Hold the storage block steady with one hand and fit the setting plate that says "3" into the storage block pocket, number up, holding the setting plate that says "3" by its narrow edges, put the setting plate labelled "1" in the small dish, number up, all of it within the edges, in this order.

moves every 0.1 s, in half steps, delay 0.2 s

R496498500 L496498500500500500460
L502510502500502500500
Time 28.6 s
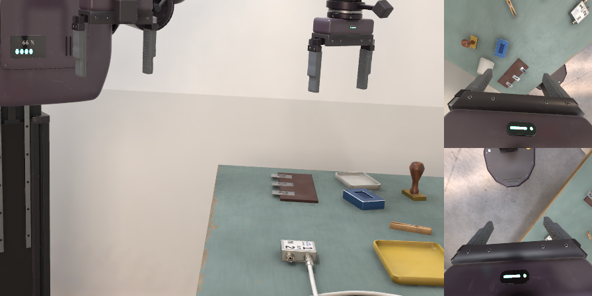C513 R458543554500600500583500555110e386455526 L557551590500600500416500445110e511466649

R498500500 L512528506498506500500
L526552512498512500500
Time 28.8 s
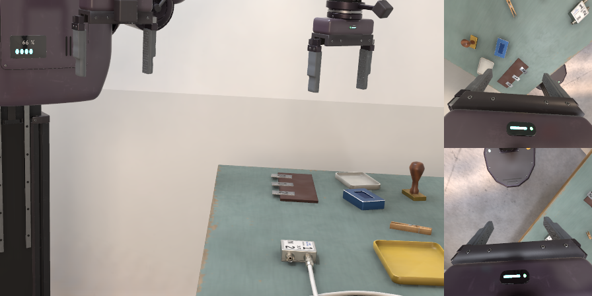C513 R458543554500600500583500555110e386455526 L557552590500600500416500446110e511466649

R498500502 L536574517498518500500
L540586519498520500500
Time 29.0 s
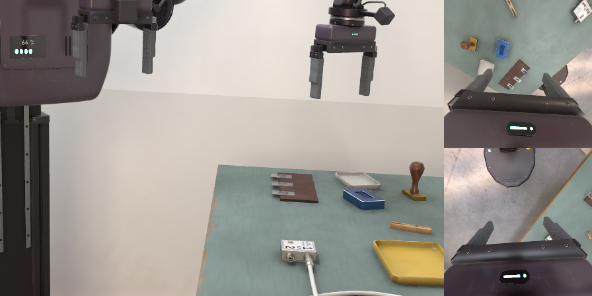C513 R458543554500600500583500555110e387455526 L560558591499600499414499449103e513469649

L542590519500518500500
L544590521500518498500
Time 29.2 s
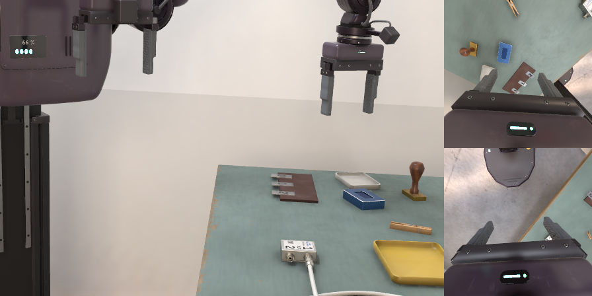C513 R458543554500600500583500555110e387455526 L565568593499600499410498456074e517473648

L544588519500518496500
L534582515502512496500
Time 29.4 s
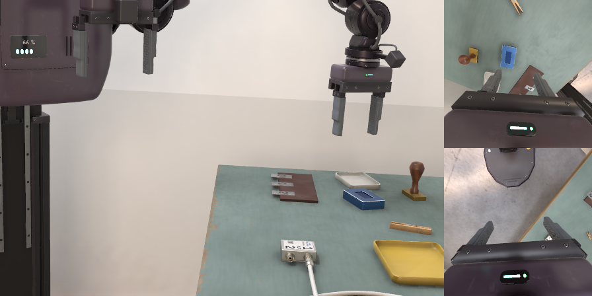C513 R458543554500600500583500555110e386455526 L570578595498600499407498462070e521477646

L518576508e526534474
L504564504500502498500e520528480
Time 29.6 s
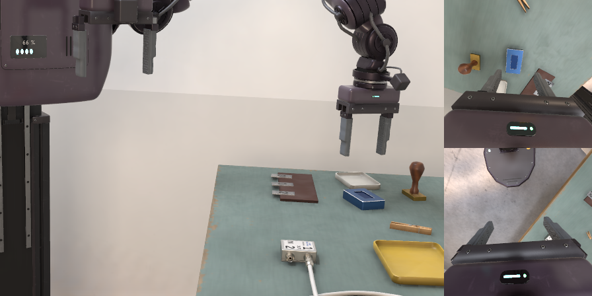C513 R458543554500600500583500555110e386455526 L574588597499600500406499467070e525482643

L498550502
L498530500
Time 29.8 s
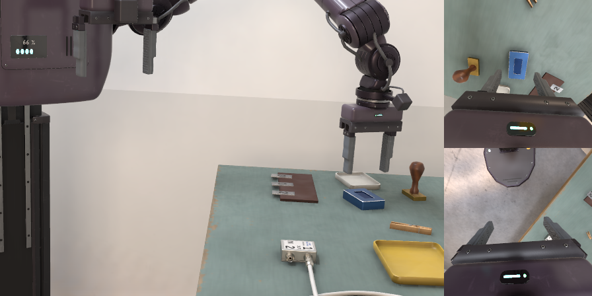C513 R458543554500600500583500555110e386455526 L575595597499600501405500468070e527485641

hold
hold
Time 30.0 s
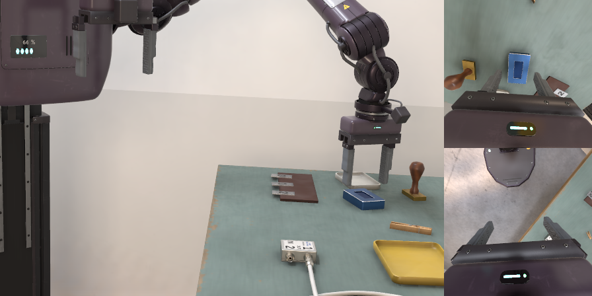C513 R458543554500600500583500555110e386455526 L575600597500600500405500468070e528487640

hold
hold
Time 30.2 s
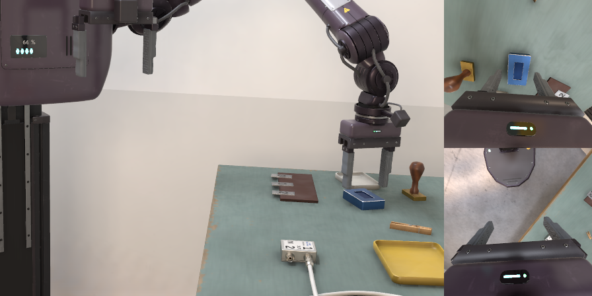C513 R458543554500600500583500555110e386455526 L575600597500600500405500468070e528487640

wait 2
L496496502
hold
L496496500
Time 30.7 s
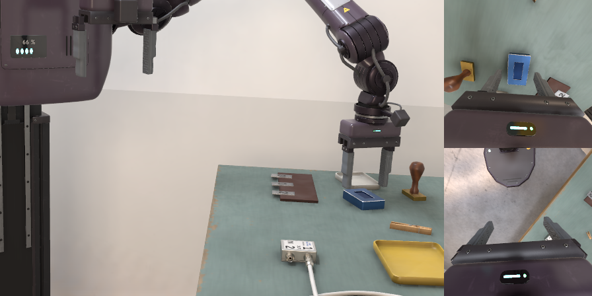C513 R458543554500600500583500555110e386455526 L575599597500600500405500468070e528487640

hold
hold
L498514502500500500496
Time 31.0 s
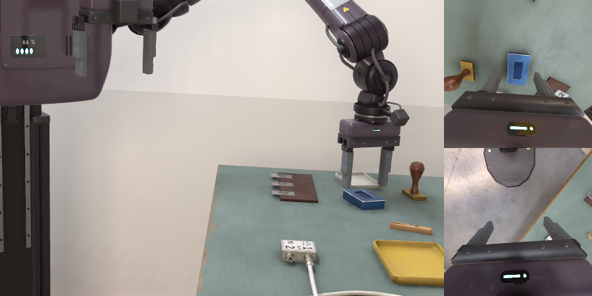C513 R458543554500600500583500555110e386455526 L575599597500600500405500468070e528487640

L498528502
L498534502
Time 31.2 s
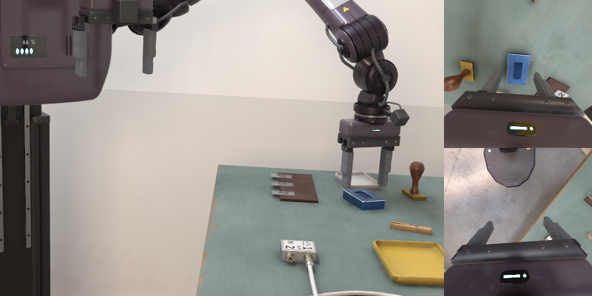C513 R458543554500600500583500555110e386455526 L575600597500600500405500468070e528487640

L498530500
L496518500
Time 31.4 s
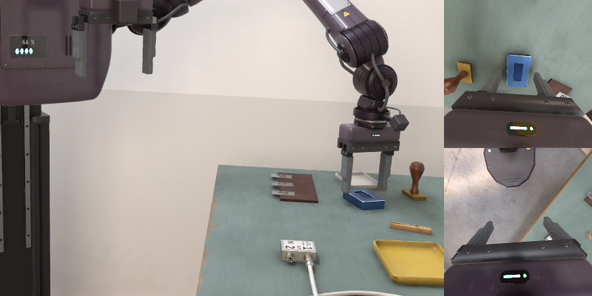C513 R458543554500600500583500555110e386455526 L575604597500600500405500468070e530489639

hold
hold
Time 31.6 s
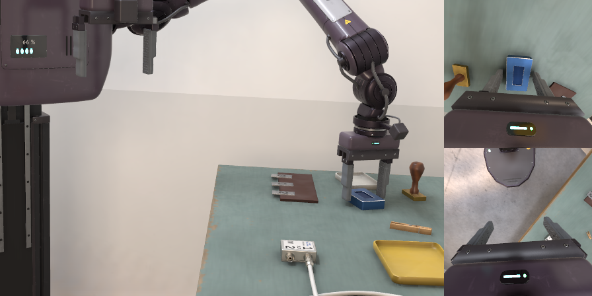C513 R458543554500600500583500555110e386455526 L575607597500600500405500468066e530491638

L498496502500500498460
L498498502500500500460
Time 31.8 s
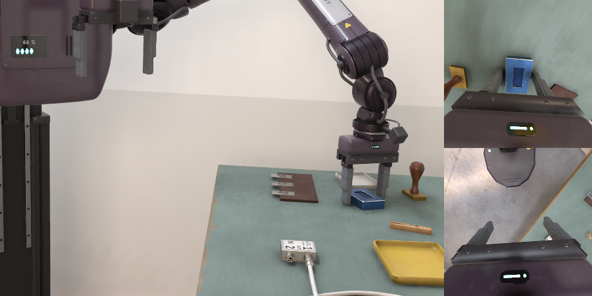C513 R458543554500600500583500555110e386455526 L575607597500600500405500468066e530491639

L498498500500500500460
L498498500500500500490
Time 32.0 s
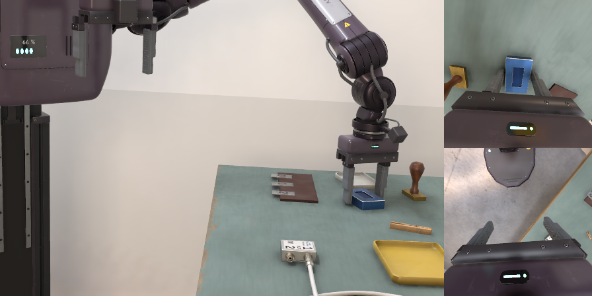C513 R458543554500600500583500555110e386455526 L575607597500600500405500468050e530491639

L498498500500500500490
L498498502500500500490
hold
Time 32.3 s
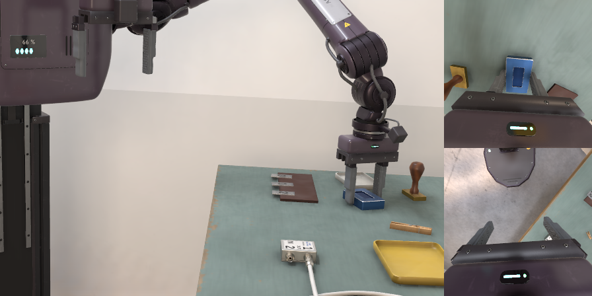C513 R458543554500600500583500555110e386455526 L575607597500600500405500468050e530491639

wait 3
R506508506506508498490 L492480500
R518518512514516496500 L482464496
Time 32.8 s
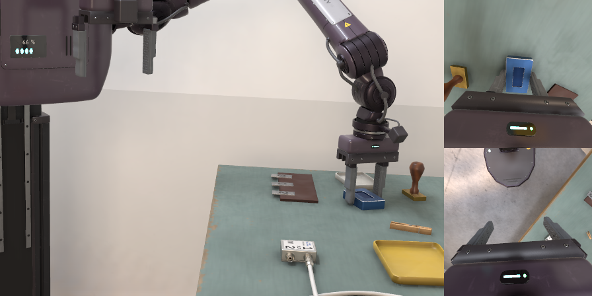C513 R458543554500600500583500555110e386455526 L575607597500600500405500468050e530491639

R524526514520520496500 L456466487500496500500
R528530515522524494500 L426478481500490500500
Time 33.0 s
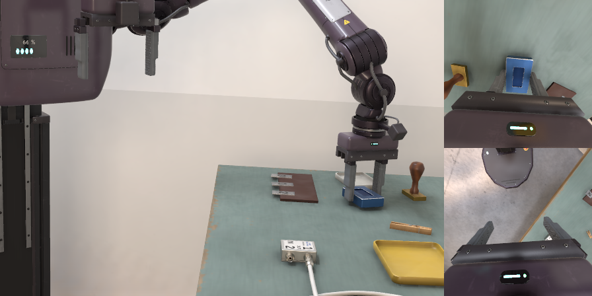C513 R460545555501600505587497550110e388458523 L574604597500600500405500468050e529489640

R530530517524526494500 L410488476500486500500e490490522
R530530519524526494500 L404494474500486500500e494494512
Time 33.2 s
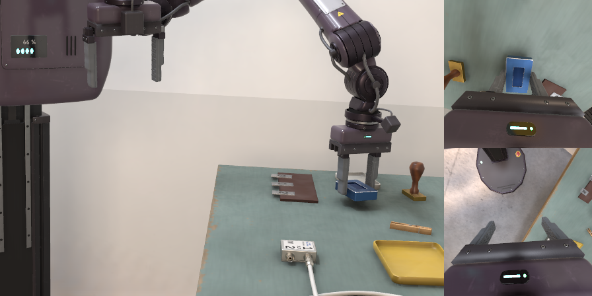C513 R464549557503599513591492541100e390462518 L566602595500600500406500465050e528488644

R532530519524526494500 L400498476500486500500e498502508
R532530519524526494500 L400498474500486500500e500502504
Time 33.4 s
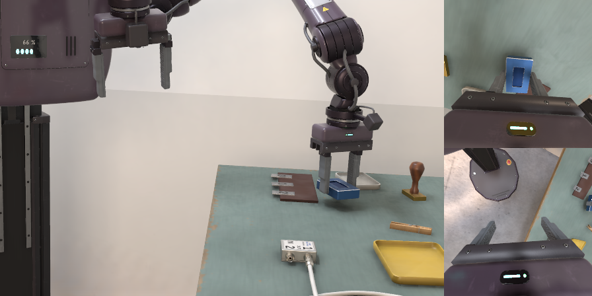C513 R467552559507597522594487531100e392467514 L556601592500600500409501459050e527487645

R532530517522526492500 L402496474500488502500e502502494
R532528517522526492500 L404498474500488502500e504502486
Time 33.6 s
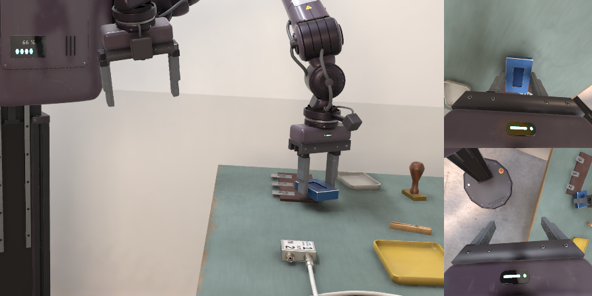C513 R471556561511595530596483520100e394473509 L545601589501600500411501454050e527487646

R532528517524526494500 L412500476498486500500e506502480
R532528515524526494500 L424504483500488500500
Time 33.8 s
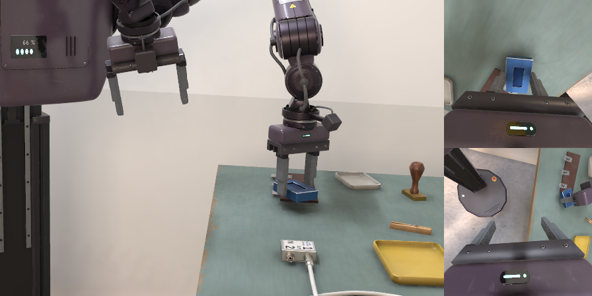C513 R475559563517592536597479509100e394479506 L535601586500600500413500450050e527487645

R532528515524524494500 L450516487500492502500
R532528515524524494500 L476526494
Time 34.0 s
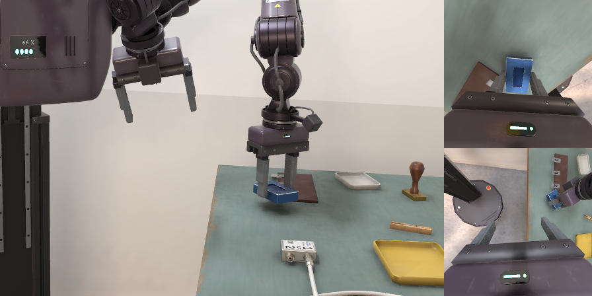C513 R479562564522588543597477497100e395484502 L527602584501600500416501446050e528487643

R534528515522526494500 L490522498
R534528517522526494500 L496514500
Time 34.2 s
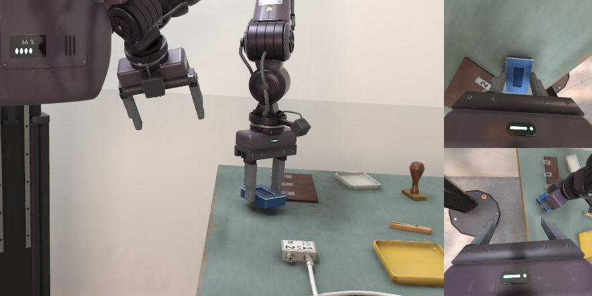C513 R483566566528583549596476486100e396491499 L524605583500600500417500445050e529488640

R528522515520522494500
R520516510516516494500
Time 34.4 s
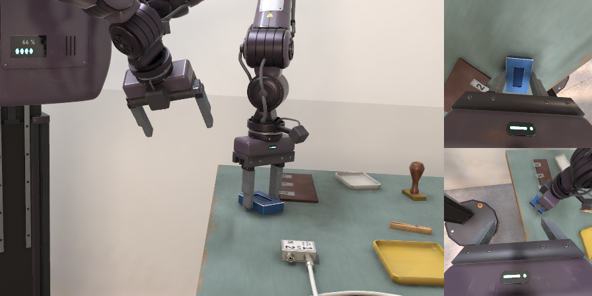C513 R487569567534578552594476474100e396497497 L524607583500600500417500445050e529489639

R508508504508510496500
hold
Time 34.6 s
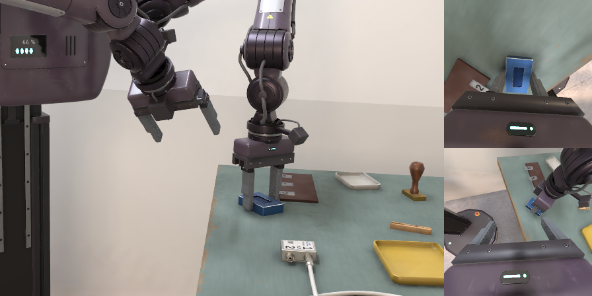C513 R490571569539574555591477467100e396502496 L523607583500600500417500445050e529489639

hold
R498498502
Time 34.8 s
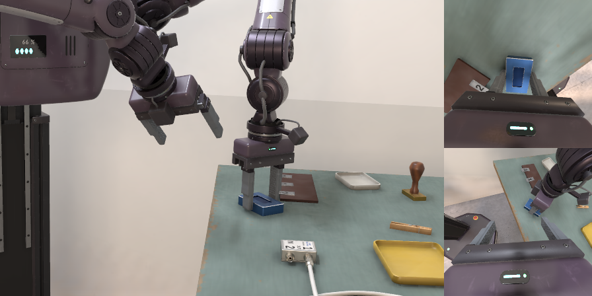C513 R490572569540573555591476465100e396503496 L523607583500600500417500445050e529489639

L498500502500500498516
hold
hold
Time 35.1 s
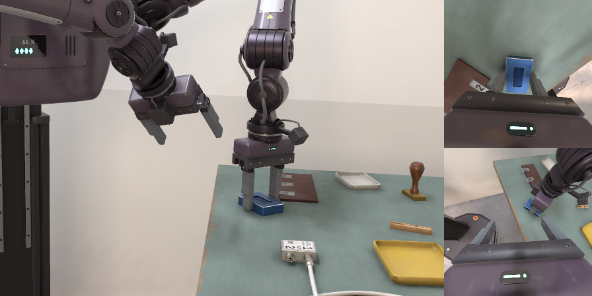C513 R490572569540573555591476465100e396503496 L523607583500600500417500445050e529489639

hold
L498500502498500500500
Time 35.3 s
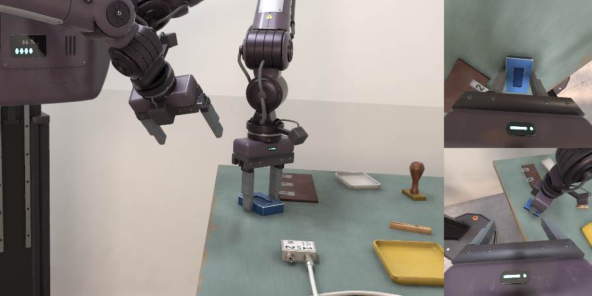C513 R490572569540573555591476465100e396503496 L523607583500600501417500445050e529489639

hold
hold
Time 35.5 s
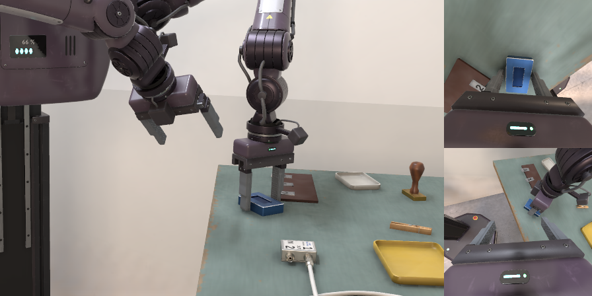C513 R490572569540573555591476465100e396503496 L524607583500600500417500445066e529489639

hold
R508508504508508498500 L498478500
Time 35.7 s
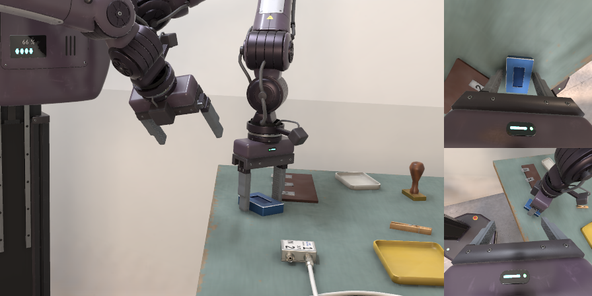C513 R490572569540573555591476465100e396503496 L524608583500600500417500445066e529489640

R520518508516516496500 L498456502500498500468
R528524511520522496500 L500448512500494500500
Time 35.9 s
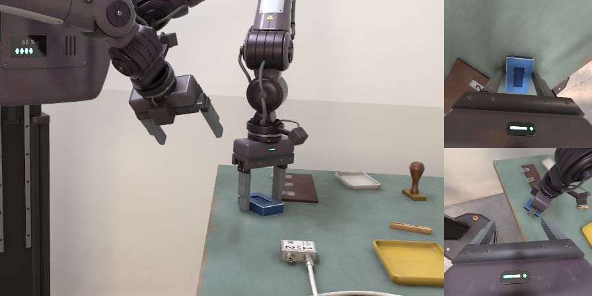C513 R490572569541573555590476464100e396504496 L523607583500600500417500445066e529489640

R534526513522526494500 L505452528500490500500
R536528515524526494500 L513470550500478500500e477502562
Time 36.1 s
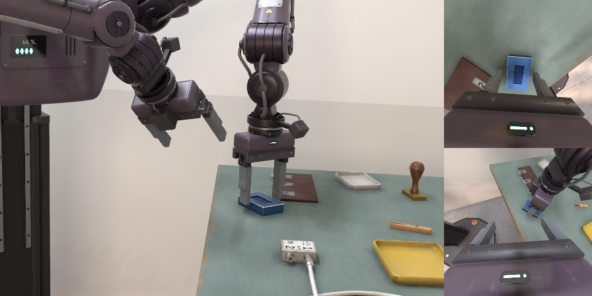C513 R493574570546568557587478456100e396510495 L524601583500600500417500444066e527487645

R534530513526526494500 L517488568502468500500
R534530511526528494500 L517496574502466500500
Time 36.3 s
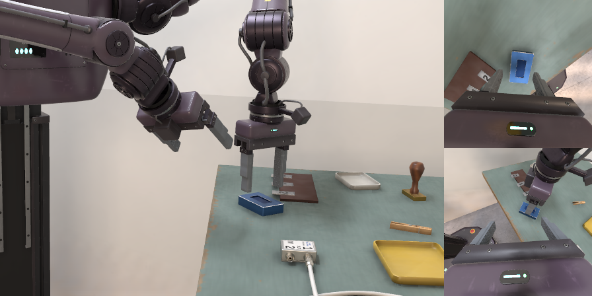C513 R498577571553562558582481445100e397517495 L525597587500600499420499440059e525488653

R536530509524528494500 L517498576500464498500
R536530513524528494500 L519498580500464498500
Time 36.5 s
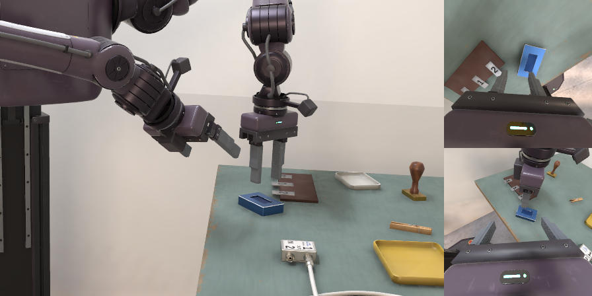C513 R502581573560556558575486436100e397525495 L527596595500600500429499430034e521487660

R536534513524526494500 L519498580502464500500
R536544515518522494500 L519498580502464500500
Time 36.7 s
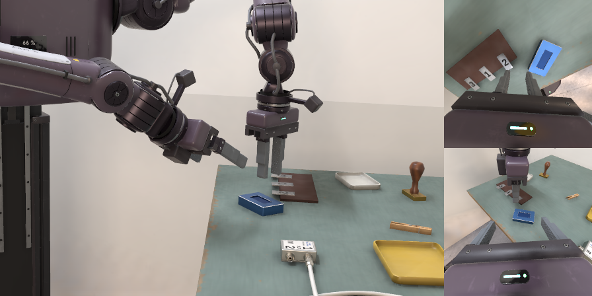C513 R506584574567549556568491427100e397533497 L529596603500600499439500421034e515482664

R534552515512516496500 L521500578500464500500
R526548514508510496500 L519498576500464500500
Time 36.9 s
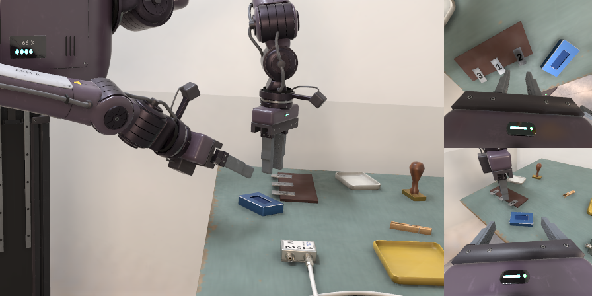C513 R510589575573543553561496421100e398540499 L531596612500600500451500413034e510478667

R516538510504506498500 L517498574500464500500e468476509
R506518506 L513504562500468500500
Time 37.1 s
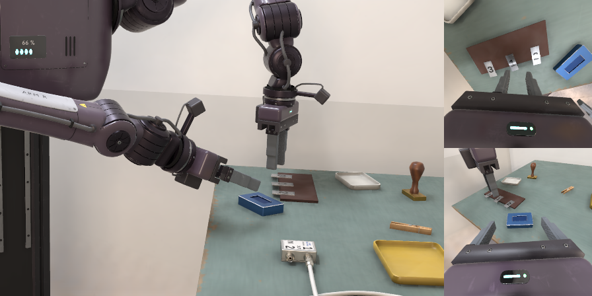C513 R514595577576540551556499417100e400546502 L534597621500600500463500407034e505475669

L511512548500474500500
R498500500 L505522530500484500500
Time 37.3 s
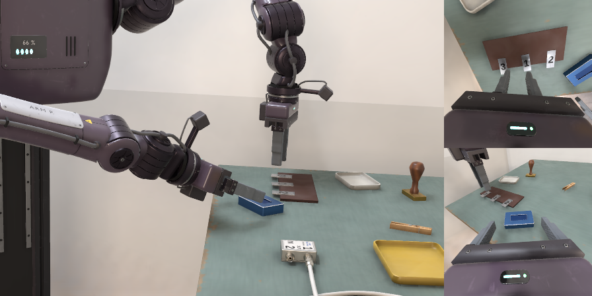C513 R516599578577539550555500416100e401548504 L536597629500600500476500403034e502473670

L504528516500492498500
L500520508
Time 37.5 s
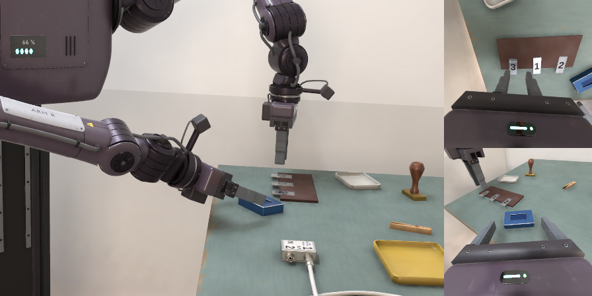C513 R516599578577539550555500416100e401548504 L537599633500600500485500401034e502473670

hold
hold
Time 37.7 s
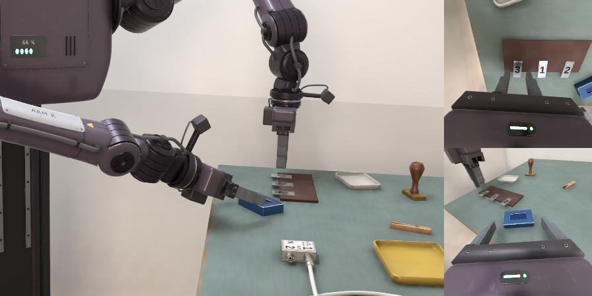C513 R516599578577539550555500416100e401548504 L538602634500600500487500401034e504475671

hold
R496498500
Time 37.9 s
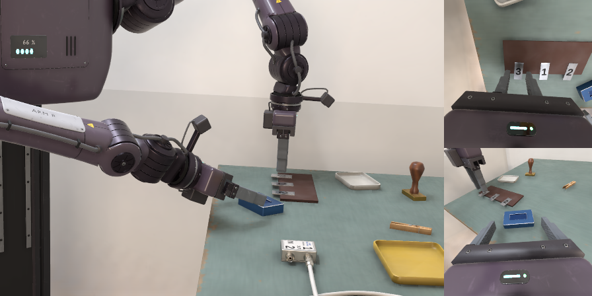C513 R516599578577539550555500416100e401548504 L538602634500600500487500401034e504475671

hold
hold
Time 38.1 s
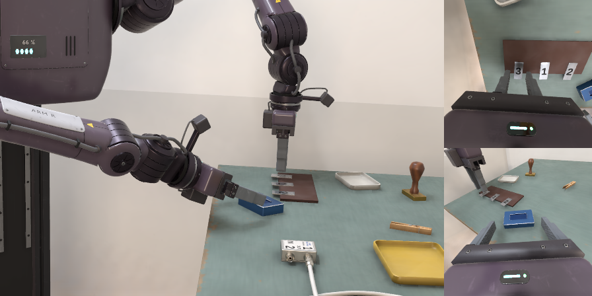C513 R516599578577539550555500416100e401548504 L538602634500600500487500401034e504475671

L498500500
hold
L498498500
hold
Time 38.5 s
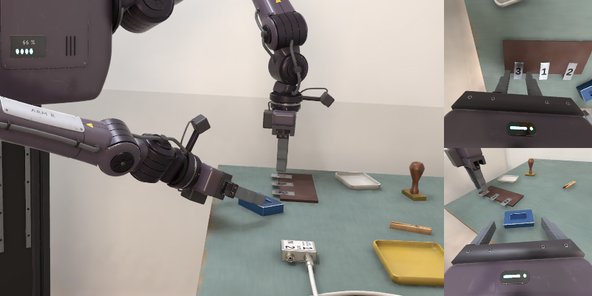C513 R516599578577539550555500416100e401548504 L538602634500600500487500401034e504475671

hold
R506504504 L500510500500500500494
R514510510502500500492 L500522500
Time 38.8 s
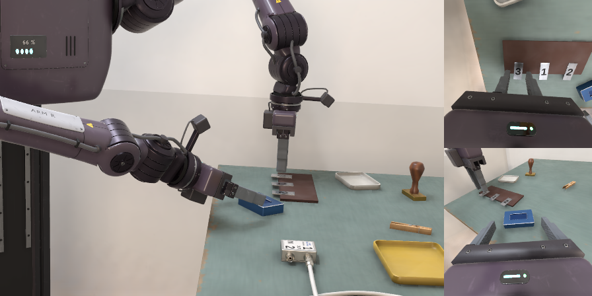C513 R516599578577539550555500416100e401548504 L538602634500600500487500401034e504475671

R518512514 L500522500
R518512512 L498512500
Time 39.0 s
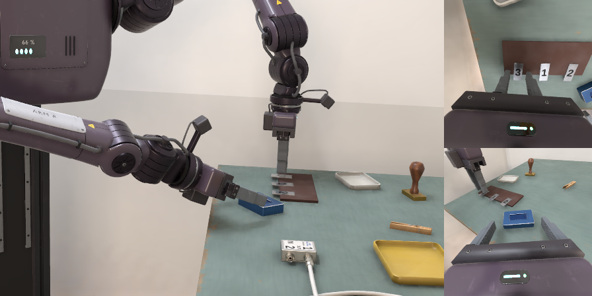C513 R518600579577539551555500416100e403549505 L538605634500600500487500401034e506477670

R514512510
R510508510
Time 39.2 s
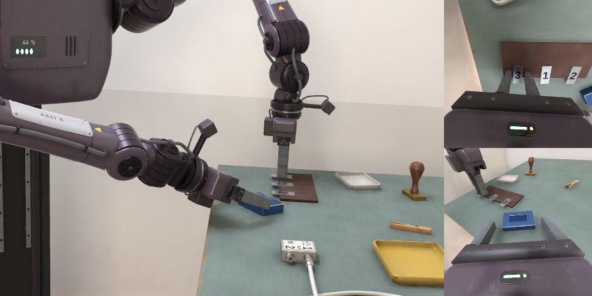C513 R520602580577539551555500416094e405550507 L538607634500600500487500401028e507478670

R506504506
L498500500
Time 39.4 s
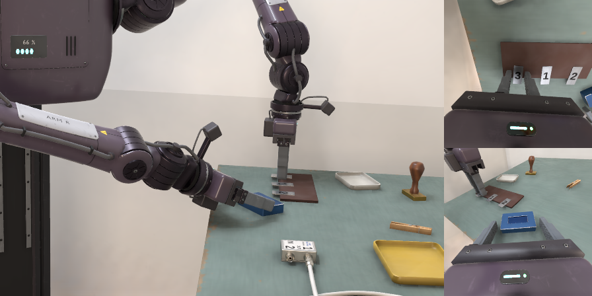C513 R521603581577539551555500416092e406550509 L538607634500600500487500401028e507478670

hold
R496498502500500500460
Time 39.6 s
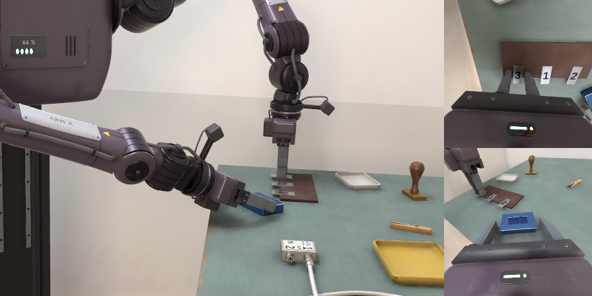C513 R522603581577539551555500416092e407551509 L538607634500600500487500401028e507478670

R498498500500500500460
R498498500500500498460
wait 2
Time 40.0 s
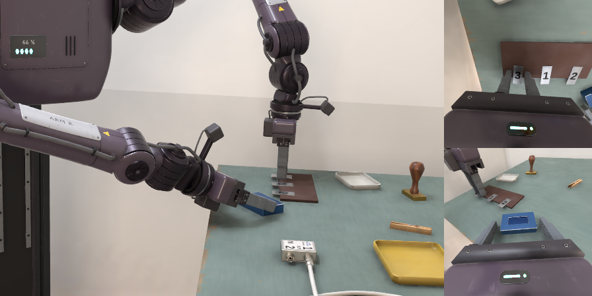C513 R522603581577539551555500416092e407551509 L538607634500600500487500401028e507478670

R498498500498500500460
R498498500498500500490
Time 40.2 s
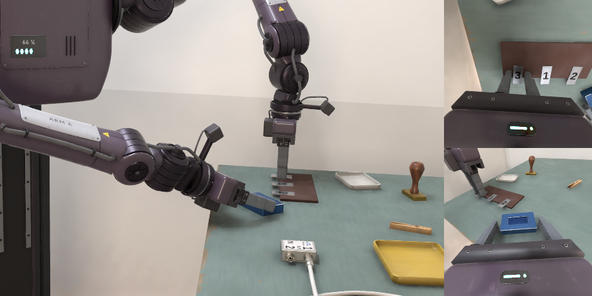C513 R522603581577539551555500416079e407551509 L538607634500600500487500401028e507478670

R498498500500500500490
R498500500500500500490
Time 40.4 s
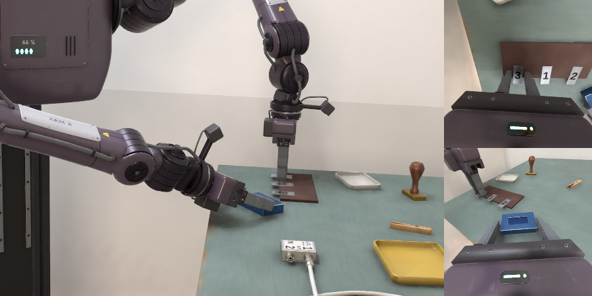C513 R522603581577539551555500416079e407551509 L538607634500600500487500401028e507478670

hold
hold
hold
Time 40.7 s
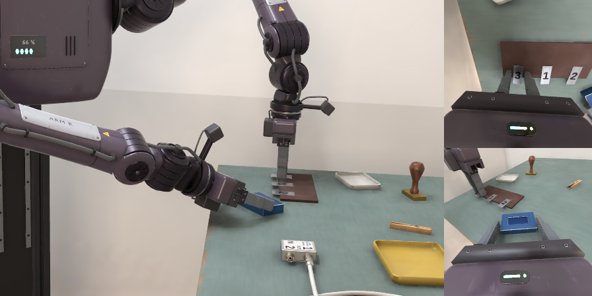C513 R522603581577539551555500416079e407551509 L538607634500600500487500401028e507478670

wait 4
R496498500
hold
hold
hold
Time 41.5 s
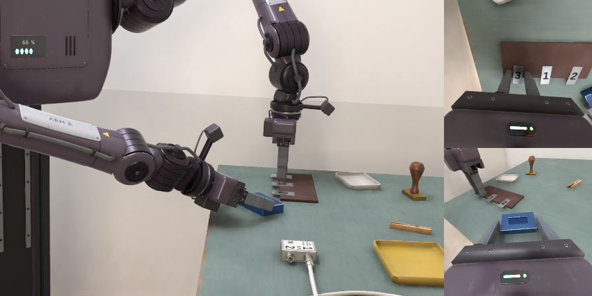C513 R522603581577539551555500416079e407551509 L538607634500600500487500401028e507478670

L498500502500498500497
hold
hold
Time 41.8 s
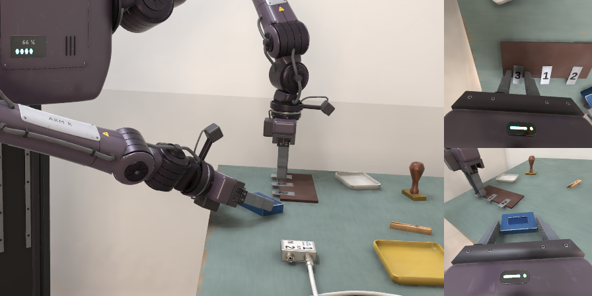C513 R522603581577539551555500416079e407551509 L538607634500600500487500401028e507478670

L498500500500500500497
hold
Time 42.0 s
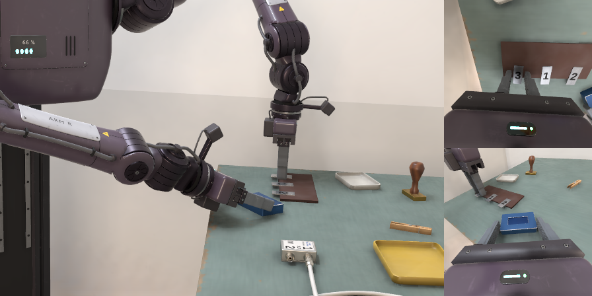C513 R522603581577539551555500416079e407551509 L538607634500600500488500401025e507478670

L498500500500500500497
hold
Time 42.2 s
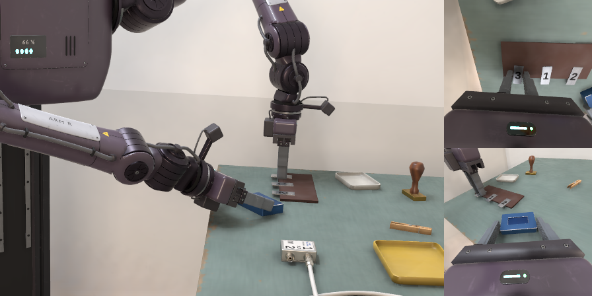C513 R522603581577539551555500416079e407551509 L538607634500600500488500401023e507478670

L498500500500500498497
hold
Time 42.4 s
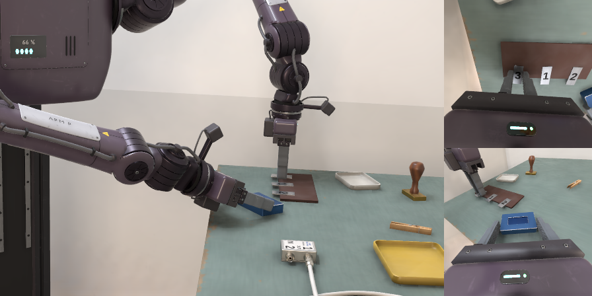C513 R522603581577539551555500416079e407551509 L538607634500600500488500401020e507478670

hold
hold
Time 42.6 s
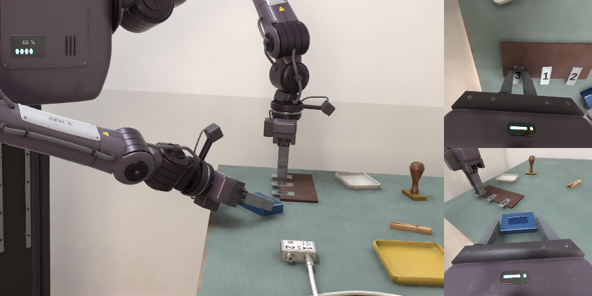C513 R522603581577539551555500416079e407551509 L538607634500600500488500401020e507478670

hold
R498500502 L498480502
R498502502 L496460500500502500500
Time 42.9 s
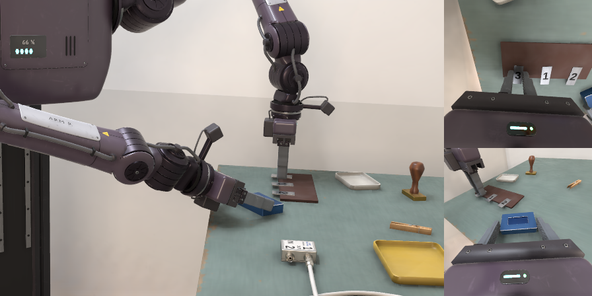C513 R522603581577539551555500416079e407551509 L538607634500600500488500401020e507478670

R496502500 L492452488500504500500
L488456474500508500500
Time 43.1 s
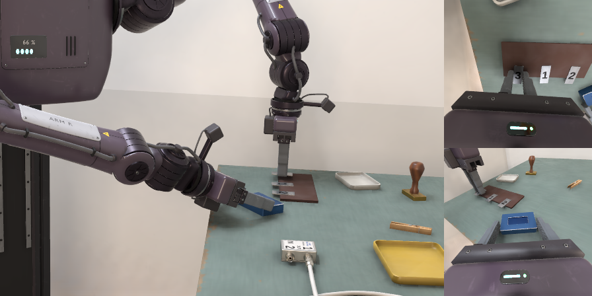C513 R522603581577539551555500416079e407551509 L538603634500600500487500401020e504475671

L485472456500520500500
L481490440500532500500
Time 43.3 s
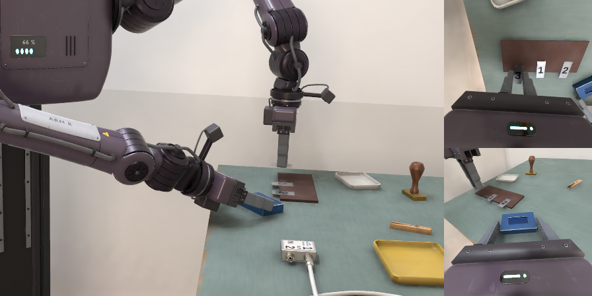C513 R522603581577539551555500416079e407551509 L537598631500600500484500401020e502473671

L477498430500536500500
L477498424500536500500e544526477
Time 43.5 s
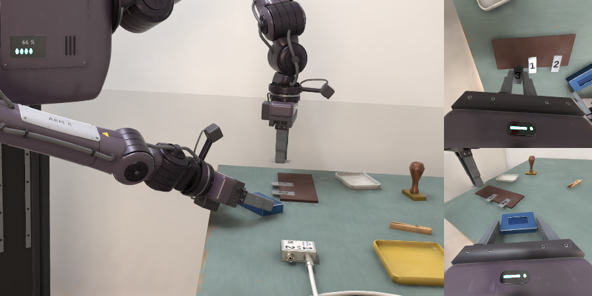C513 R522603581577539551555500416079e407551509 L535596624500600500473500404020e504474670

L476498420500538500500e551532473
L474500419500538500500
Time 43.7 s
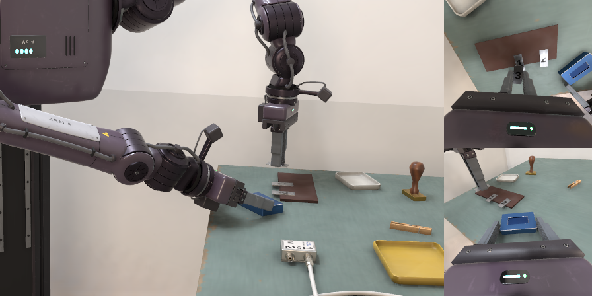C513 R522603581577539551555500416079e407551509 L533596616500600500460500409020e509477667

L473500421500538500500
L477498424500536500500
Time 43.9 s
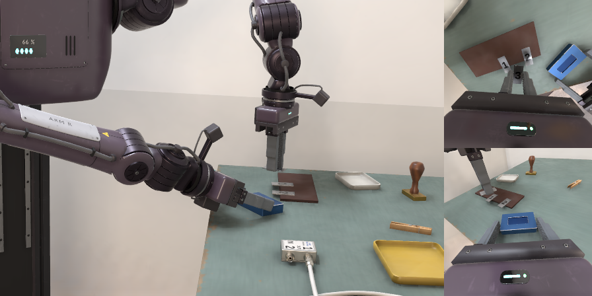C513 R522603581577539551555500416079e407551509 L530597607500600500446500416020e515482664

L477498430500532500500e549558465
L481498436498530500500e537532455
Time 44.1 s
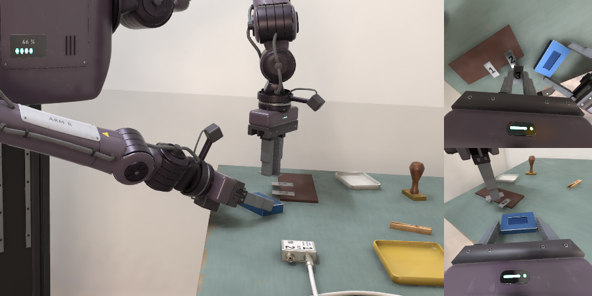C513 R522603581577539551555500416079e407551509 L528597598500600500435500424020e521488661

L483500444498528500500e527504442
L485504452500528500500
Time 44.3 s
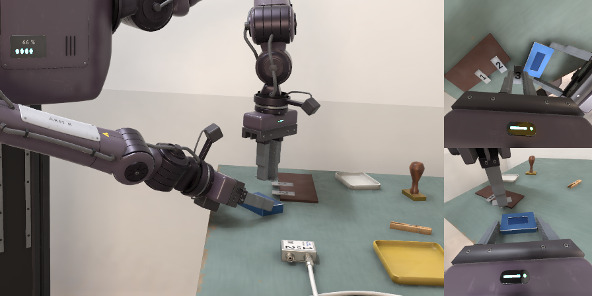C513 R522603581577539551555500416079e407551509 L526597591500600500427500432020e525492657

L487512464500522500500
L490524476498512500500
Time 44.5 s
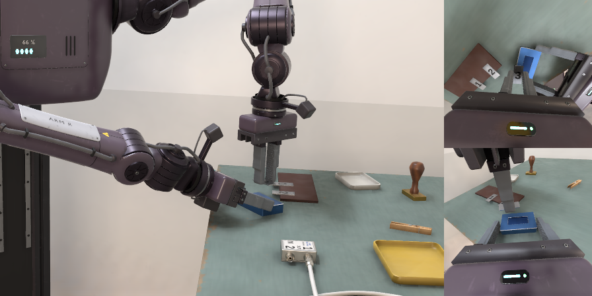C513 R522603581577539551555500416079e407551509 L525597586500600501420500440020e527490650

L494522488498506500500
L496510496
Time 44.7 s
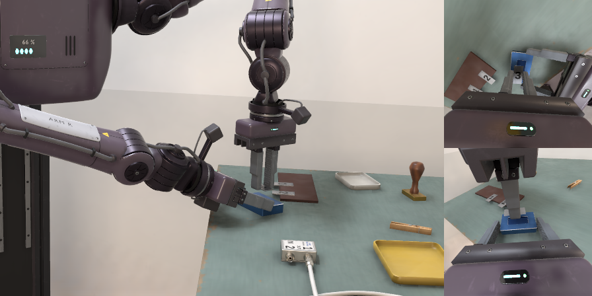C513 R522603581577539551555500416079e407551509 L524600583500600500417500444020e528490645

hold
hold
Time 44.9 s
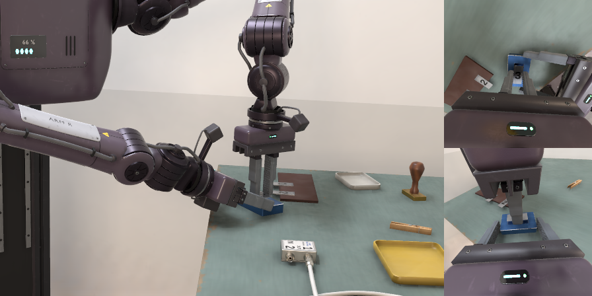C513 R522603581577539551555500416079e407551509 L523602582500600500416500445020e529490644

hold
hold
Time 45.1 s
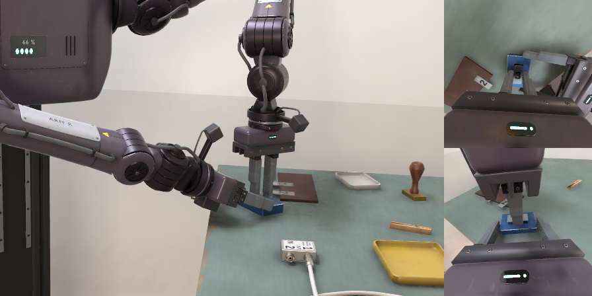C513 R522603581577539551555500416079e407551509 L523602582500600500416500445020e529490644

L498506502
L500512502
L500508500
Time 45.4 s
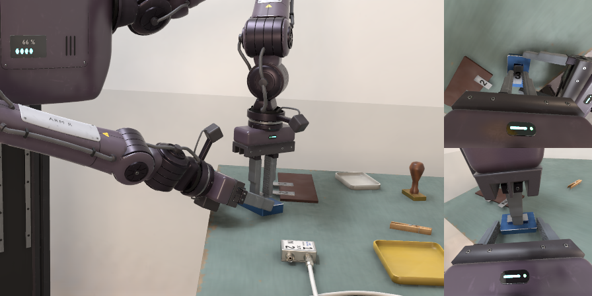C513 R522603581577539551555500416079e407551509 L523602582500600500416500445020e529490643

hold
hold
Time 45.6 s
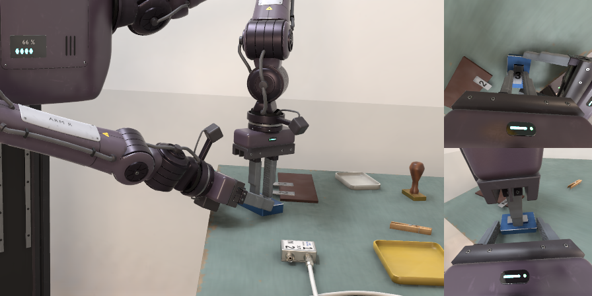C513 R522603581577539551555500416079e407551509 L524603583500600500416500445020e529491643

hold
hold
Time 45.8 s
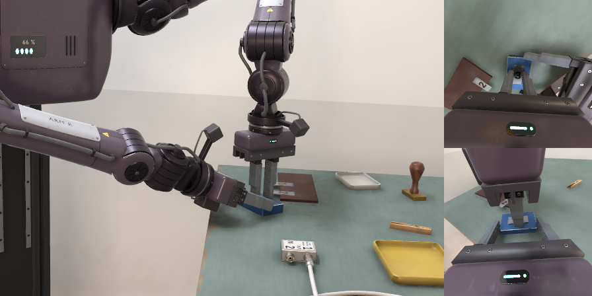C513 R522603581577539551555500416079e407551509 L524603582500600500416500445020e529491643

L496498502
hold
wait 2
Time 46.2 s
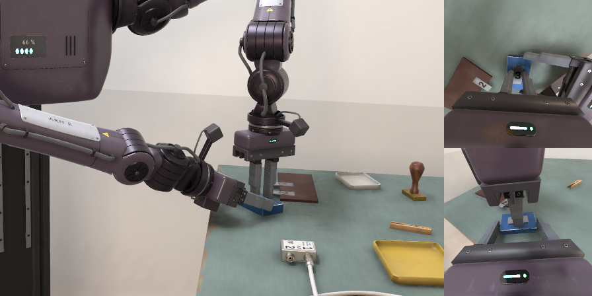C513 R522603581577539551555500416079e407551509 L523603583500600500416500445020e529491643

L498498502500500500540
L498498502500500500540
L498498500500500500540
L498498500500500500540
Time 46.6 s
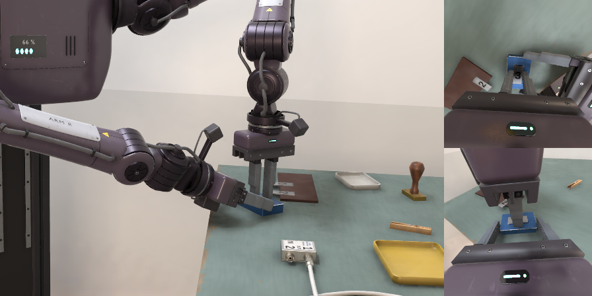C513 R522603581577539551555500416079e407551509 L523603583500600500416500445020e529491643

L498498502500500498540
L498498502500500498537
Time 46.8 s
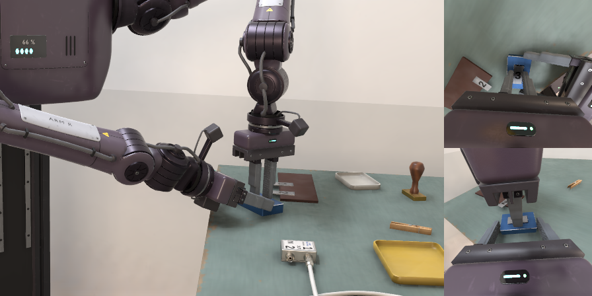C513 R522603581577539551555500416079e407551509 L523603583500600500416500445022e529491643

hold
hold
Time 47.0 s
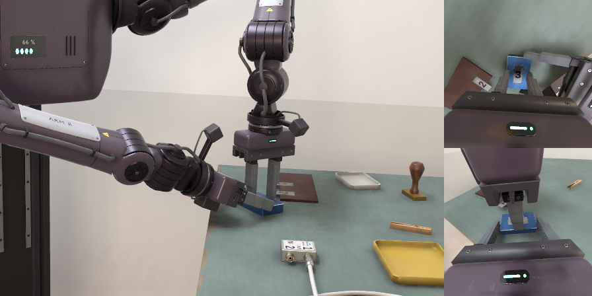C513 R522603581577539551555500416079e407551509 L523603583500600500416500445051e529491643

hold
hold
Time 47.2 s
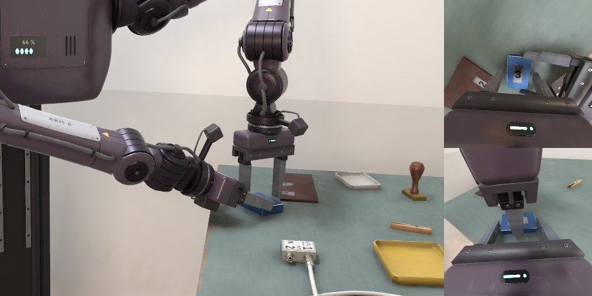C513 R522603581577539551555500416079e407551509 L524603583500600500416500445066e529491643

hold
hold
R498502500500500500518
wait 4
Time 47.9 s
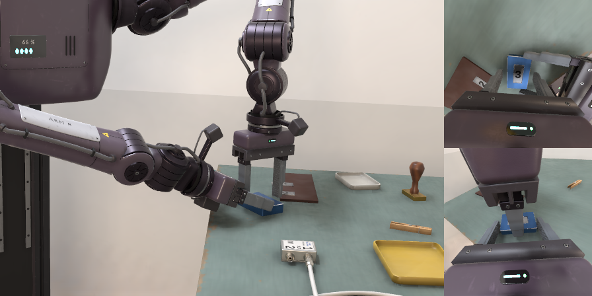C513 R522603581577539551555500416083e407551509 L523603583500600500416500445066e529491643

hold
R490492496 L496502500
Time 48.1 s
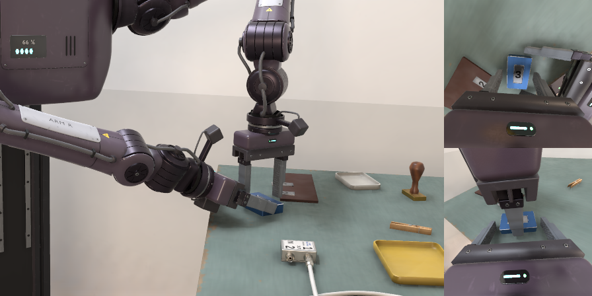C513 R522604581577539551555500416097e407551509 L524603583500600500416500445066e529491643

R478482488 L496510500
R460468481 L498514500
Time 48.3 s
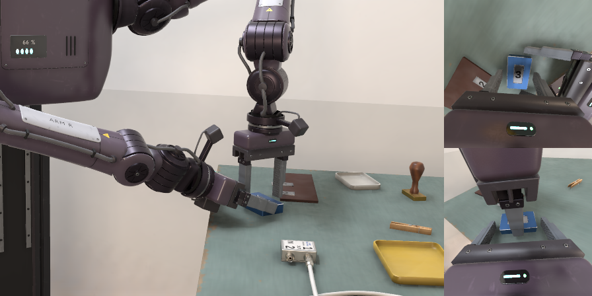C513 R522603581577539551555500416097e406551509 L524603583500600500416500445066e529491643

R442456479 L498514500
R442454483 L496510500500500500460
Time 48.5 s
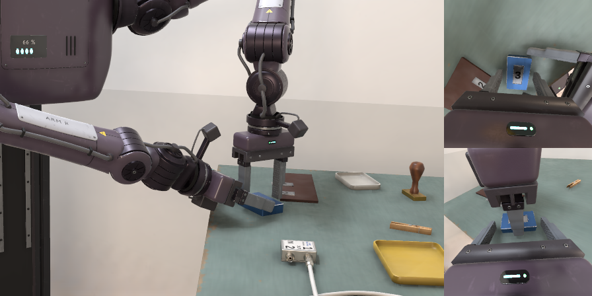C513 R519601580577539551555500416097e402549505 L523605583500600500416500445066e530491642

R454464491 L496504502500500500460
R472478497 L500500502500500500460
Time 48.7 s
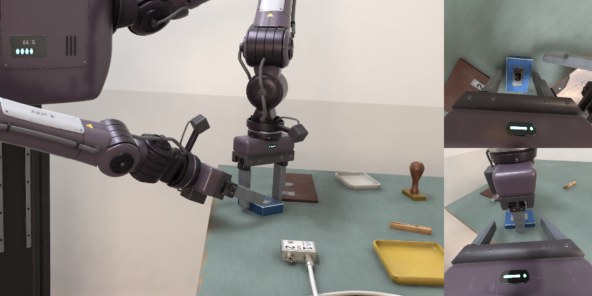C513 R512596577577539550555500416097e397546501 L523607582500600500416500445066e530492641

R488490500 L500498502500500500460
L498498500500500500460
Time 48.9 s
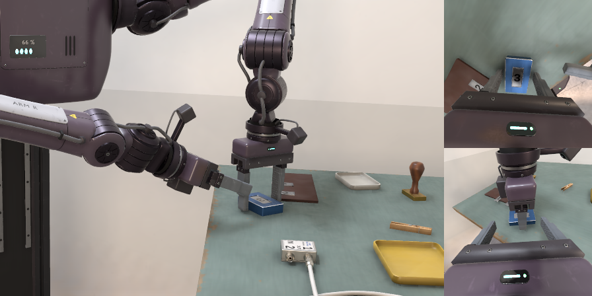C513 R508593576577539550555500416097e394545499 L523607582500600500416500445057e530492641

L498498500500500500490
L498498500500500500490
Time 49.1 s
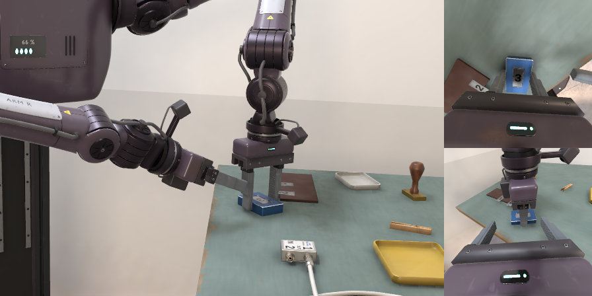C513 R507592576577539551555500416097e394545499 L523607583500600500416500445050e530492641

L498498502500500500490
hold
hold
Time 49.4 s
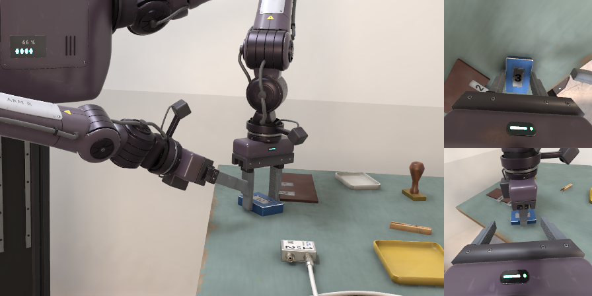C513 R507592576577539551555500416097e394545499 L523607583500600500416500445050e530492641

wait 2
L502480502
L510464504
L538466513500504500500
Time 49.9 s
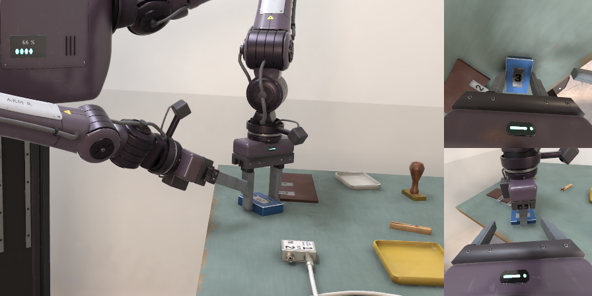C513 R507592576577539551555500416097e394545499 L523607583500600501416500445050e530491642

L568478521500510500500
L586490526500514500500
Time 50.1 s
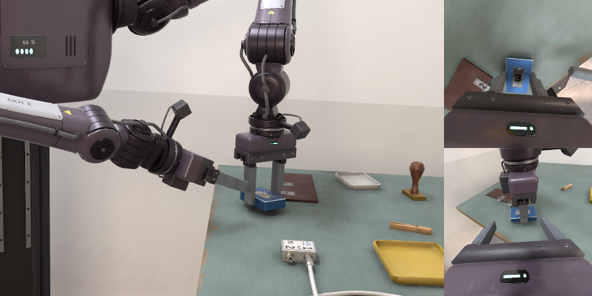C513 R507592576577539551555500416097e394545499 L526603583500600500416500446050e529491646

L593496528500514498500
L595496528500514498500
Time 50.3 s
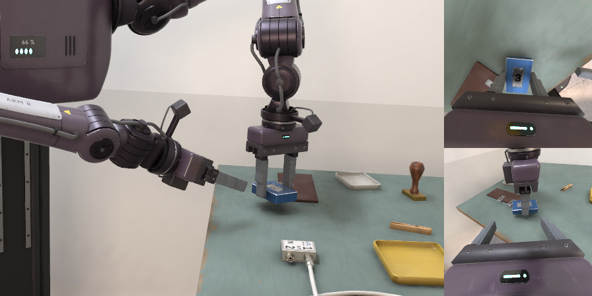C513 R507592576577539551555500416097e394545499 L535601586500600500414500449050e528492649

L593496528500514498500e500492488
L591496530500512498500e502490480
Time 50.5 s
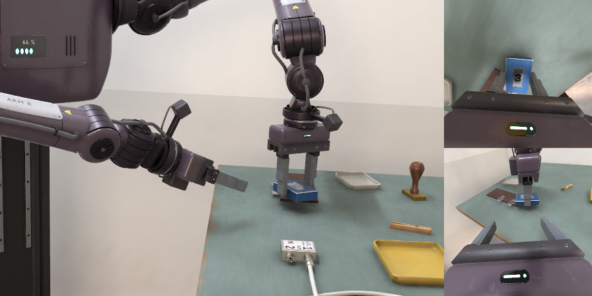C513 R508592576577539551555500416097e394545499 L545601589500600500411500454050e528492650

L589496528500512498500
L582498526500512500500
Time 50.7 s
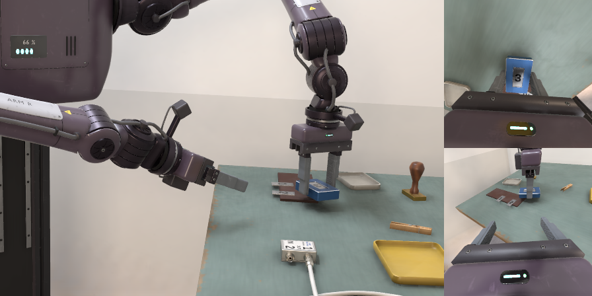C513 R507592576577539551555500416097e394545499 L556601592500600500409500459050e528491648

L570502521500512498500
L544514515500508498500
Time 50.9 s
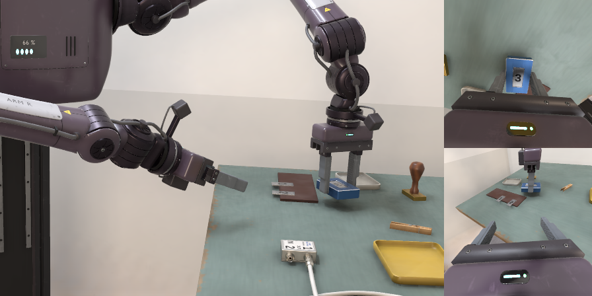C513 R507592576577539551555500416097e394545499 L566601595500600500407500463050e529491645

L520526506
L506522504
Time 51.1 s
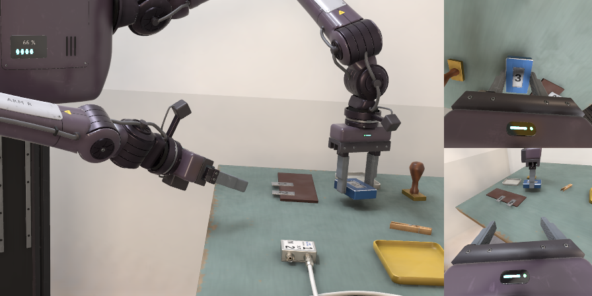C513 R508592576577539551555500416097e394545499 L573602597500600500405500467050e530492643

L500512502
L496504500
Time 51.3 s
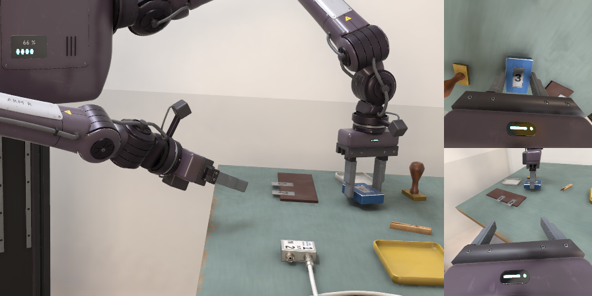C513 R507592576577539551555500416097e394545499 L575606597500600500405500468050e530493642

hold
hold
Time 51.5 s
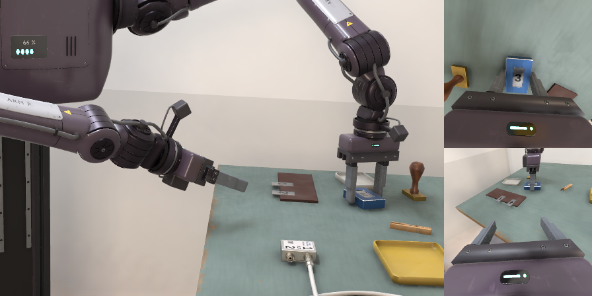C513 R507592576577539551555500416097e394545499 L575607597500600500405500468050e531494642

hold
L496498502500502500516
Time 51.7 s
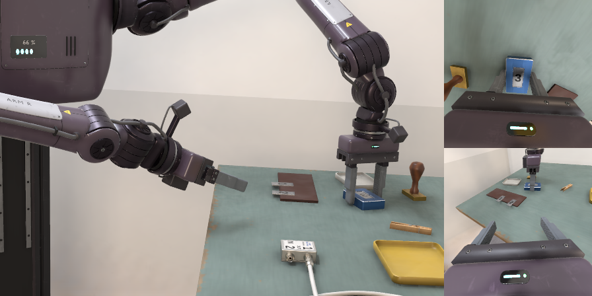C513 R507592576577539551555500416097e394545499 L575607597500600500405500468050e531494641

hold
L496498502500500500500
hold
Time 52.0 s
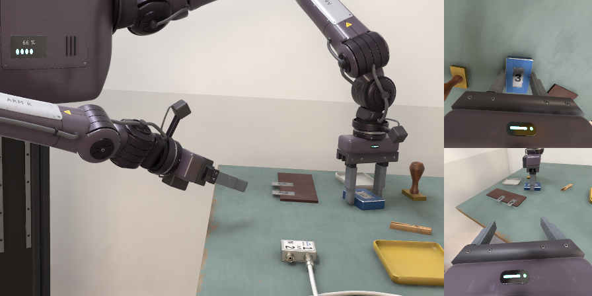C513 R507592576577539551555500416097e394545499 L575607597500600500405500469050e531493642

hold
hold
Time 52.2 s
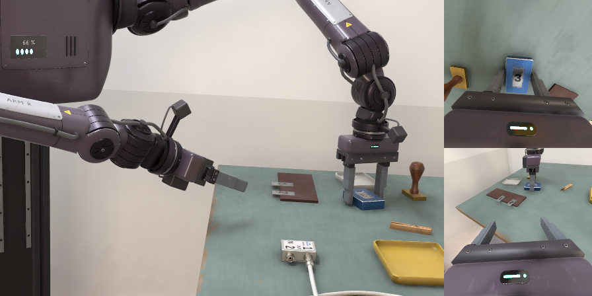C513 R507592576577539551555500416097e394545499 L575607597500600500405500468066e531494642

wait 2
L498478500
L496456502500500500468
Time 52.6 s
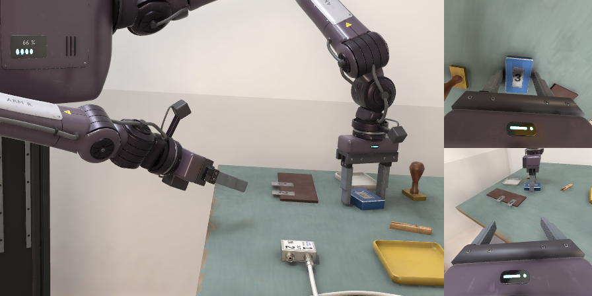C513 R507592576577539551555500416097e394545499 L575607597500600500405500468066e531494642

L488448506500506500500
L480454512500516500500
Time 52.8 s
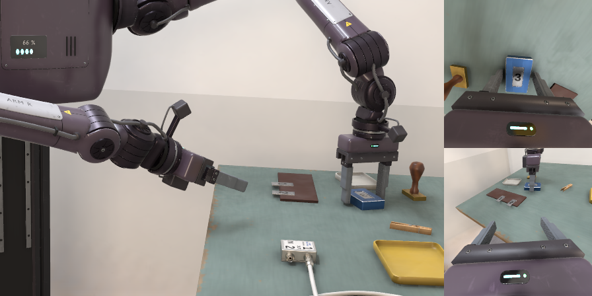C513 R508592576577539551555500416097e394545499 L575604597500600500405500468066e530492643

L478470514500526500500
L480486514500532500500
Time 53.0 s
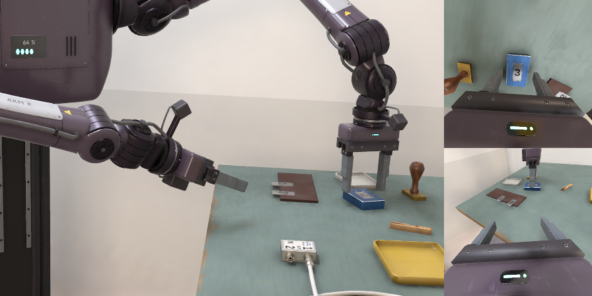C513 R507592576577539551555500416097e394545499 L574599598500600500404500472065e528489646

L478496514502536500500e492484502
L474498516502536500500e490482502
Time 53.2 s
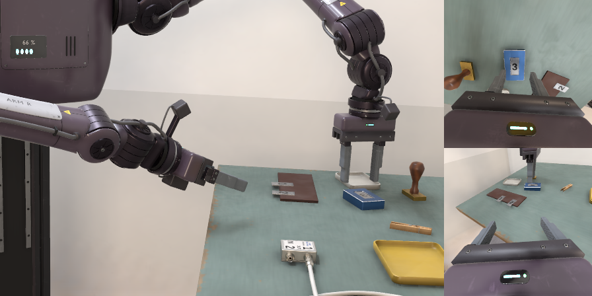C513 R507592576577539551555500416097e394545499 L571597599500600500402500483037e526488648

Re508492500 L470498515500536500500e490484508
L470498515500536500500e490486510
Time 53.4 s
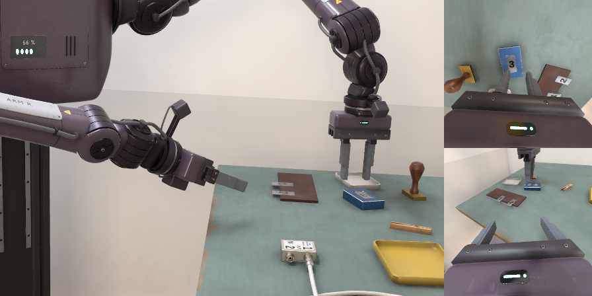C513 R508592576577539551555500416097e394545499 L569597601500600500400500497034e525486649

L470498515500536500500e490484506
L470498517500536500500
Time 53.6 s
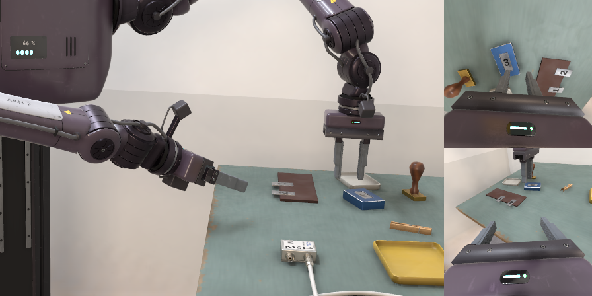C513 R507592576577539551555500417097e394543499 L566597602500600500401500510034e524484650

L472498515500538500500
L472498515500536500500
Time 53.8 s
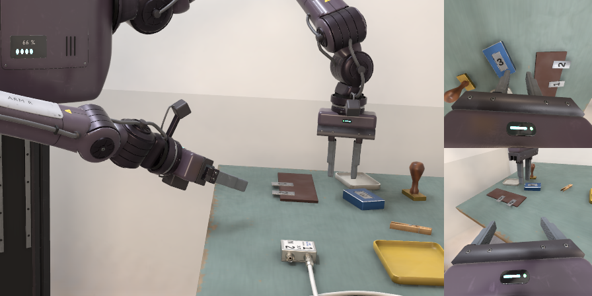C513 R507592576577539551555500416097e394543499 L563597604500600500403500524034e522482651

L472498515500536500500
L470498515500536500500
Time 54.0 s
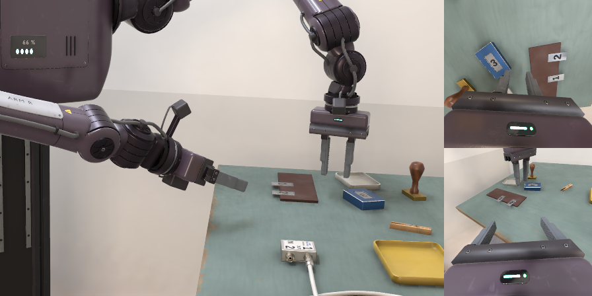C513 R507592576577539551555500416097e394543499 L560597605500600500408500538034e521480652

L470496515500536500500
L472496515500536500500
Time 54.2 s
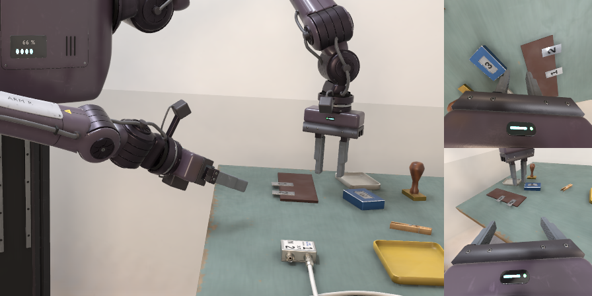C513 R507592576577539551555500416097e394544499 L557597607500600500414500551034e519478653

L472498517500536500500
L472500515500536500500
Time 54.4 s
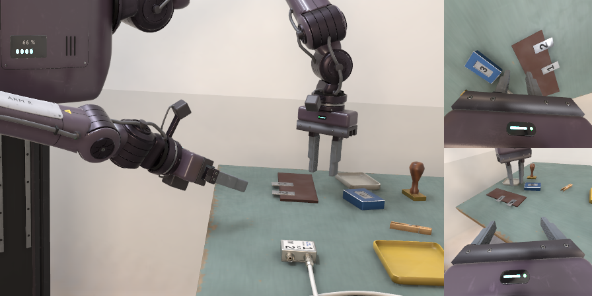C513 R507592576577539551555500416097e394544499 L554596609500600500422500562034e517476653

L472498515500536500500e488480492
L472498515500536500500
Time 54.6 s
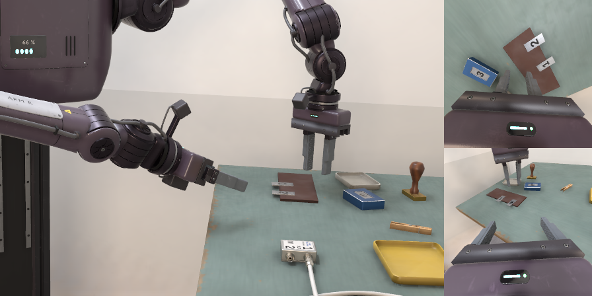C513 R507592576577539551555500416097e394544499 L551597611500600500431500572034e516474654

L470498515500536500500
L472498515500536500500
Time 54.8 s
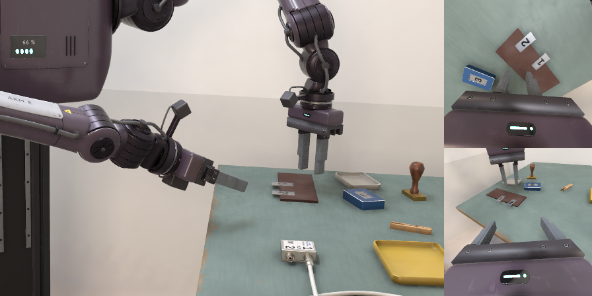C513 R507592576577539551555500416097e394543499 L549597612500600500442500581034e514471653

R498498502 L474498516500536500500
L474498514500536500500
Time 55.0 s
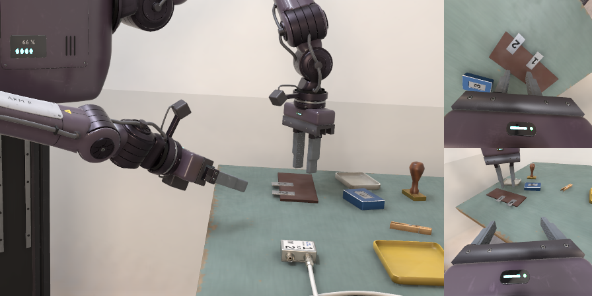C513 R507592576577539551555500416097e394543499 L546597614500600500454500589034e512469653

L478498512500536500500e494500512
L482500510500536500500e498508516
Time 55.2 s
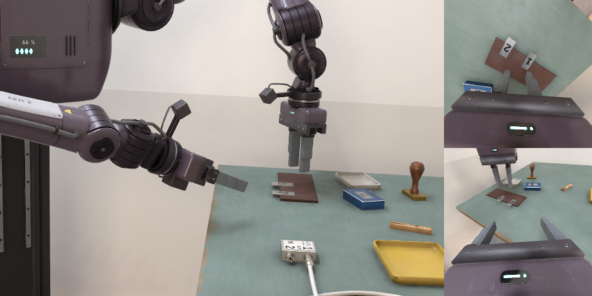C513 R507592576577539551555500416097e394544499 L543597615500600500467500594034e511468653

L480504512500532500500
L478510512500526500500
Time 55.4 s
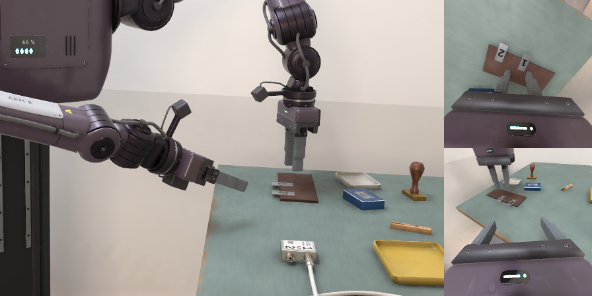C513 R507592576577539551555500416097e394544499 L541597616500600500480500598034e510468655

L482520510500520498500
L486530508500514500500
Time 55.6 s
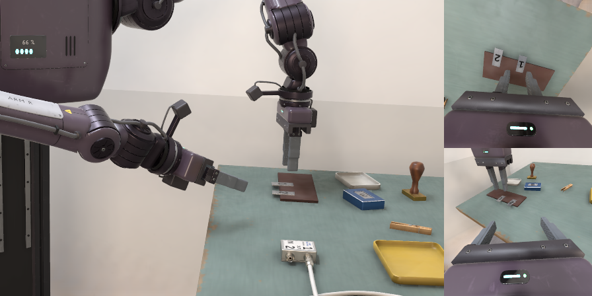C513 R508592577577539551555500416097e394544499 L539598618500600500492500600034e510468655

L492520504
hold
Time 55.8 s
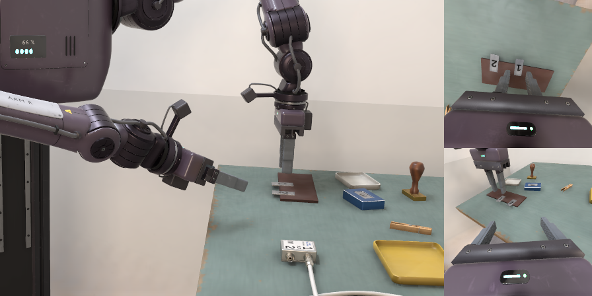C513 R507592576577539551555500416097e394544499 L537600619500600500499500600034e511470655

L496498500
hold
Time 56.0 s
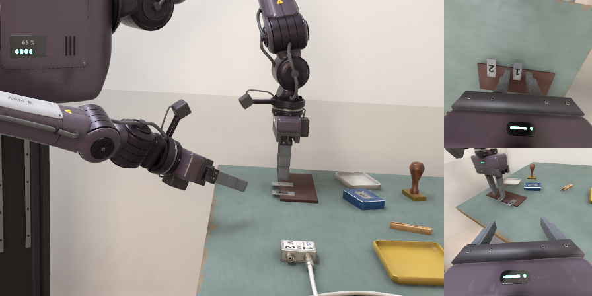C513 R508592576577539551555500416097e394544499 L537602619500600500501500600034e512470654

hold
hold
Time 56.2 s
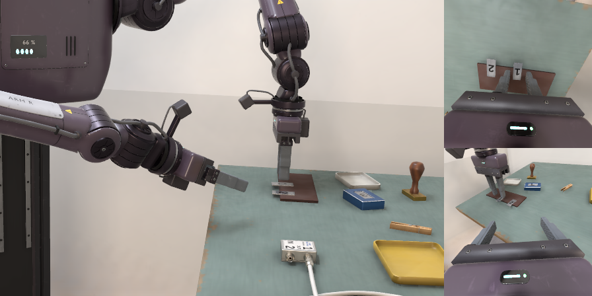C513 R508592576577539551555500416097e394544499 L537602619500600500500500600034e512470654

L500510500500500500494
L500522498
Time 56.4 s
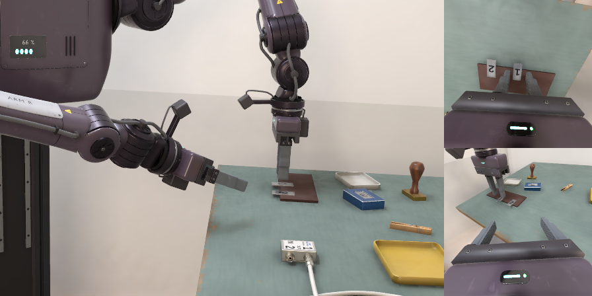C513 R507592576577539551555500416097e394544499 L537602619500600500500500600034e512470655

L498522498
L500512500
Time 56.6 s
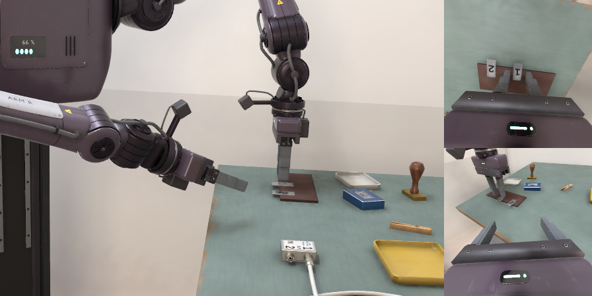C513 R507592576577539551555500416097e394544499 L537604619500600500500500600034e514472654

hold
L498500502500500498500
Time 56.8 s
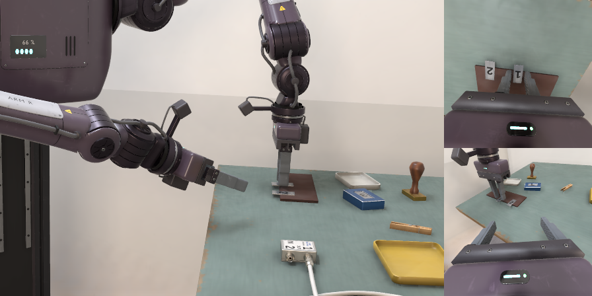C513 R508592576577539551555500416097e394544499 L537607618499600500500500600028e515474654

hold
hold
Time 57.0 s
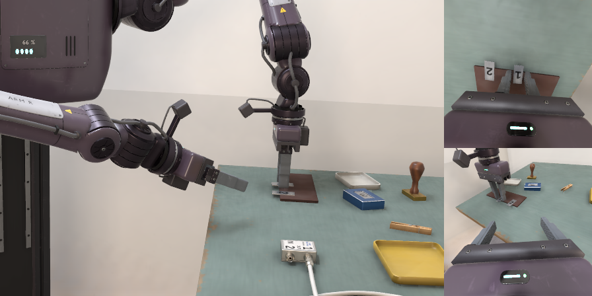C513 R507592576577539551555500416097e394544499 L537607619500600500500500600028e515474654

hold
hold
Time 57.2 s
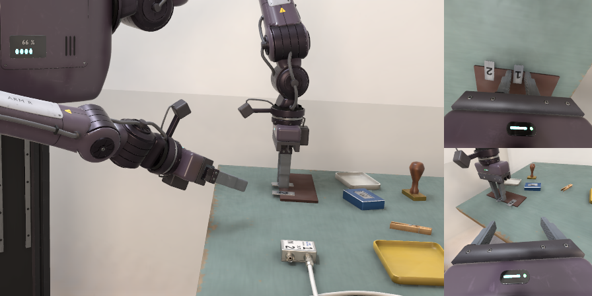C513 R507592576577539551555500416097e394544499 L537607619500600500500500600028e515474654

L496500502500500500497
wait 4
L498500500500500500497
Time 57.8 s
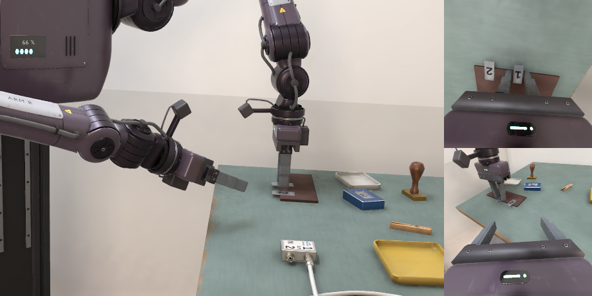C513 R507592576577539551555500416097e395544499 L537607619500600500500500600025e515474654

hold
L498500500500500500497
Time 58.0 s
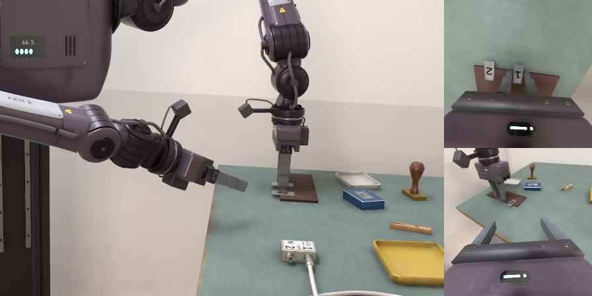C513 R507592576577539551555500416097e395544499 L537607619500600500500500600022e515474654

hold
L498500502500500500497
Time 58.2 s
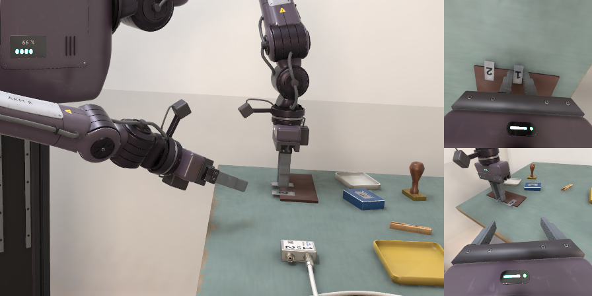C513 R507592576577539551555500416097e395544499 L537607619500600500500500600020e515474654

hold
hold
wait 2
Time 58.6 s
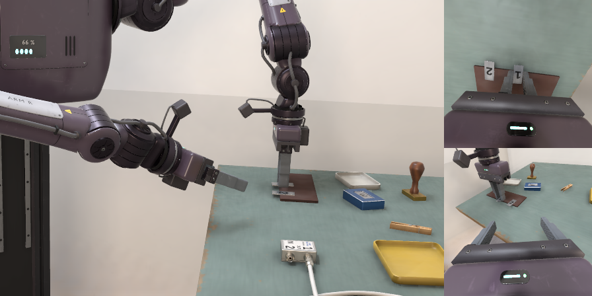C513 R507592576577539551555500416097e394544499 L537607619500600500500500600020e515474654

L496482500
L498464502
L510452504
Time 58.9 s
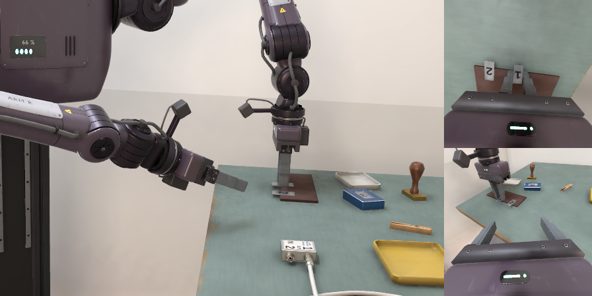C513 R508592576577539551555500416097e394544499 L537605619500600500500500600020e514473654

L524452510500498500500
L550470519500492500500
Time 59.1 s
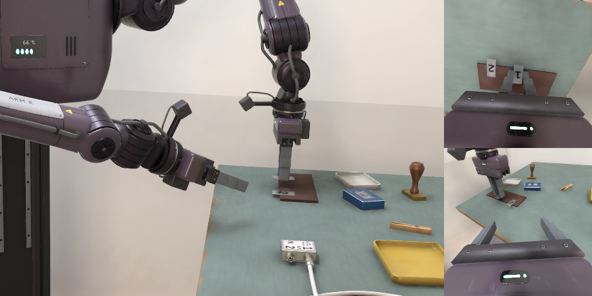C513 R508592576577539551555500416097e394544499 L538600619500600500500500600019e511469655

L576488525500486500500
L587498530500486500500e524520488
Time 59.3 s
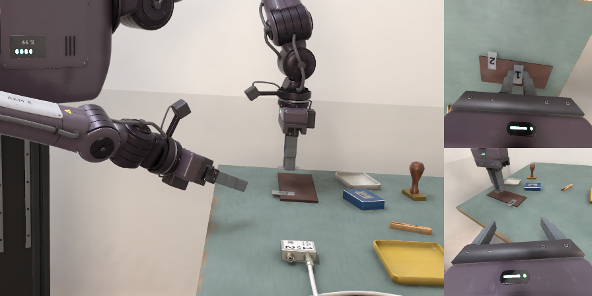C513 R507592576577539551555500416097e394544499 L543597621500600500498500600019e509468655

L589498530500486500500e528522487
L589496530500486498500
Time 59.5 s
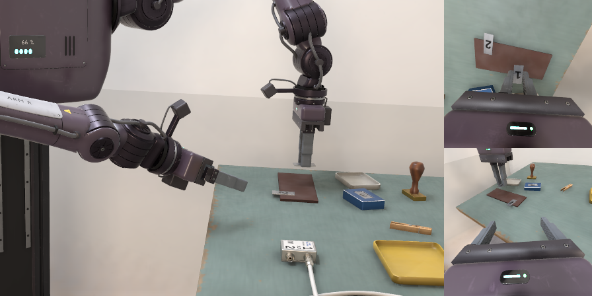C513 R508592576577539551555500416097e395544499 L553597624500600500492500600019e511470654

L587498530500486498500
L577504529500486500500
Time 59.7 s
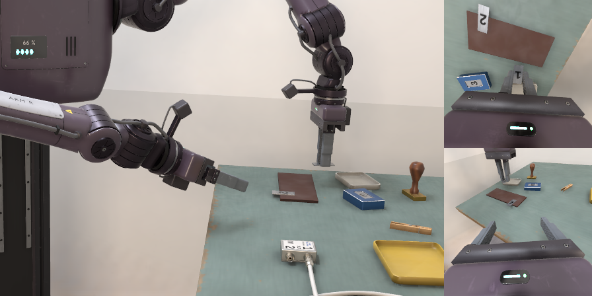C513 R508592576577539551555500416097e394543499 L564596627500600500487500599019e514472653

L564512523500488500500
L540522515500492498500
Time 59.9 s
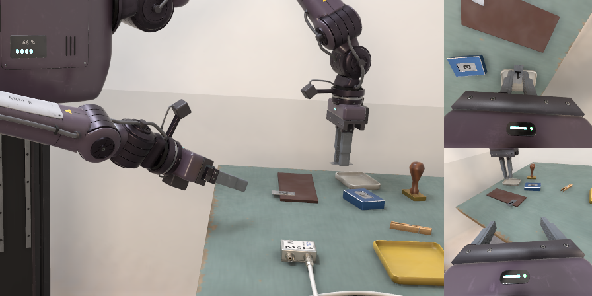C513 R507592576577539551555500416097e394544499 L573597630500600500481500598019e518476653

L516528506
L502518502
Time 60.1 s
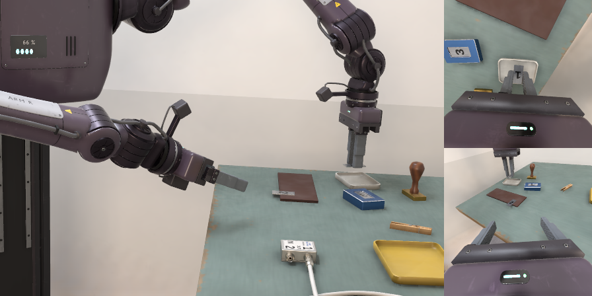C513 R508592576577539551555500416097e394544499 L578600632500600500478500598019e521480652

hold
hold
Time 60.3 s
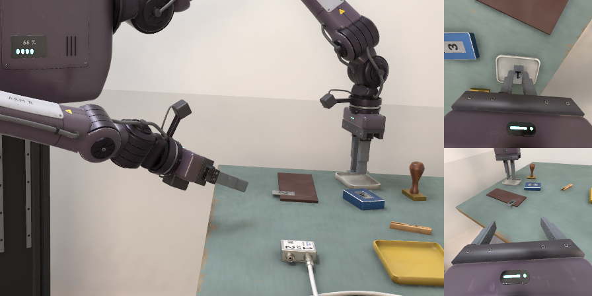C513 R508592576577539551555500416097e394544499 L579602632500600500478500598019e522482652

hold
hold
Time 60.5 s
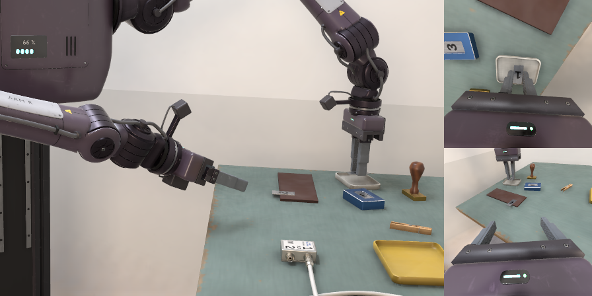C513 R507592576577539551555500416097e394544499 L579602632500600500478500598019e522482652

L500510500
L500520500
L500518500
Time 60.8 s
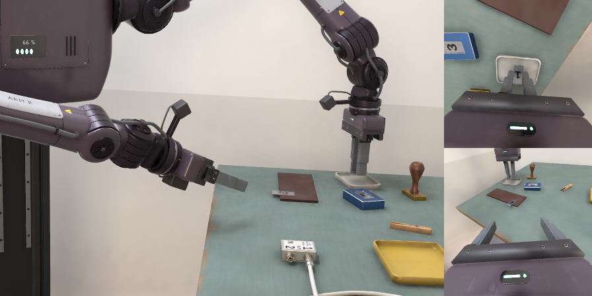C513 R507592576577539551555500416097e394544499 L579603632500600500478500598019e522483652

L498510500
L496504500500500500500
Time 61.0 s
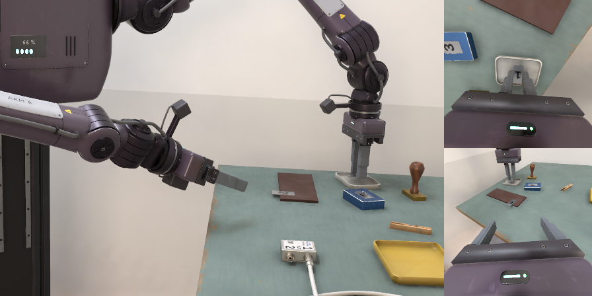C513 R508592576577539551555500416097e394544499 L579605632500600500478500598019e523485652

hold
hold
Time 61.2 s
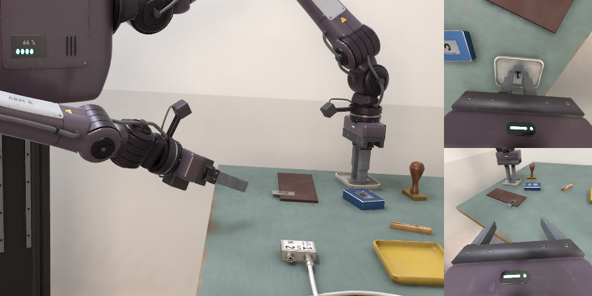C513 R508592576577539551555500416097e394544499 L579607632500600500478500598019e524485652

hold
L498498502500500500508
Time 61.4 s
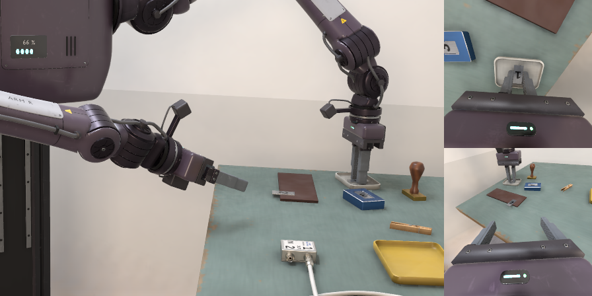C513 R508592576577539551555500416097e394544499 L579607632500600500478500598019e524485652

hold
L496496500
L496496500
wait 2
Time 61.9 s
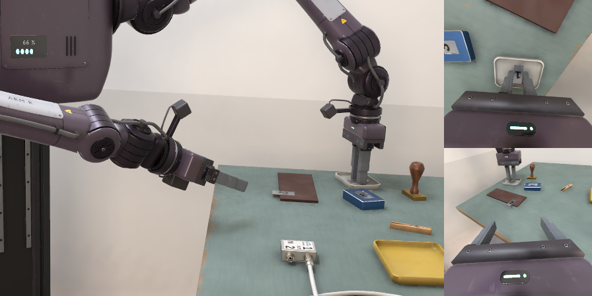C513 R508592576577539551555500416097e394544499 L579607632500600500478500598023e524485652

L498490502
L498474502
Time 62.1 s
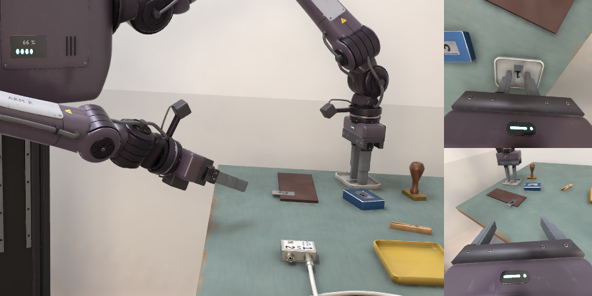C513 R507592576577539551555500416097e394544499 L579607632500600500478500598027e524485652

L490450500500500500532
L478430498
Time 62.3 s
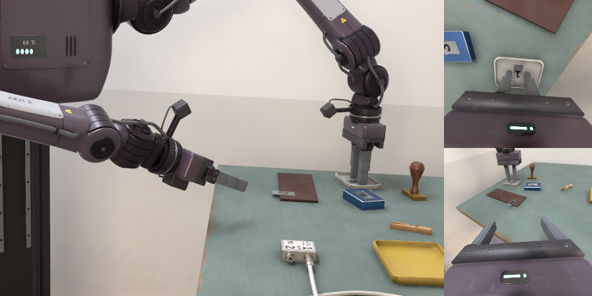C513 R508592576577539551555500416097e394544499 L579605632500600500478500598027e523484652

L466422499
L454426499e454444503
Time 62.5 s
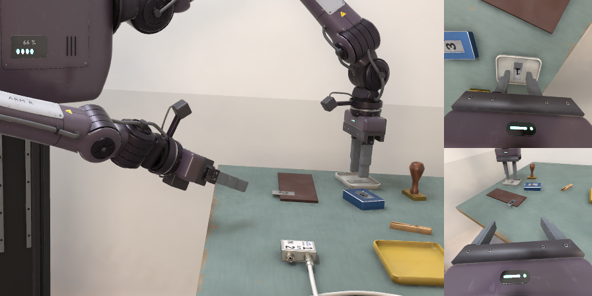C513 R508592576577539551555500416097e394544499 L578599632500600500478500598049e519478652

L454440499
L464458499
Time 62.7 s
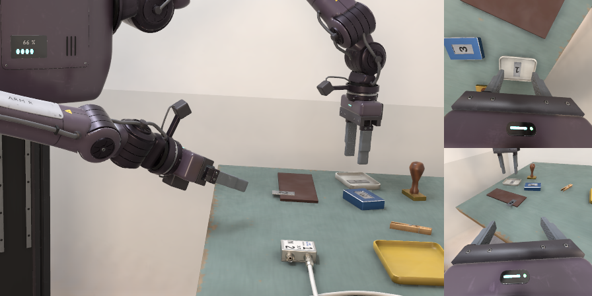C513 R507592576577539551555500416097e394544499 L574591631500600500478500598059e514472653

L478476500
hold
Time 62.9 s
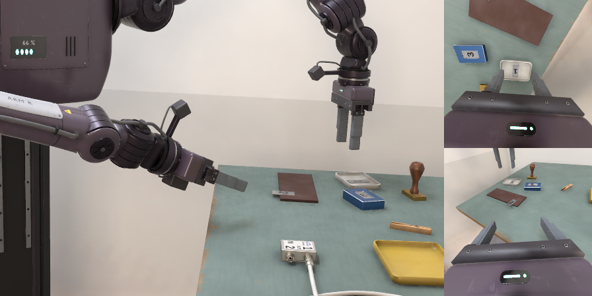C513 R507592576577539551555500416097e394544499 L570585631500600500478500598059e510468654

hold
hold
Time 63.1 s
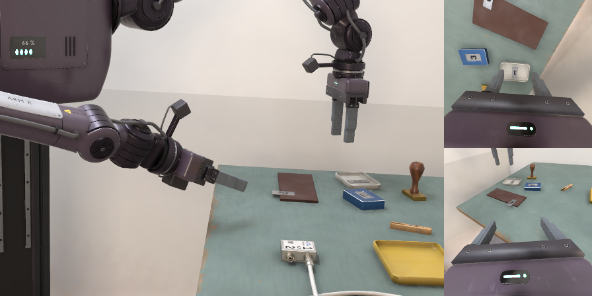C513 R507592576577539551555500416097e394544499 L568583631500600500478500598059e509467654

hold
hold
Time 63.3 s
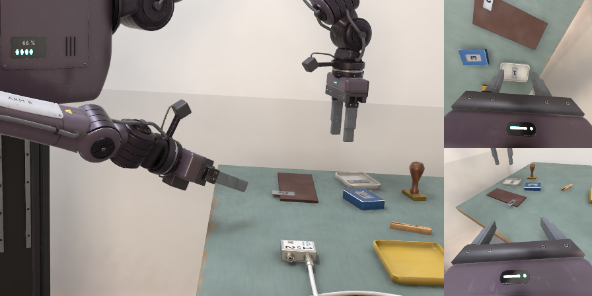C513 R508592576577539551555500416097e394544499 L568583631500600500478500598059e509467654

hold
hold
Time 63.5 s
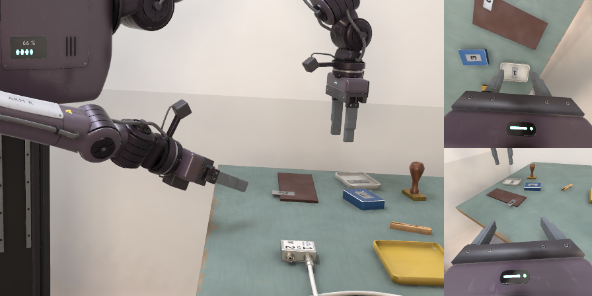C513 R508592576577539551555500416097e394544499 L568583631500600500478500598059e509467654

hold
hold
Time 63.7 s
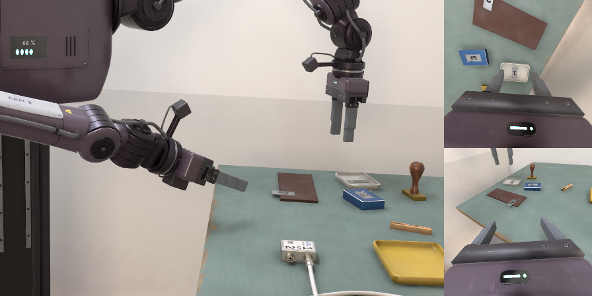C513 R507592576577539551555500416097e394544499 L568583631500600500478500598059e509467654

hold
hold
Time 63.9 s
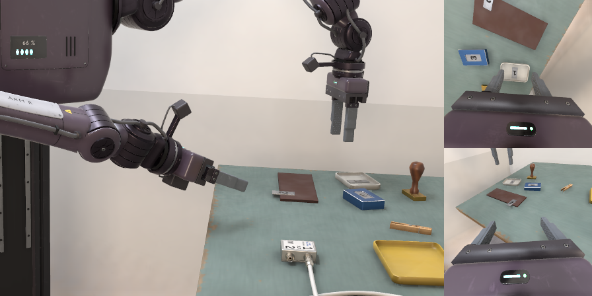C513 R508592576577539551555500416097e394544499 L568583631500600500478500598059e509467654

hold
hold
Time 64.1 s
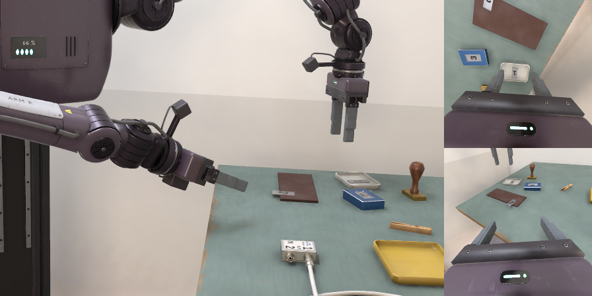C513 R508592576577539551555500416097e394544499 L568583631500600500478500598059e509467654

done
